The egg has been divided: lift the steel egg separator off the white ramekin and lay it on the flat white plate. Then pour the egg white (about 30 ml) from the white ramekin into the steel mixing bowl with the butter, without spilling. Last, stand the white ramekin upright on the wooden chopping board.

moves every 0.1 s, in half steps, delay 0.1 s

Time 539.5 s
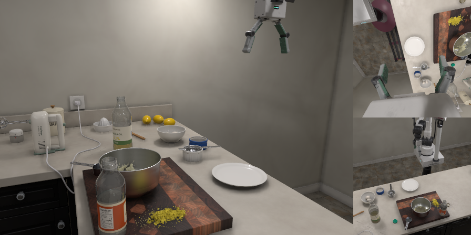C514 R564500462500600500408500460126e690435439

hold
B504500505
B515500518
B529500536
B543499552
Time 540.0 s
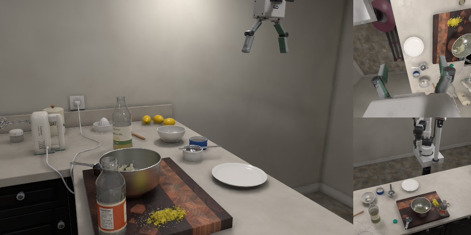C514 R562499461500600500410500457126e689435440

B553497563
B557495569
B556492569
B550490563
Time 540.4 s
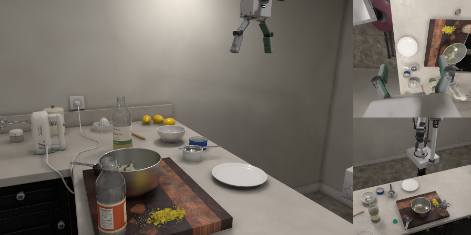C514 R551500455500600500419500442126e680435456

B540490551
B527493534
B512497516
hold
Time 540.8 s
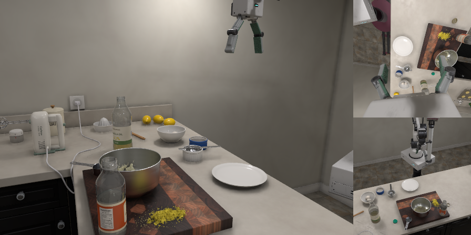C514 R545500451500600500427500432126e672435470

hold
hold
hold
hold
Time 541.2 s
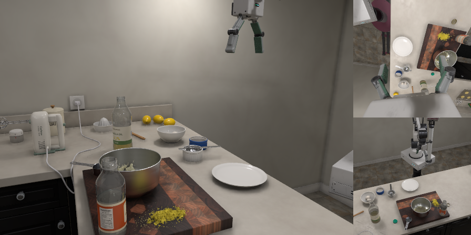C514 R545500451500600500427500432126e672435470

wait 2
R498512511500496500500
R495524523500492500493
R491546544500484500500
R488564561500478500489
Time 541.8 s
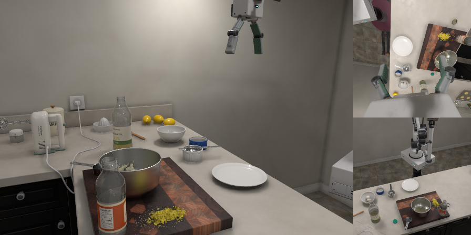C514 R545501452500600500428500430125e672435471

R484580578500472500500
R482592588500468500494
R481600594500466500500
R480602599500464500493
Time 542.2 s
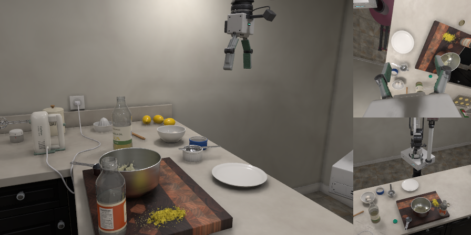C514 R543513463500600500439500421109e670435471

R480604599502464501500
R479604600502464501493
R480604599502464501500
R480604599503464499494
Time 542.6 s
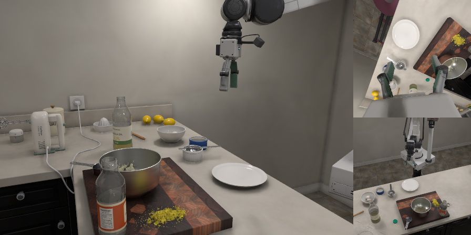C514 R540530479500600499456499410096e663436473

R480604599501464498500
R480604599501464498493
R479604600500464500500
R479604600502464501493
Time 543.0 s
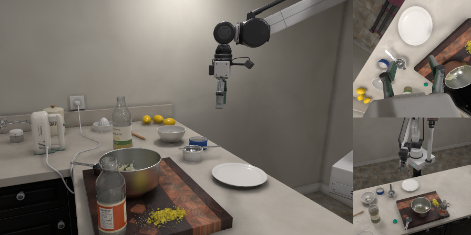C514 R536548496500600499476500403084e652439477

R479602600502464501500
R480604599502464501494
R480604599502462501500
R481602597500464500495
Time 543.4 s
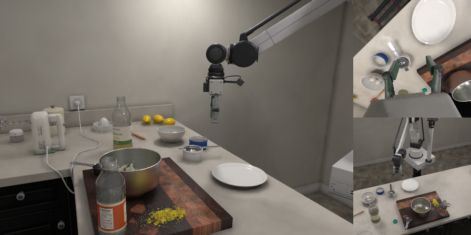C514 R533565512500600500497500400072e639444484

R482592588501468498500
R484580578501472498500
R488560556502478501500
R492540540502486501500
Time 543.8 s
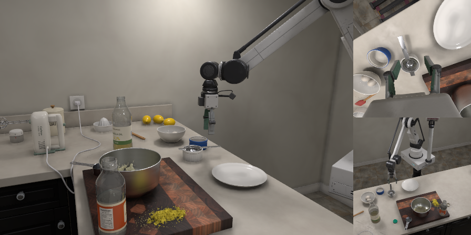C514 R530581527500600499516499401067e627451492

R495522523502492501500
hold
R500504504
hold
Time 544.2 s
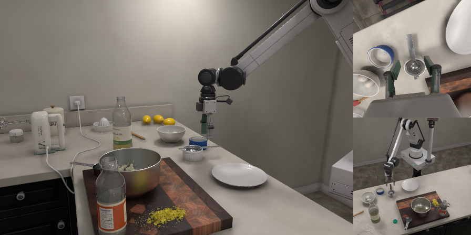C514 R529586532500600500523500403067e623454495

hold
hold
R500510500498500499494
R500522500498500499484
R500544500
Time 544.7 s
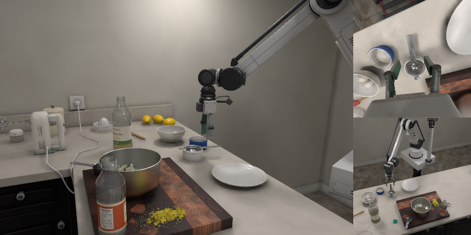C514 R529587532500600500523500403062e623454495

R501558498500498500487
R501566498
R501562498500498500497
R500548500
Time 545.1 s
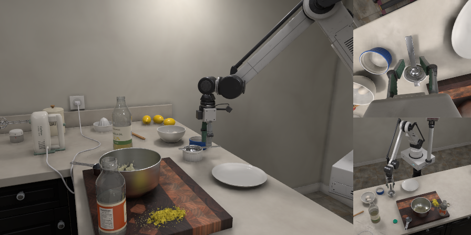C514 R529596532500600500524500403042e618458497

R500532500
R500516500
hold
hold
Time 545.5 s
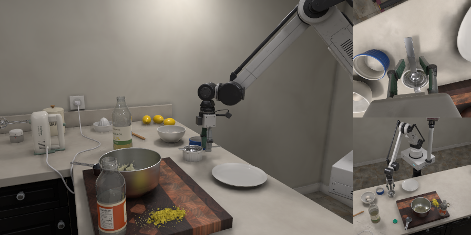C514 R529601532500600500524500403042e615461499

R500500500500500500460
R500500500500500500460
R500500500500500500460
hold
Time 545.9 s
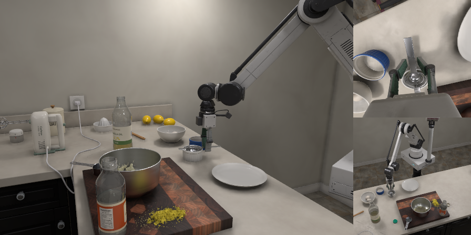C514 R529601532500600500524500403024e615461499

hold
hold
hold
R500494500
R500488500
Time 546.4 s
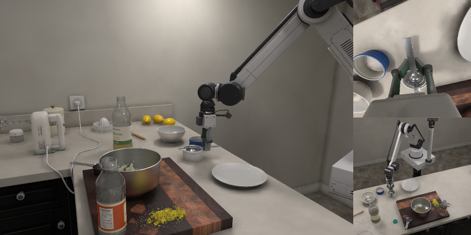C514 R529601532500600500524500403014e615461499

R500474500
R500462500
R500452500
R500450500
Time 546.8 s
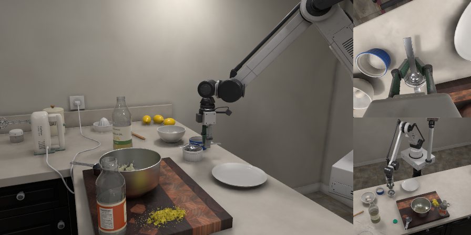C514 R529597532500600500524500403014e616460498

R500460500
R500472500
R500486500
hold
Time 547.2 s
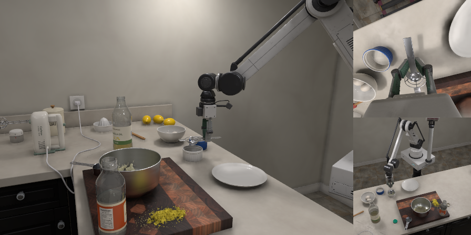C514 R529591532500600500524500403014e620456496

hold
R500498500
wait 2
R506500490500496500500
R514502478502492501500
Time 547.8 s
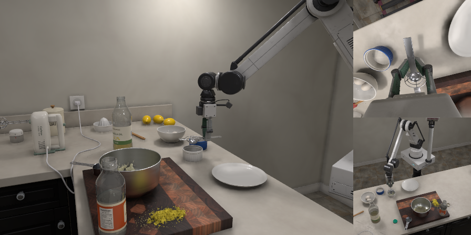C514 R529590532500600500524500403014e621456496

R526502455501482503500
R539504435501474503500
R553506413498464503500
R562506398498458503500
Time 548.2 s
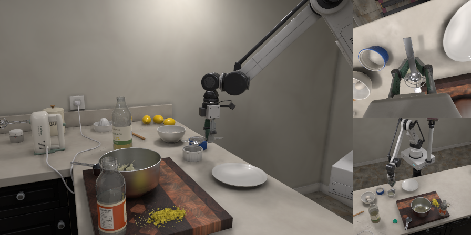C514 R532591527499600500532500405014e623454494

R568508392498454503500
R570510390496452502500
R570512390495452504500
R568514392495452504500
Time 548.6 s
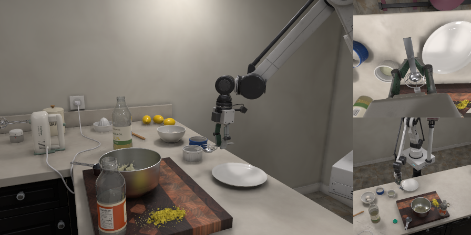C514 R543592509497600499554501416014e630448486

R565520397495456504500
R559528407496460502500
R545544429497470501500
R532554449497478501500
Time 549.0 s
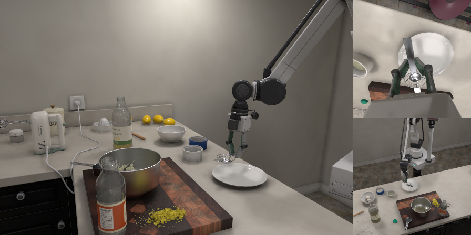C514 R554595492495600496574501433014e635445481

R518558471
R507554488498494499500
R502540497
R500526500
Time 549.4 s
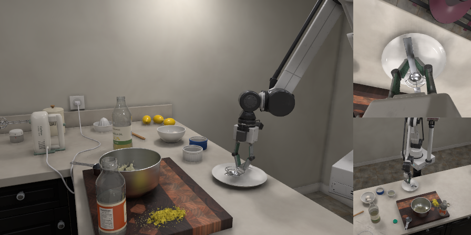C514 R558604486495600495580501440014e629448480

hold
hold
hold
R500500500500500500531
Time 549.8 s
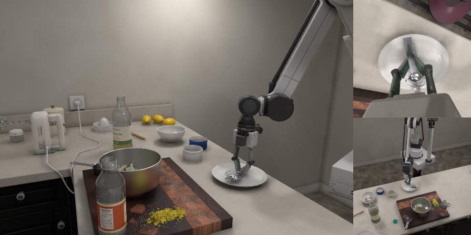C514 R558607486496600495580500440014e625450480

hold
hold
hold
hold
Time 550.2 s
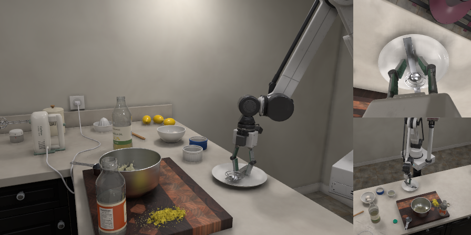C514 R558607486496600495580500440042e625450480

hold
R500498500
R500484500
R499468502500500500504
R490452508504500498500
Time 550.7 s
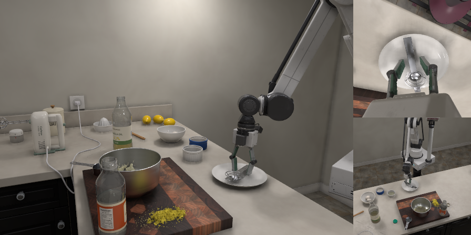C514 R558606486496600495580500440045e626450480

R477442518509498494510
R455444533517496487500
R437452548523494482514
R420466563530492479500
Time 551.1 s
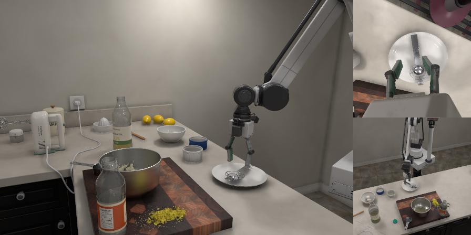C514 R554597489500600500581500441059e632447479

R407476572537490476517
R399480578539490475500
R396482579542490475518
R395484580543490473500
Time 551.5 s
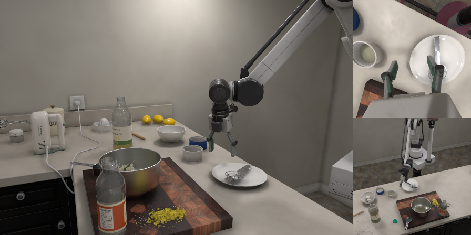C514 R539593501513597520584499446083e623452479

R399488578545490474518
R404494574545490474500
R412502568545490477513
R425508559542490479500
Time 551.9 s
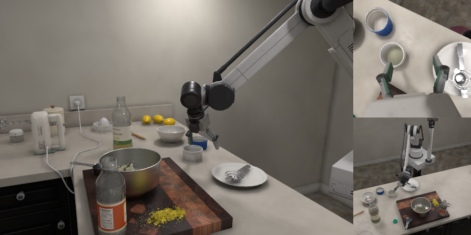C514 R522591513526586543587499450107e607464478

R438514549537490483505
R457512534527492487500
R471510524520496491500
R483506513
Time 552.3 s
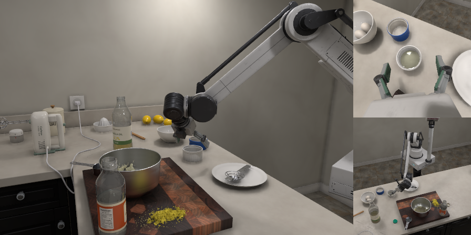C514 R512592521531574560589500454116e595476478

hold
R496502502503498499500
hold
hold
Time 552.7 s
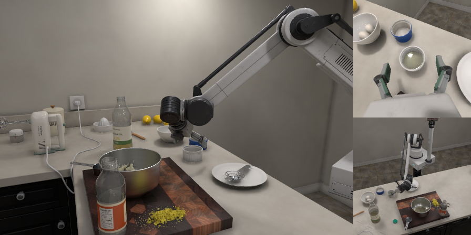C514 R511593522532571563589500455116e592480477

hold
R502510504
R505522508
R506542516
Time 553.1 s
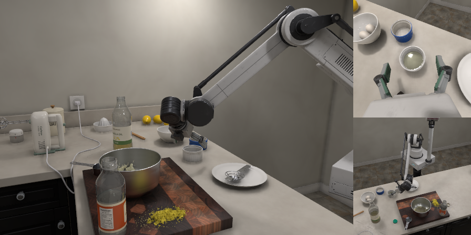C514 R511594522532571563589500455116e592480477

R509556523
R512566526
R512566526
R510552521
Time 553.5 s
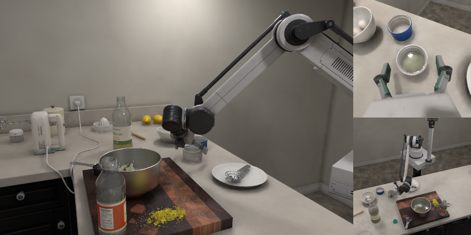C514 R512603526532571563589500455116e589484479

R508534517
R505518510
hold
hold
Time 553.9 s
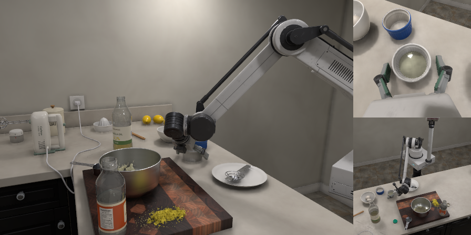C514 R514608529532571563589500455116e587487481

R500500500500500500460
R500500500500500500460
R500500500500500500460
R500500500500500500460
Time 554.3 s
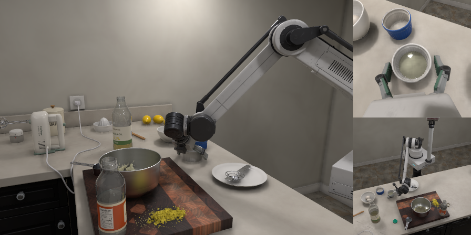C514 R514609529532571563589500455104e587488481

R500500500500500500460
R500500500500500500490
R500500500500500500490
R500494500500500500490
R500488500
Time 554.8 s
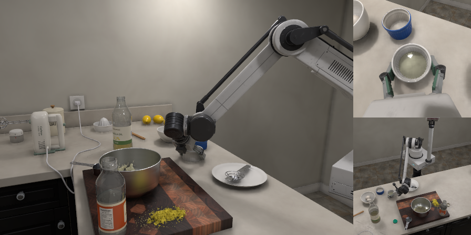C514 R514609529532571563589500455089e587488481

R500472500
R501460498
R501452498
R501450498
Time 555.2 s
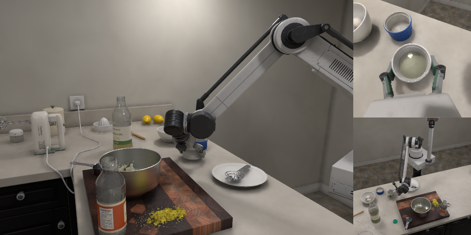C514 R513605529532571563589500455089e589485481

R500458500
R500468500
hold
hold
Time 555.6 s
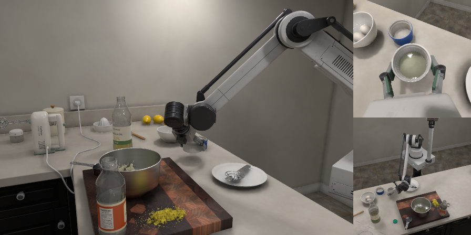C514 R514598529532571563589500455089e592481480

hold
hold
R493494489499498502500
R486488477496496502500
R473476452493494503500
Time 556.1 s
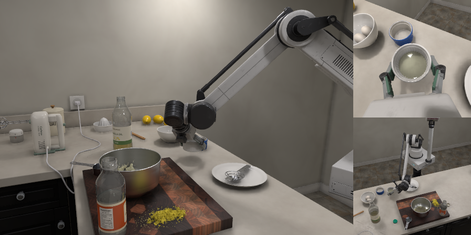C514 R513597529532571563590500455089e592481480

R462466433490490505500
R449456409487486506500
R440448393484484506500
R436444384483482508500
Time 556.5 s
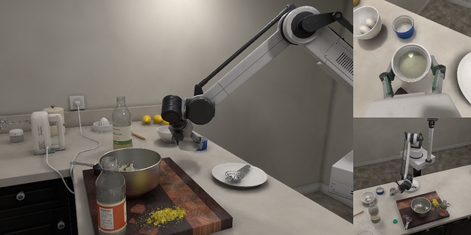C514 R508593519527575561592500460089e594478476

R433442382481482507500
R434444380481482507500
R434442380480482506500
R434444380480482506500
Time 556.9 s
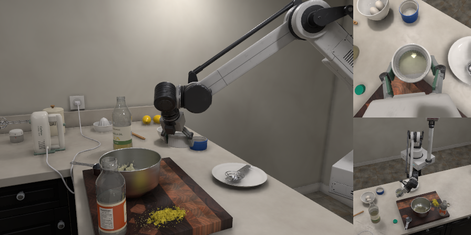C514 R497583500518581555595500469089e596475469

R434444380480480506500
R432446379477480507500
R432448376475478506500
R433452375471476505500
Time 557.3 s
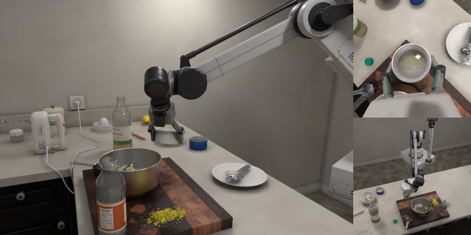C514 R486574480510588547598500479089e597474463

R433458375468474506500
R434468373469476504500
R432476372470478502500
R434486373473480502500
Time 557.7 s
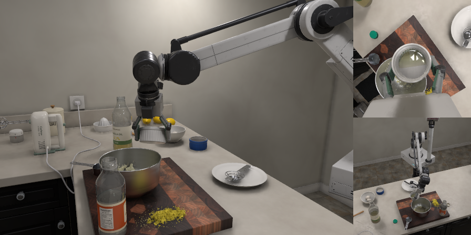C514 R475567459503594533600500493089e595477458

R438490378476482501500
R449494397473486502500
R459494419468490501500
R472496451462494500500
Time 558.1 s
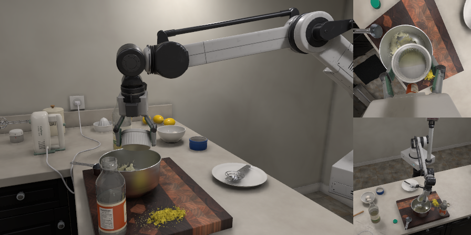C514 R465565439500598519600500503089e589487453

R483494478456496498500
R493494496452498498500
R497494505452500498500
R499494509452500498500
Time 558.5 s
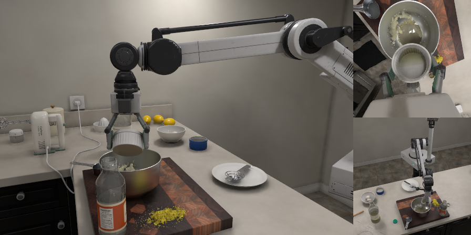C514 R462564432500600497600500506089e587490456

R498496511454500497500
R499496513454500497500
R499498513454500497500
R499498516454500497500
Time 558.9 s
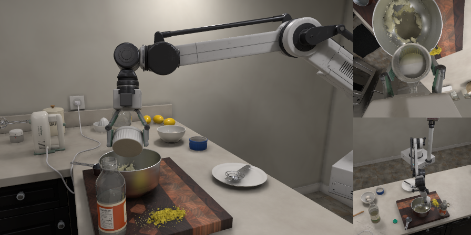C514 R461564433502596471600500506089e587488463

R499500516454500497500
R498500518454500497500
R498498518454500497500
R500498519453500496500
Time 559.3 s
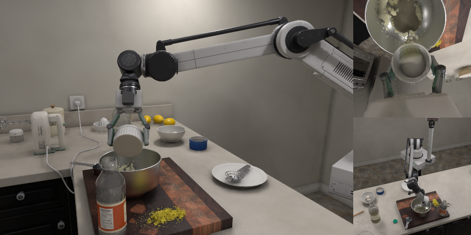C514 R461564436503585448600500506089e585490470

R499496521450500497500
R499496521450500497500
R498492522449500498500
R499492523450500497500
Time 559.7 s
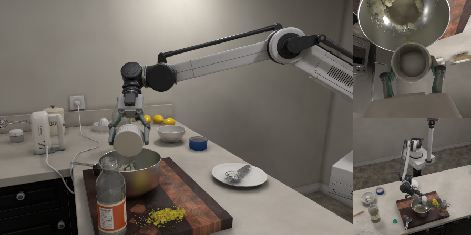C514 R461563439504568427600500506089e583495477

R499492523450500497500
R499494523453500496500
R499496521457500497500
R499496516468500499500
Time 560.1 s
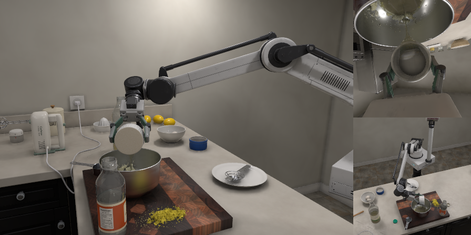C514 R461562442505545411600500506089e580502484

R500498512477500499500
hold
hold
hold
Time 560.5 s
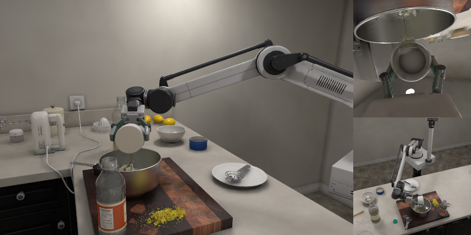C514 R461562444505530405600500506089e578507487

hold
hold
hold
hold
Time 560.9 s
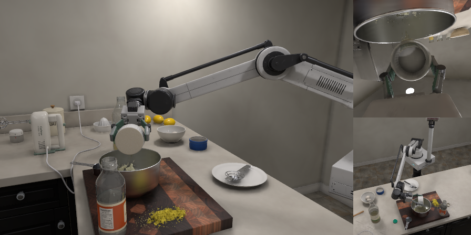C514 R461562444505530405600500506088e578508487

hold
hold
hold
hold
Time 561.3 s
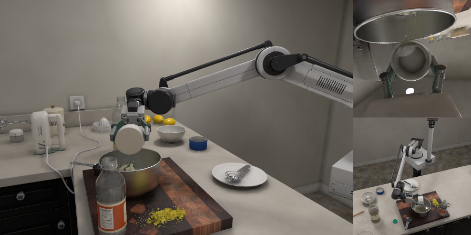C514 R461562444505530405600500506088e578508487

hold
hold
hold
hold
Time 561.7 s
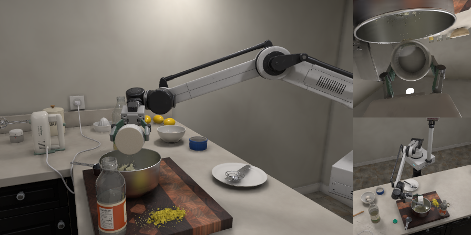C514 R461562444505530405600500506088e578508487

hold
hold
hold
hold
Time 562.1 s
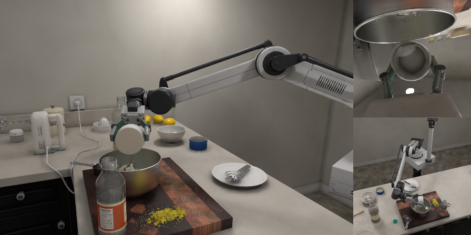C514 R461562444505530405600500506088e578508487

hold
hold
hold
hold
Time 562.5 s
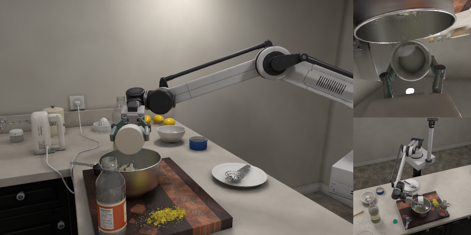C514 R461562444505530405600500506088e578508487

hold
hold
hold
hold
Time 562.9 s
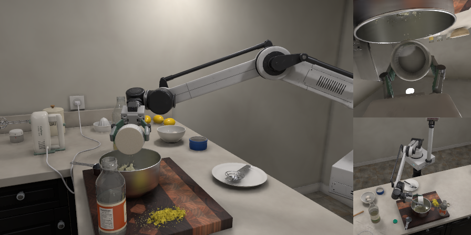C514 R461562444505530405600500506088e578508487

hold
hold
hold
hold
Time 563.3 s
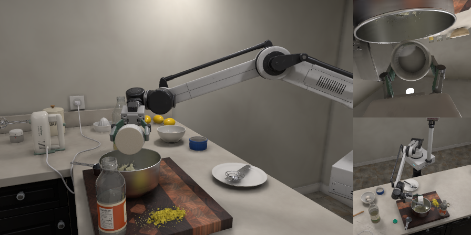C514 R461562444505530405600500506088e578508487

hold
hold
hold
hold
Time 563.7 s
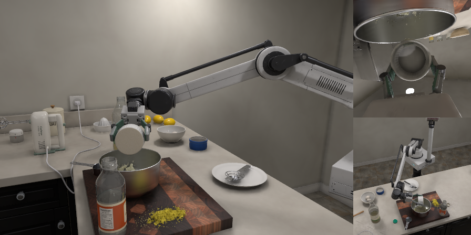C514 R461562444505530405600500506088e578508487

hold
hold
hold
hold
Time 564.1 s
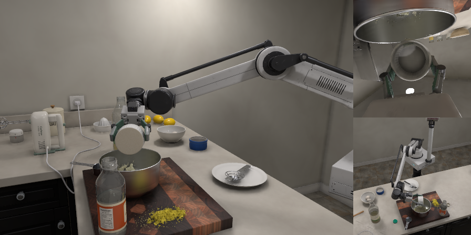C514 R461562444505530405600500506088e578508487

hold
hold
hold
hold
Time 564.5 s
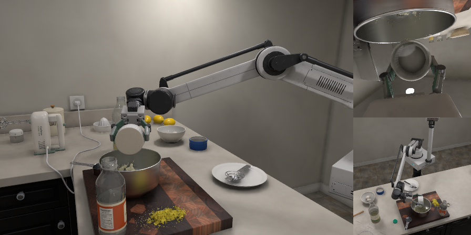C514 R461562444505530405600500506088e578508487

hold
hold
hold
hold
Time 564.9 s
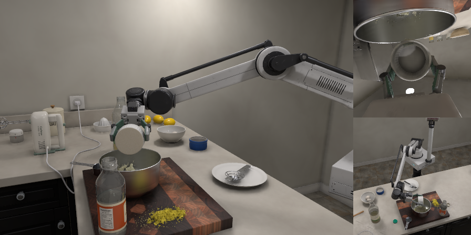C514 R461562444505530405600500506088e578508487

hold
hold
hold
hold
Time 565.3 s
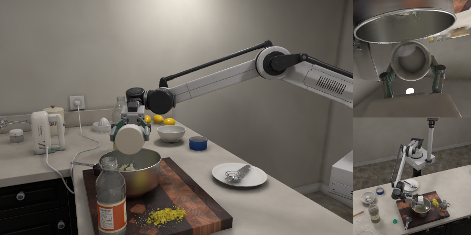C514 R461562444505530405600500506088e578508487

hold
hold
hold
hold
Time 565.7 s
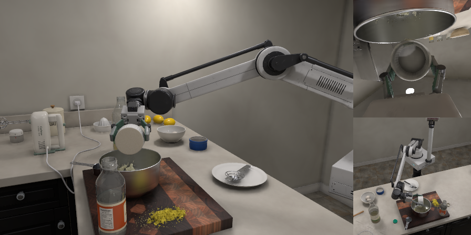C514 R461562444505530405600500506088e578508487

hold
hold
hold
hold
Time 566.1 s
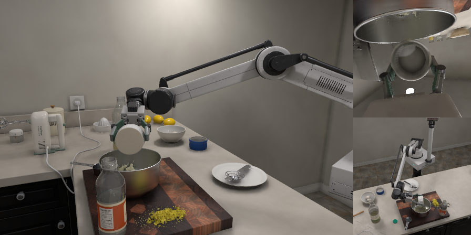C514 R461562444505530405600500506088e578508487

hold
hold
hold
hold
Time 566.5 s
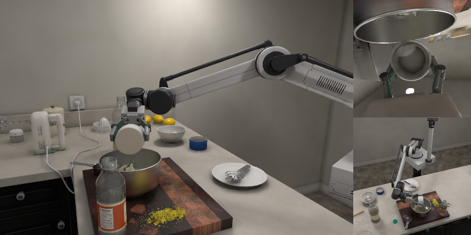C514 R461562444505530405600500506088e578508487

hold
hold
hold
hold
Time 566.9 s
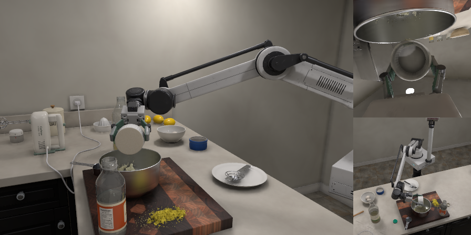C514 R461562444505530405600500506088e578508487

hold
hold
hold
hold
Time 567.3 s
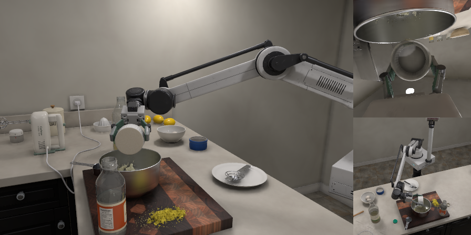C514 R461562444505530405600500506088e578508487

hold
hold
hold
hold
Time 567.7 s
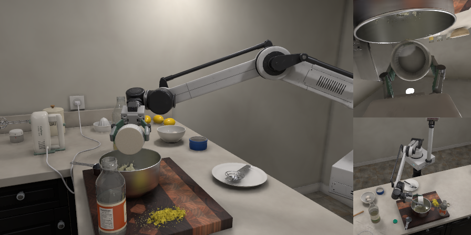C514 R461562444505530405600500506088e578508487

hold
hold
hold
hold
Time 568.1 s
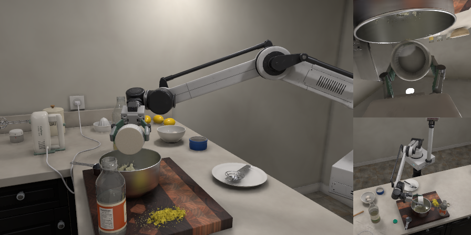C514 R461562444505530405600500506088e578508487

hold
hold
hold
hold
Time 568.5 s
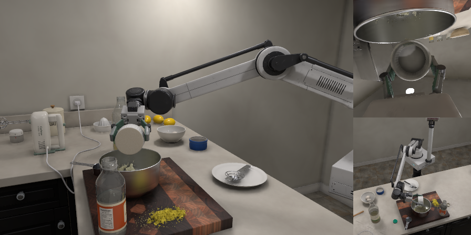C514 R461562444505530405600500506088e578508487

hold
hold
hold
hold
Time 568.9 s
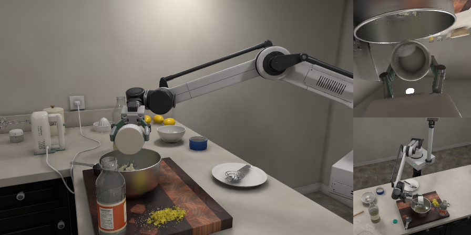C514 R461562444505530405600500506088e578508487

hold
hold
hold
hold
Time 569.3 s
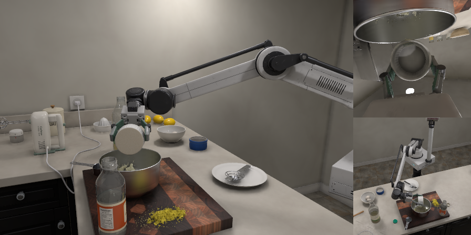C514 R461562444505530405600500506088e578508487

hold
hold
hold
hold
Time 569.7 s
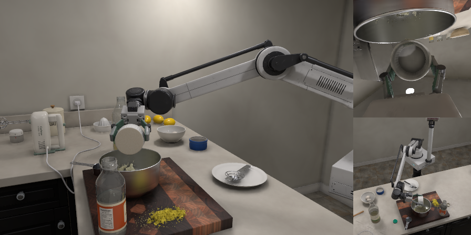C514 R461562444505530405600500506088e578508487

hold
hold
hold
hold
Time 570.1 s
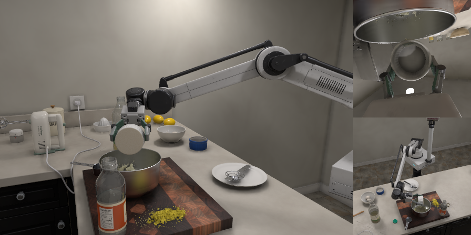C514 R461562444505530405600500506088e578508487

hold
hold
hold
hold
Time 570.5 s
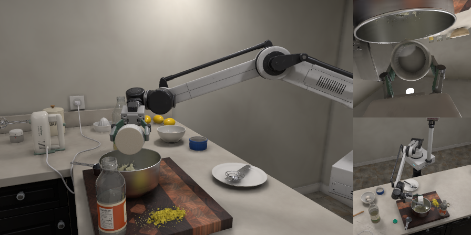C514 R461562444505530405600500506088e578508487

hold
hold
hold
hold
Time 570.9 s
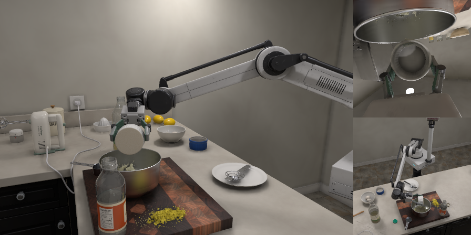C514 R461562444505530405600500506088e578508487

hold
hold
hold
hold
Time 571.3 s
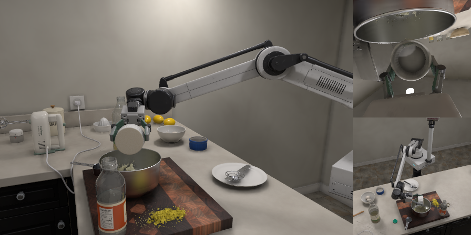C514 R461562444505530405600500506088e578508487

hold
hold
hold
hold
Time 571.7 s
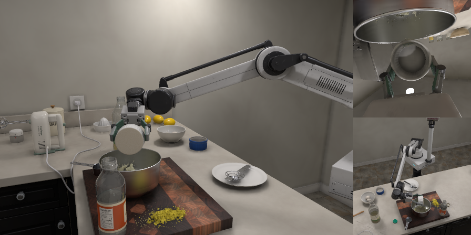C514 R461562444505530405600500506088e578508487

hold
hold
hold
hold
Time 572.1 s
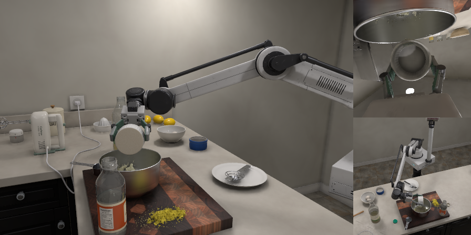C514 R461562444505530405600500506088e578508487

hold
hold
hold
hold
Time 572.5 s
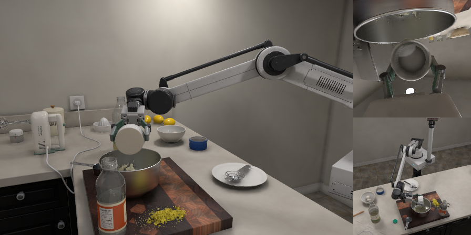C514 R461562444505530405600500506088e578508487

hold
hold
hold
hold
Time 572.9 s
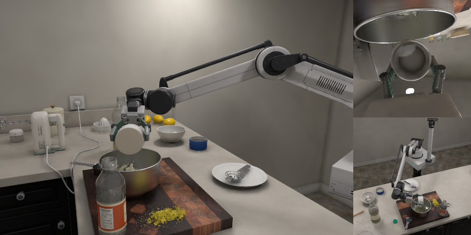C514 R461562444505530405600500506088e578508487

hold
hold
hold
hold
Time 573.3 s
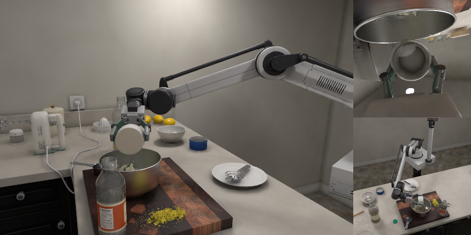C514 R461562444505530405600500506088e578508487

hold
hold
hold
hold
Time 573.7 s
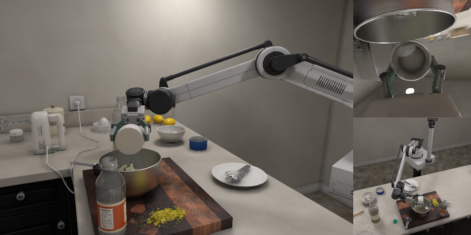C514 R461562444505530405600500506088e578508487

hold
hold
hold
hold
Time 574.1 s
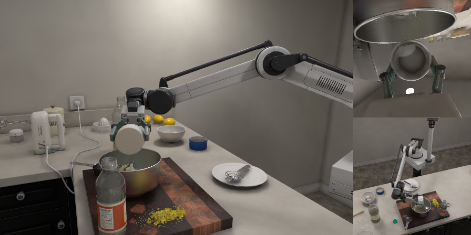C514 R461562444505530405600500506088e578508487

hold
hold
hold
hold
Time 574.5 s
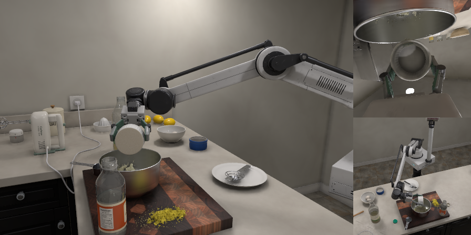C514 R461562444505530405600500506088e578508487

hold
hold
hold
hold
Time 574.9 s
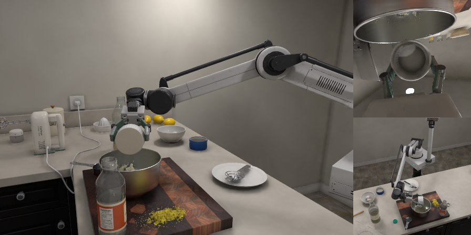C514 R461562444505530405600500506088e578508487

hold
hold
hold
hold
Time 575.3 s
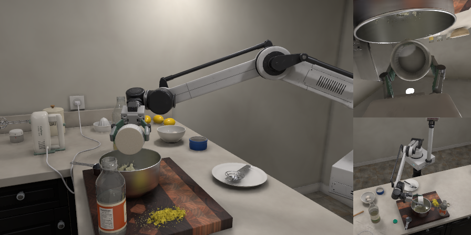C514 R461562444505530405600500506088e578508487

hold
R500498500496500500500
R499496497494500498500
R499494497487500499500
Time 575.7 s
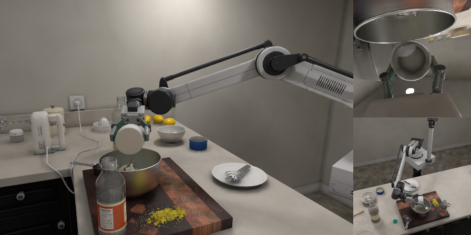C514 R461562444505529405600500506088e578508487

R500490496482500498500
R500486496477500499500
R500484496475500498500
R500486496475500498500
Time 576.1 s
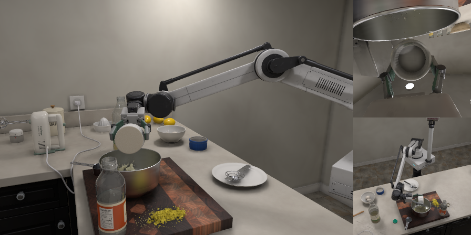C514 R461560444506521402600500506088e577510487

R500488496475500498500
R500490496481500500500
R499492497487498499500
hold
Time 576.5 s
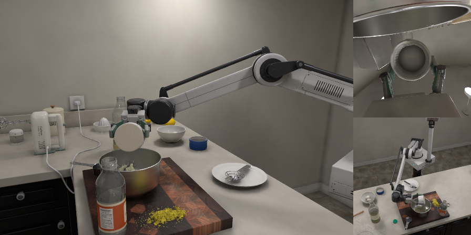C514 R461558443506507400600500506088e576514487

hold
hold
hold
hold
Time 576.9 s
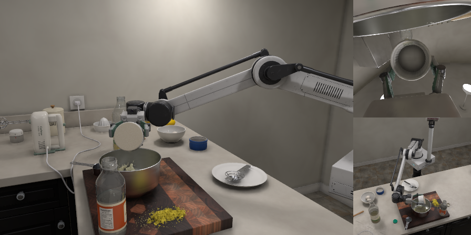C514 R461558443507505400600500507088e576515487

hold
hold
hold
hold
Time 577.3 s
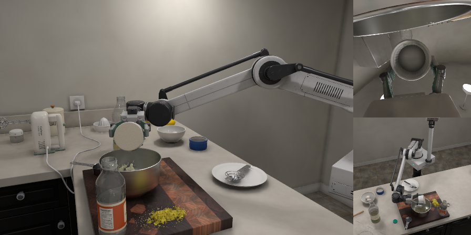C514 R461558443507505400600500507088e576515487

hold
hold
hold
hold
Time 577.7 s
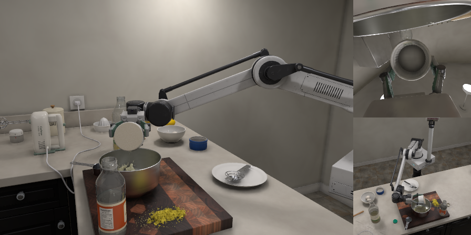C514 R461558443507505400600500507088e576515487

hold
hold
R502500497504502500500
R502502494511502502500
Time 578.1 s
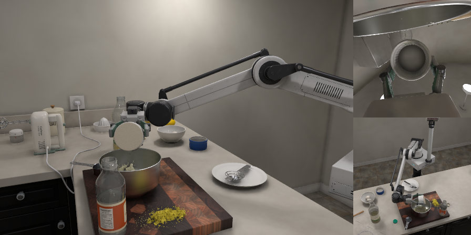C514 R461558443507505400600500507088e576515487

R503504488519500503500
R502506482529500502500
R501508477537500502500
R503508473543500503500
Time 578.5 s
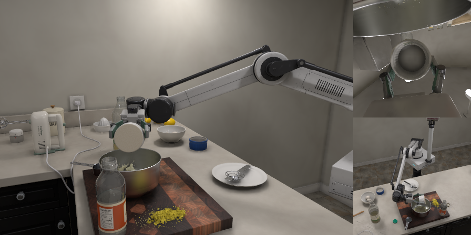C514 R461559441506514401600500506088e577511486

R503508473547500504500
R503506476550502503500
R502504478550502503500
R504502479550500503490
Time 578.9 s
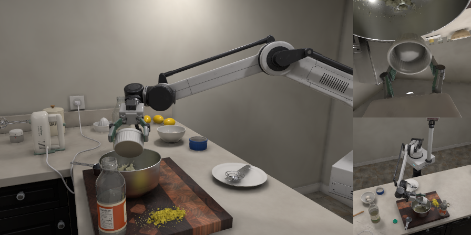C514 R461560437506538408600500506086e580502482

R500504481550500503460
R500504486541500502460
R501502491525500502460
R500500496512500500460
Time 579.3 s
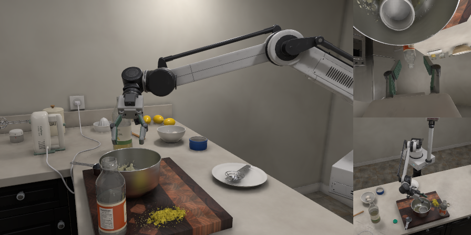C514 R462561434505562421600500506057e583495477

R500500500503500499460
R500500500500500500471
hold
hold
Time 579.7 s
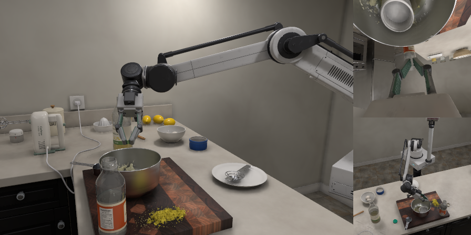C514 R462561433505565424600500506000e583494476

hold
hold
hold
hold
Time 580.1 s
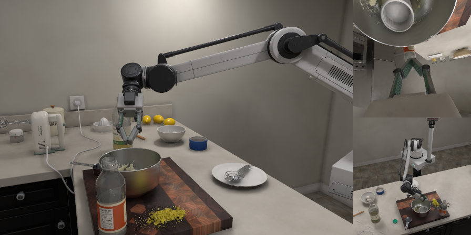C514 R462561433505565424600500506000e583494476

hold
hold
hold
hold
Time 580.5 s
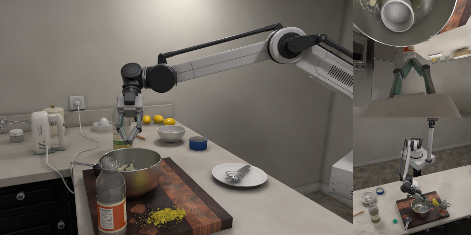C514 R462561433505565424600500506000e583494476

hold
hold
hold
hold
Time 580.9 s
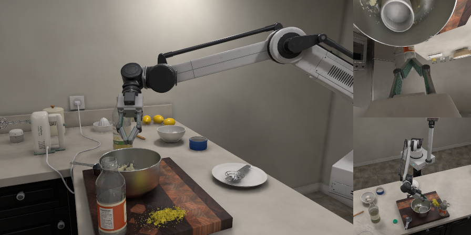C514 R462561433505565424600500506000e583494476

hold
hold
hold
hold
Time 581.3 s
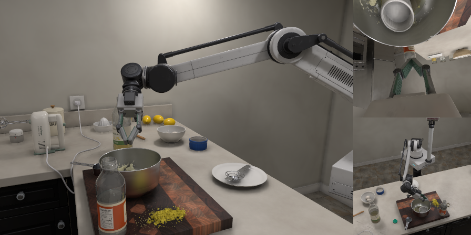C514 R462561433505565424600500506000e583494476

hold
hold
hold
hold
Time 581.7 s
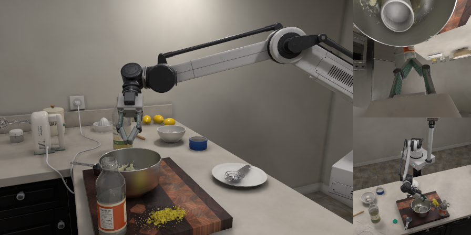C514 R462561433505565424600500506000e583494476

hold
hold
hold
hold
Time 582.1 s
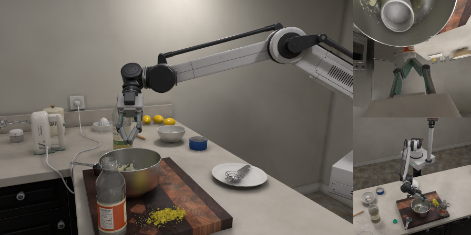C514 R462561433505565424600500506000e583494476

hold
hold
hold
hold
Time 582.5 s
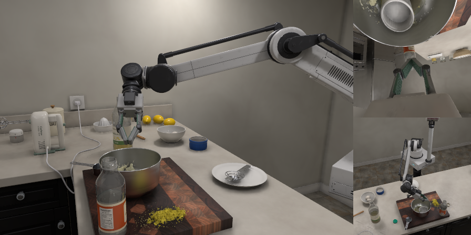C514 R462561433505565424600500506000e583494476

hold
hold
hold
hold
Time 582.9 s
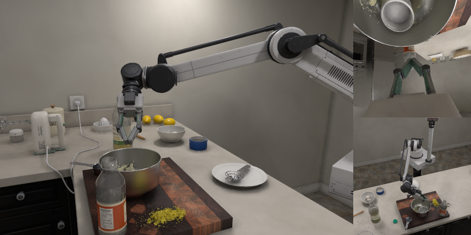C514 R462561433505565424600500506000e583494476

hold
hold
hold
hold
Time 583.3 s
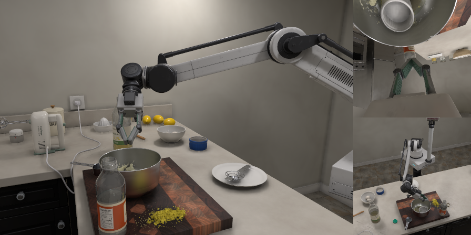C514 R462561433505565424600500506000e583494476

hold
hold
hold
hold
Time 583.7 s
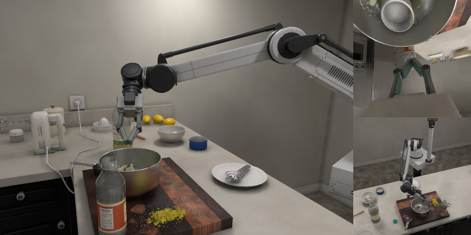C514 R462561433505565424600500506000e583494476

hold
hold
hold
hold
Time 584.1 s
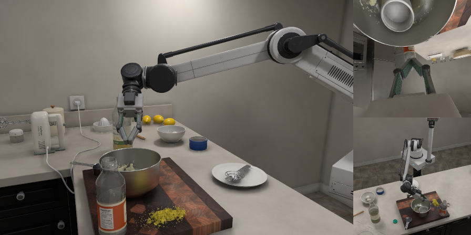C514 R462561433505565424600500506000e583494476

hold
hold
hold
hold
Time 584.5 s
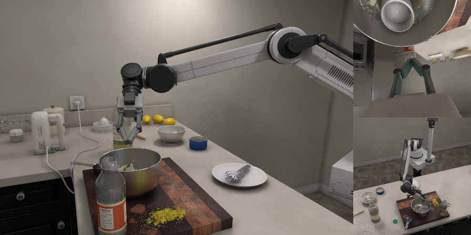C514 R462561433505565424600500506000e583494476

hold
hold
hold
hold
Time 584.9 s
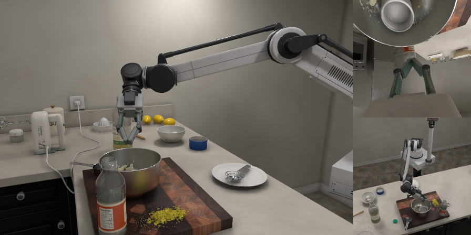C514 R462561433505565424600500506000e583494476

hold
hold
hold
hold
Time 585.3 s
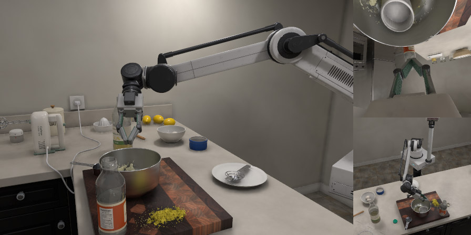C514 R462561433505565424600500506000e583494476

hold
hold
hold
hold
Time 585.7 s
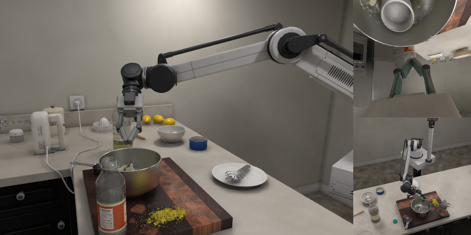C514 R462561433505565424600500506000e583494476

hold
hold
hold
hold
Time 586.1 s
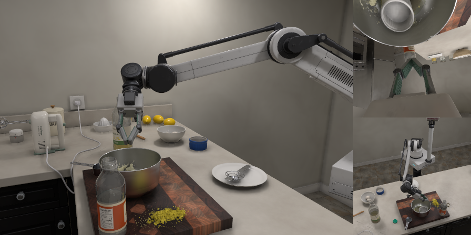C514 R462561433505565424600500506000e583494476

hold
hold
hold
hold
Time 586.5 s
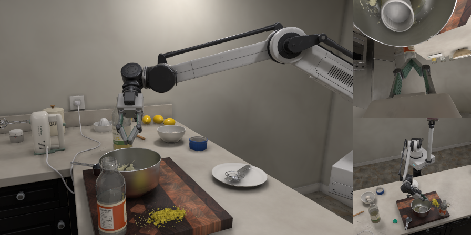C514 R462561433505565424600500506000e583494476

hold
hold
hold
hold
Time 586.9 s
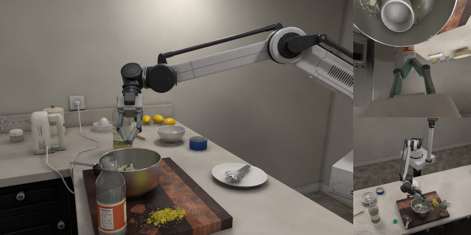C514 R462561433505565424600500506000e583494476

hold
hold
hold
hold
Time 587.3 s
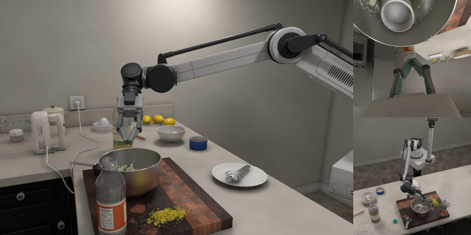C514 R462561433505565424600500506000e583494476

hold
hold
hold
hold
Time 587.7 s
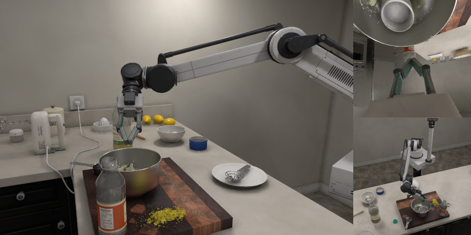C514 R462561433505565424600500506000e583494476

hold
hold
hold
hold
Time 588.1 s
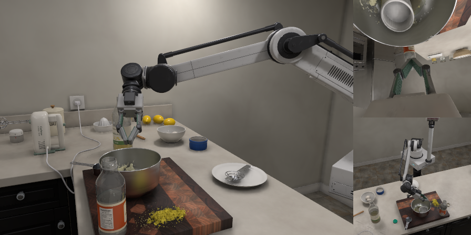C514 R462561433505565424600500506000e583494476

hold
hold
hold
hold
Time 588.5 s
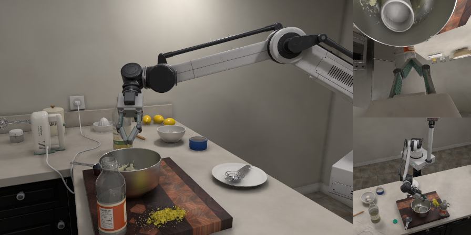C514 R462561433505565424600500506000e583494476

hold
hold
R499502502504504500528
R498506503509508501536
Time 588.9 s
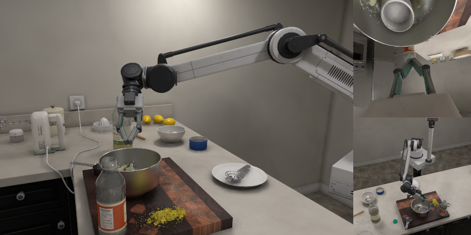C514 R462561433505565424600500506000e583494476

R497510505516514501500
R494516506523520501537
R493520507532526499500
R492522509535528496521
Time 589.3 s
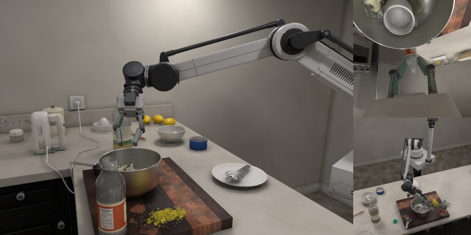C514 R461562434500570429600500500037e585490475

R493524512538530496500
R491524511539532494516
R491526511539532494500
R493524512539534491516
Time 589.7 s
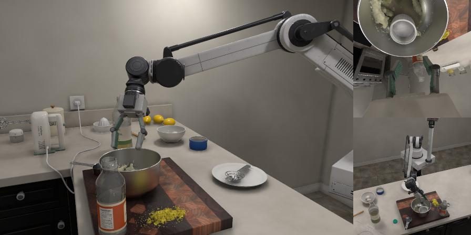C514 R460566436491583446599500483064e589484471

R493524512540532490500
R493524512539532487516
R493524512537532486500
R494524510536532485513
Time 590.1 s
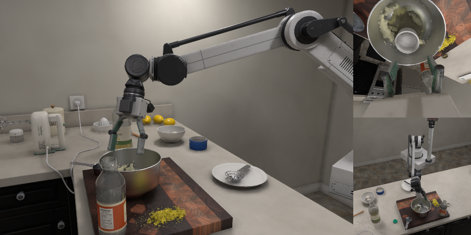C514 R458570438488594467594500465087e590483466

R495522511533530485500
R495520508528526485505
R496516507522520488500
R497510505515514491500
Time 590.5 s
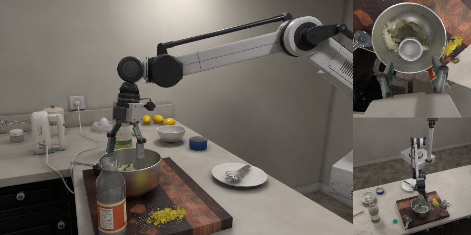C514 R457574439492599487586500449103e587489461

R501506503509510494500
hold
hold
hold
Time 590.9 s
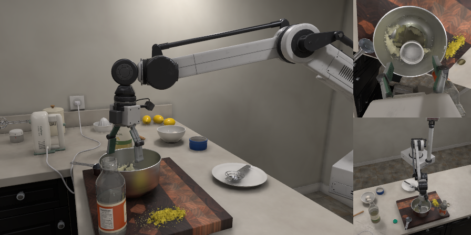C514 R457575440496600494582500443103e585493460

hold
hold
hold
hold
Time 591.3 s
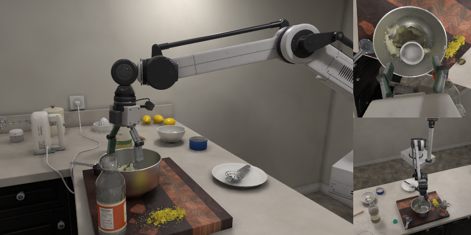C514 R457575440496600495582500443103e585493460

hold
hold
hold
hold
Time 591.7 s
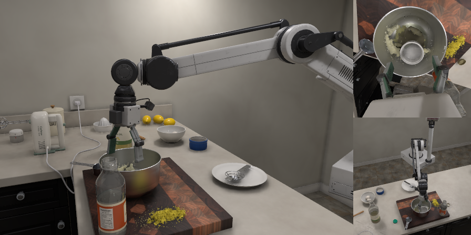C514 R457575440496600494582500443103e585493460

hold
hold
hold
hold
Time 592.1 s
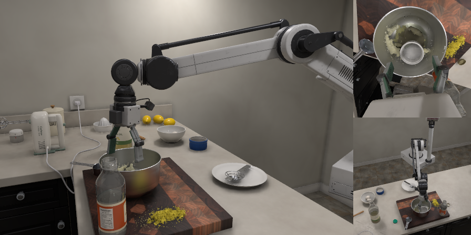C514 R457575440496600494582500443103e585493460

hold
hold
hold
hold
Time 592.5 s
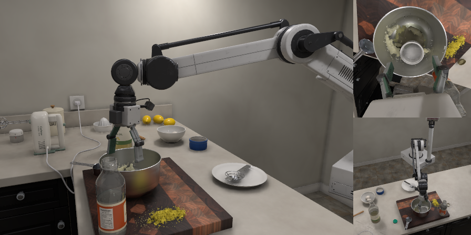C514 R457575440496600494582500443103e585493460

hold
hold
hold
hold
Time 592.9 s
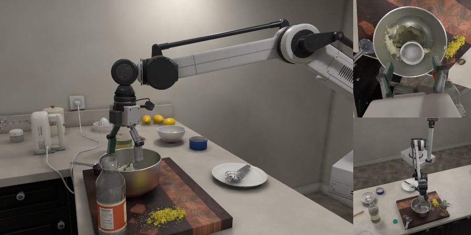C514 R457575440496600494582500443103e585493460

hold
hold
hold
hold
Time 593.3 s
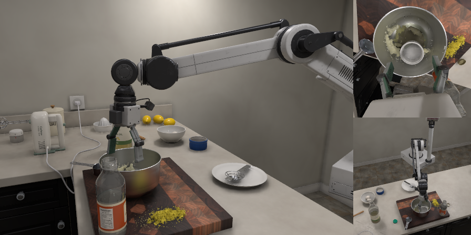C514 R457575440496600494582500443103e585493460

hold
hold
hold
hold
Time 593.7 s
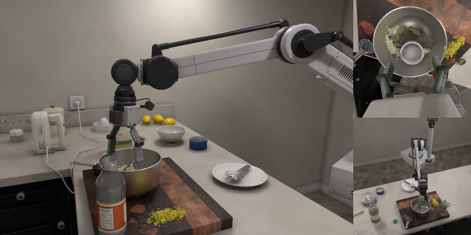C514 R457575440496600494582500443103e585493460

hold
hold
hold
hold
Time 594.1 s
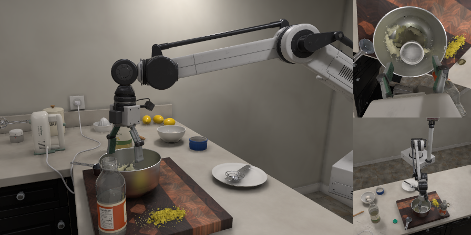C514 R457575440496600494582500443103e585493460

hold
hold
hold
hold
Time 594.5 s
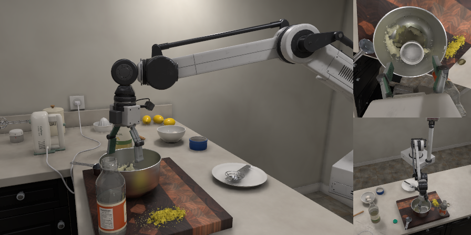C514 R457575440496600494582500443103e585493460

hold
hold
hold
hold
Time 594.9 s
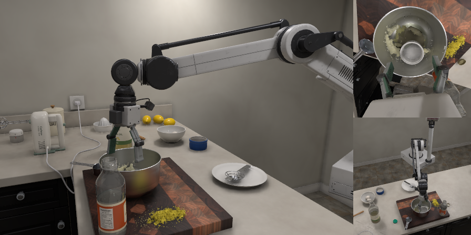C514 R457575440496600494582500443103e585493460

hold
hold
hold
hold
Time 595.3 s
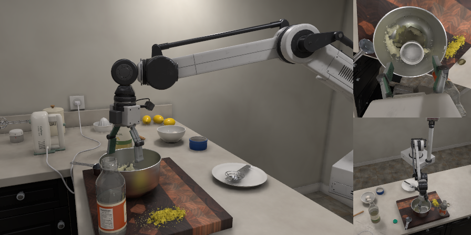C514 R457575440496600494582500443103e585493460

hold
hold
hold
hold
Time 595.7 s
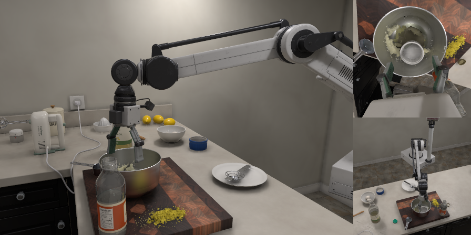C514 R457575440496600494582500443103e585493460

hold
hold
hold
hold
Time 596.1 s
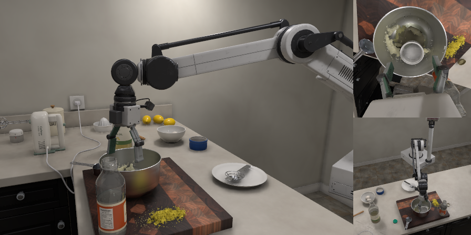C514 R457575440496600494582500443103e585493460

hold
hold
hold
hold
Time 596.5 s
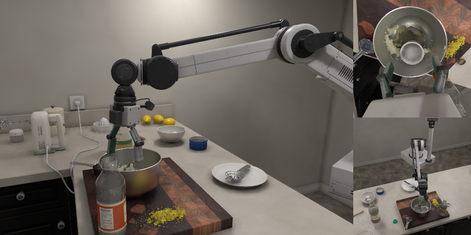C514 R457575440496600494582500443103e585493460

hold
hold
hold
hold
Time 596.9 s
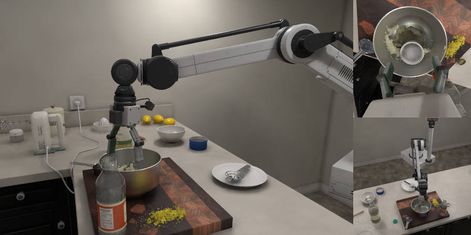C514 R457575440496600494582500443103e585493460

hold
R498510499502500501500
R498520499
R498542499
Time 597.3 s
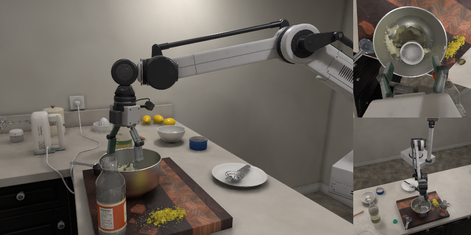C514 R457576440496600495582500443103e585493460

R497558498
R497572498
R497578498
R499568497501498498500
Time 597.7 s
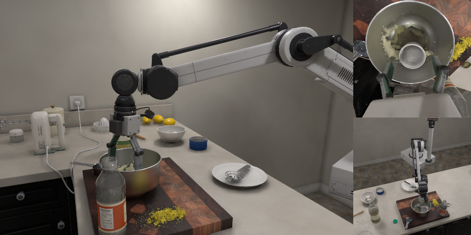C514 R457584440496600495582501443103e583496459

R498556499
R498538499
R500524500500500500500
hold
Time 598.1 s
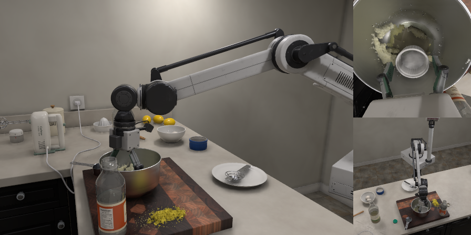C514 R456594439497600496583500444103e581501459

hold
hold
R500500500500500500460
R500500500500500500460
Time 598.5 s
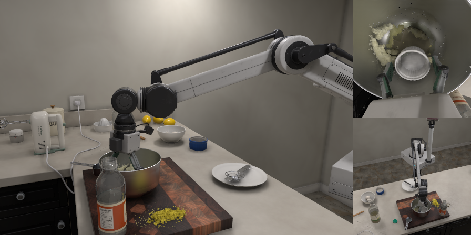C514 R456595439496600496583500444103e581501459

R500500500500500500460
R500500500500500500460
R500500500500500500490
R500500500500500500490
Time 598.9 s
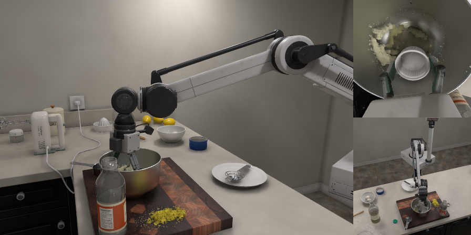C514 R456595439496600496583501444089e581501459

R500500500500500500490
R500494500
R500486500
R502466501
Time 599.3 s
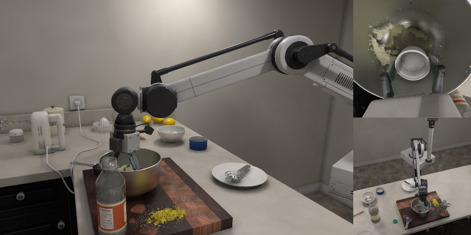C514 R456595439496600496583501444088e581501459

R504446505
R504420505
R506402506
R504392505
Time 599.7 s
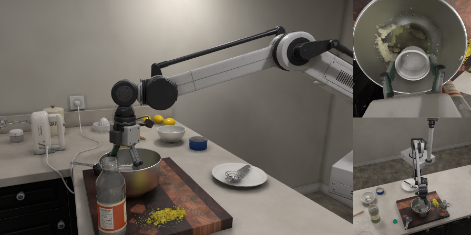C514 R457588440496600496583501444088e582497459

R504394505
R502410504
R503430502
R502458501
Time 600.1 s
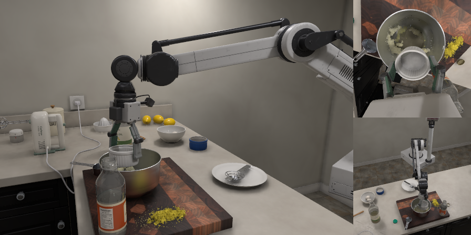C514 R457571441496600496583500444088e585492460

hold
hold
hold
hold
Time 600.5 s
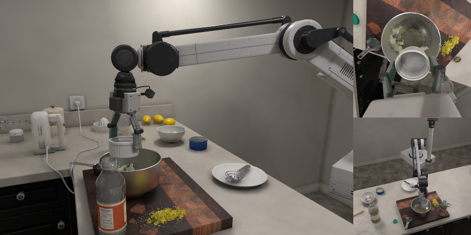C514 R458566441496600496583501444088e586490460

hold
hold
hold
hold
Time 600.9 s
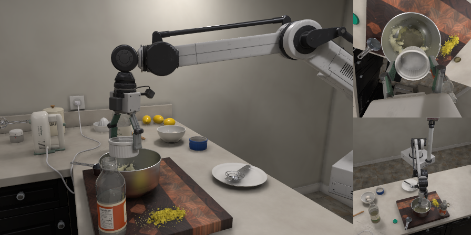C514 R458566441496600496583501444088e586490460

hold
hold
hold
hold
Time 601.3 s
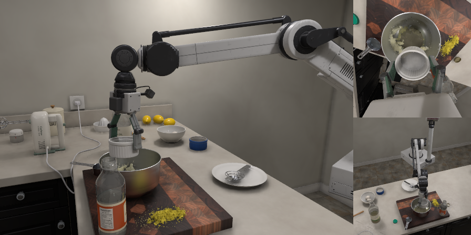C514 R458566441496600496583501444088e586490460

hold
hold
hold
hold
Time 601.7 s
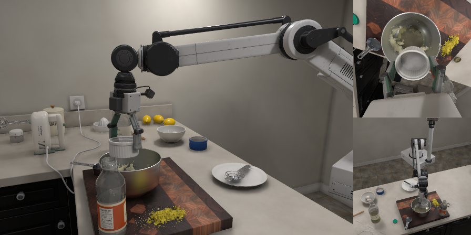C514 R458566441496600496583501444088e586490460

hold
hold
hold
hold
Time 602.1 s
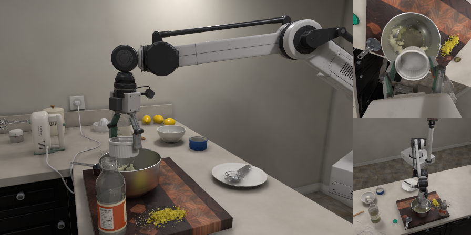C514 R458566441496600496583501444088e586490460

hold
hold
hold
hold
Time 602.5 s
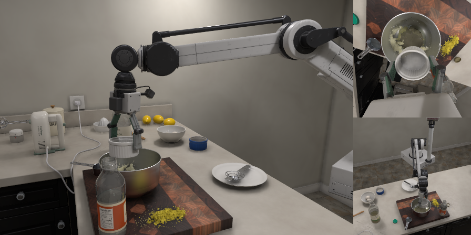C514 R458566441496600496583501444088e586490460

hold
hold
hold
hold
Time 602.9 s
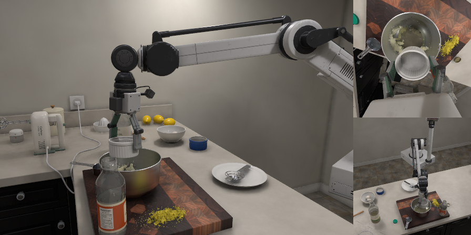C514 R458566441496600496583501444088e586490460

hold
hold
hold
hold
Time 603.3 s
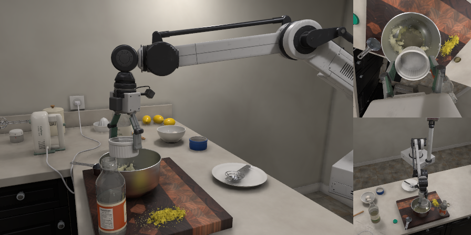C514 R458566441496600496583501444088e586490460

hold
hold
hold
hold
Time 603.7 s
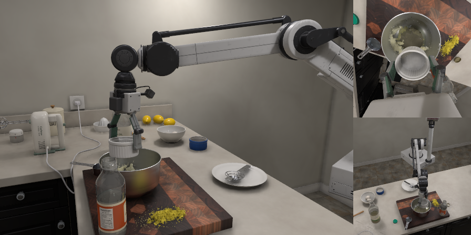C514 R458566441496600496583501444088e586490460

hold
hold
hold
hold
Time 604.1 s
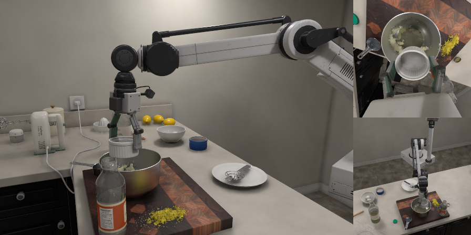C514 R458566441496600496583501444088e586490460

hold
hold
hold
hold
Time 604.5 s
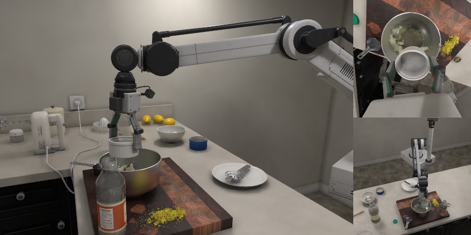C514 R458566441496600496583501444088e586490460

hold
hold
hold
hold
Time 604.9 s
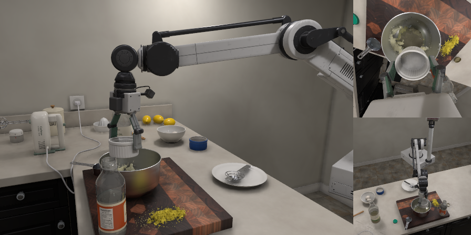C514 R458566441496600496583501444088e586490460

hold
hold
hold
hold
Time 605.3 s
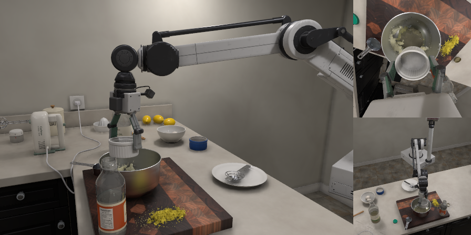C514 R458566441496600496583501444088e586490460

hold
hold
hold
hold
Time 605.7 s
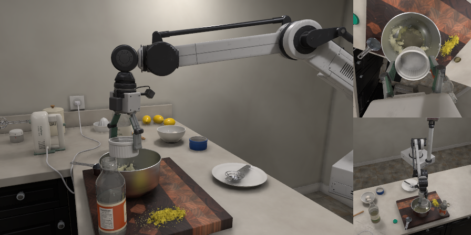C514 R458566441496600496583501444088e586490460

hold
R504498512
R509496527501500498500
R520496555
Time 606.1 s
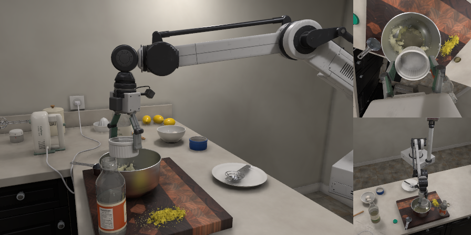C514 R458566441496600496583501444088e586490460

R530496580502500497500
R539498607502500497500
R546500626505500496500
R549506633
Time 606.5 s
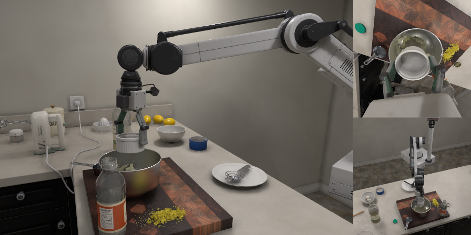C514 R462566452498600497583500444088e589484465

R551512632505500496500
R552530623
R551550610504500498500
R550576593
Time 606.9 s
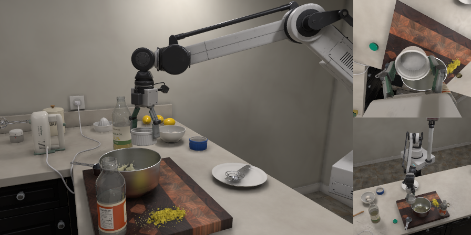C514 R470568474499600499583500444088e594477473

R548594578
R541604559501502498500
R533602545
R522588528
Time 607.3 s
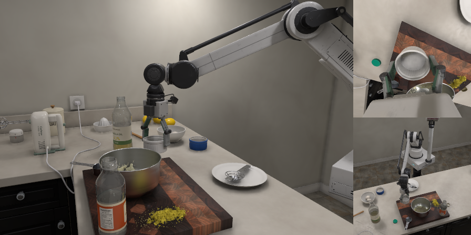C514 R478582488499600500583500444088e596475479

R515570517
R507546507
R503528502
hold
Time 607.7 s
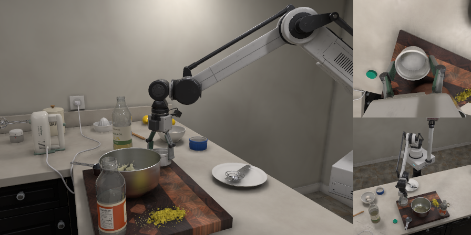C514 R481595492500600500582500443088e593479481

hold
hold
hold
hold
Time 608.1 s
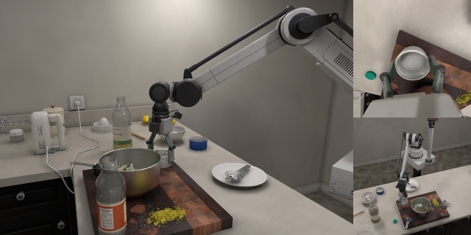C514 R481596492499600500582501443088e593479481

hold
hold
hold
hold
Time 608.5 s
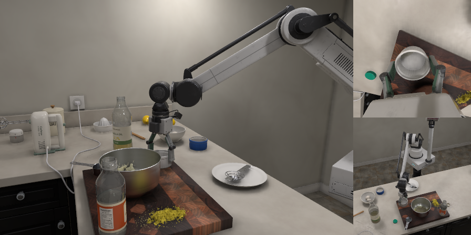C514 R481596492499600500582501443088e593479481

hold
hold
hold
hold
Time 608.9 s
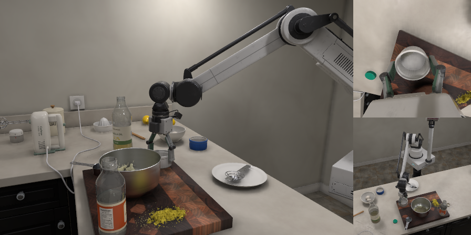C514 R481596492499600500582501443088e593479481

hold
hold
hold
hold
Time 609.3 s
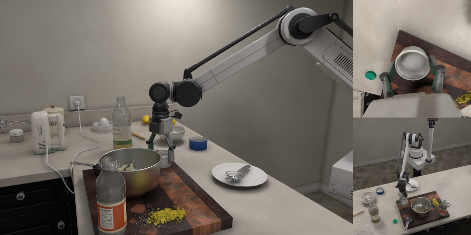C514 R481596492499600500582501443088e593479481

hold
hold
hold
hold
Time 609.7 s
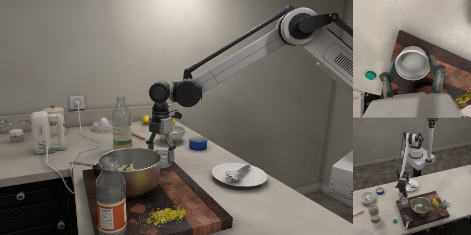C514 R481596492499600500582501443088e593479481

hold
hold
hold
hold
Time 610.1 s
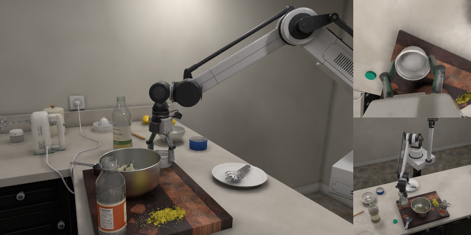C514 R481596492499600500582501443088e593479481

hold
hold
hold
hold
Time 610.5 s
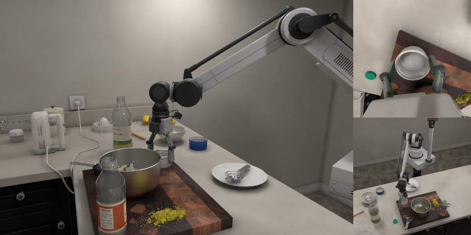C514 R481596492499600500582501443088e593479481

hold
hold
hold
hold
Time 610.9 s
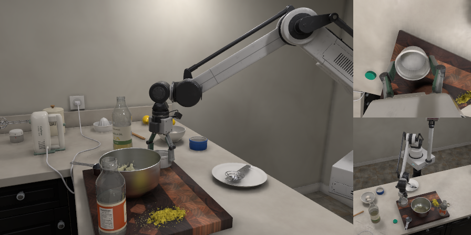C514 R481596492499600500582501443088e593479481

hold
hold
hold
hold
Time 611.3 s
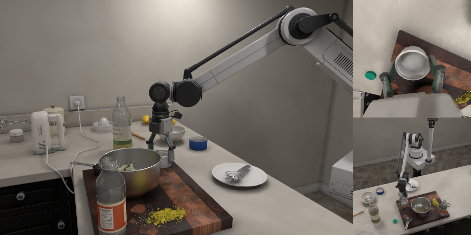C514 R481596492499600500582501443088e593479481

hold
hold
hold
hold
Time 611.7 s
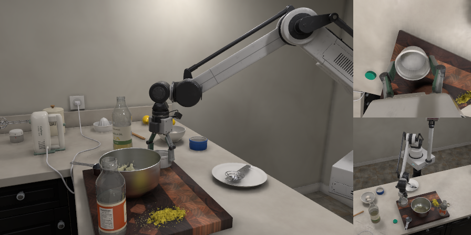C514 R481596492499600500582501443088e593479481

hold
hold
hold
hold
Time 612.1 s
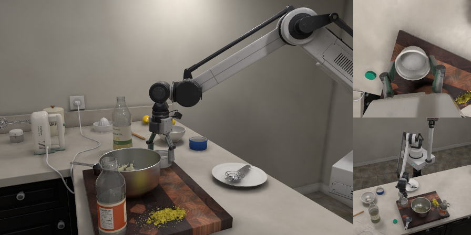C514 R481596492499600500582501443088e593479481

hold
hold
hold
hold
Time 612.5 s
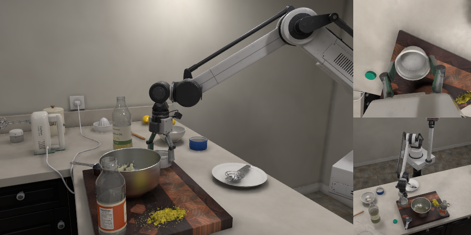C514 R481596492499600500582501443088e593479481

hold
hold
hold
hold
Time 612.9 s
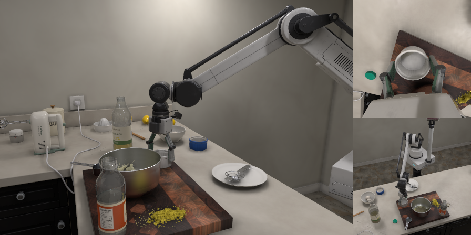C514 R481596492499600500582501443088e593479481

hold
hold
hold
hold
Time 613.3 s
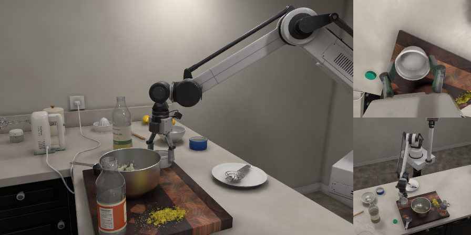C514 R481596492499600500582501443088e593479481

hold
hold
hold
hold
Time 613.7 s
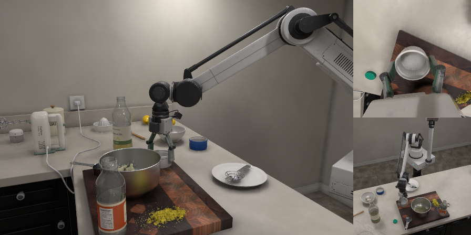C514 R481596492499600500582501443088e593479481

hold
hold
R500506500499500497523
hold
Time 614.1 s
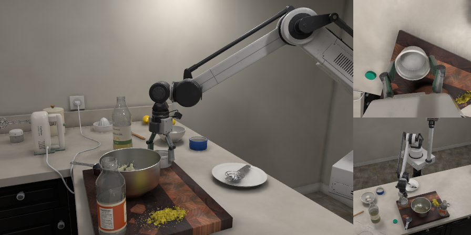C514 R481596492499600500582501443088e593479481

hold
hold
hold
R499504502
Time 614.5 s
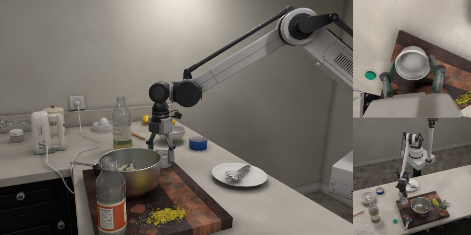C514 R481596492500600501582501443089e593479481

hold
hold
R500498500
R500490500
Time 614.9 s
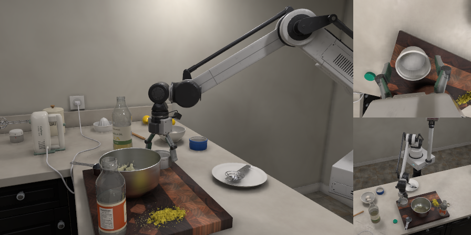C514 R481597492500600500582500443112e592480481

R500476500
R500452500
R498430499
R500406500
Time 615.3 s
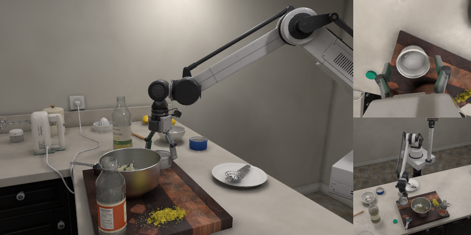C514 R481594492501600500582500443112e594478481

R500390500
R500388500
R500396500
R500420500
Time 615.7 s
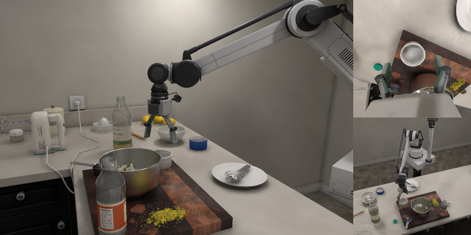C514 R481577492501600500582499443112e599472480

R500446500
R500472500
hold
hold
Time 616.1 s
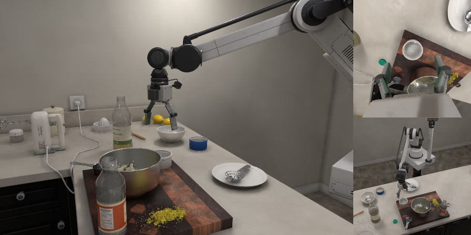C514 R481566492501600500582499443112e602469480

hold
hold
R500500500
hold
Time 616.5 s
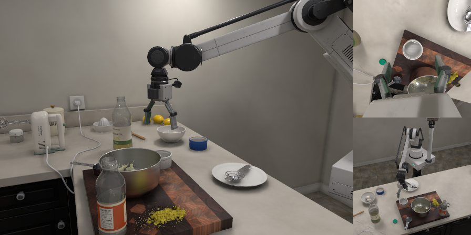C514 R481566492500600500582500443112e602469480

hold
hold
hold
hold
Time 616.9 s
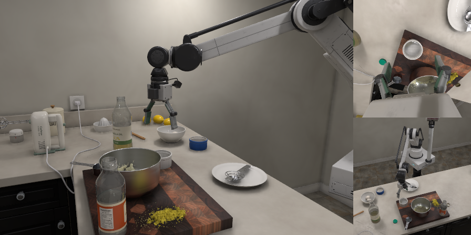C514 R481566492500600500582500443112e602469480

hold
hold
hold
hold
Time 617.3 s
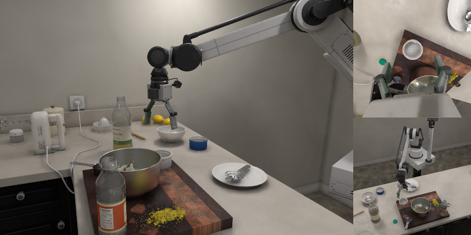C514 R481566492500600500582500443112e602469480

hold
hold
hold
hold
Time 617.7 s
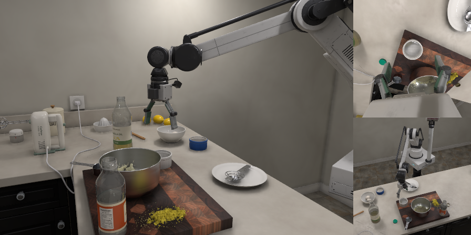C514 R481566492500600500582500443112e602469480

hold
hold
hold
hold
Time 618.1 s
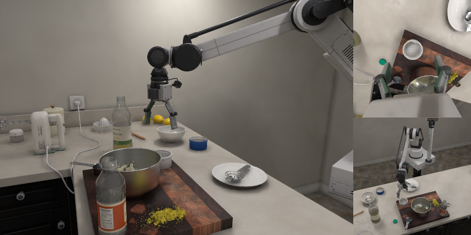C514 R481566492500600500582500443112e602469480

hold
hold
hold
hold
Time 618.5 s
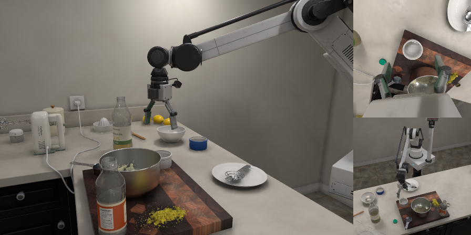C514 R481566492500600500582500443112e602469480

hold
hold
hold
hold
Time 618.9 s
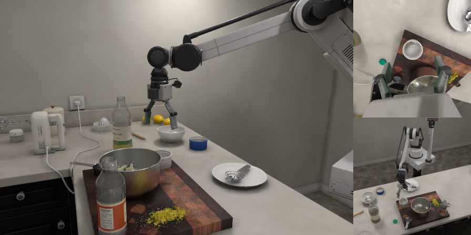C514 R481566492500600500582500443112e602469480

done
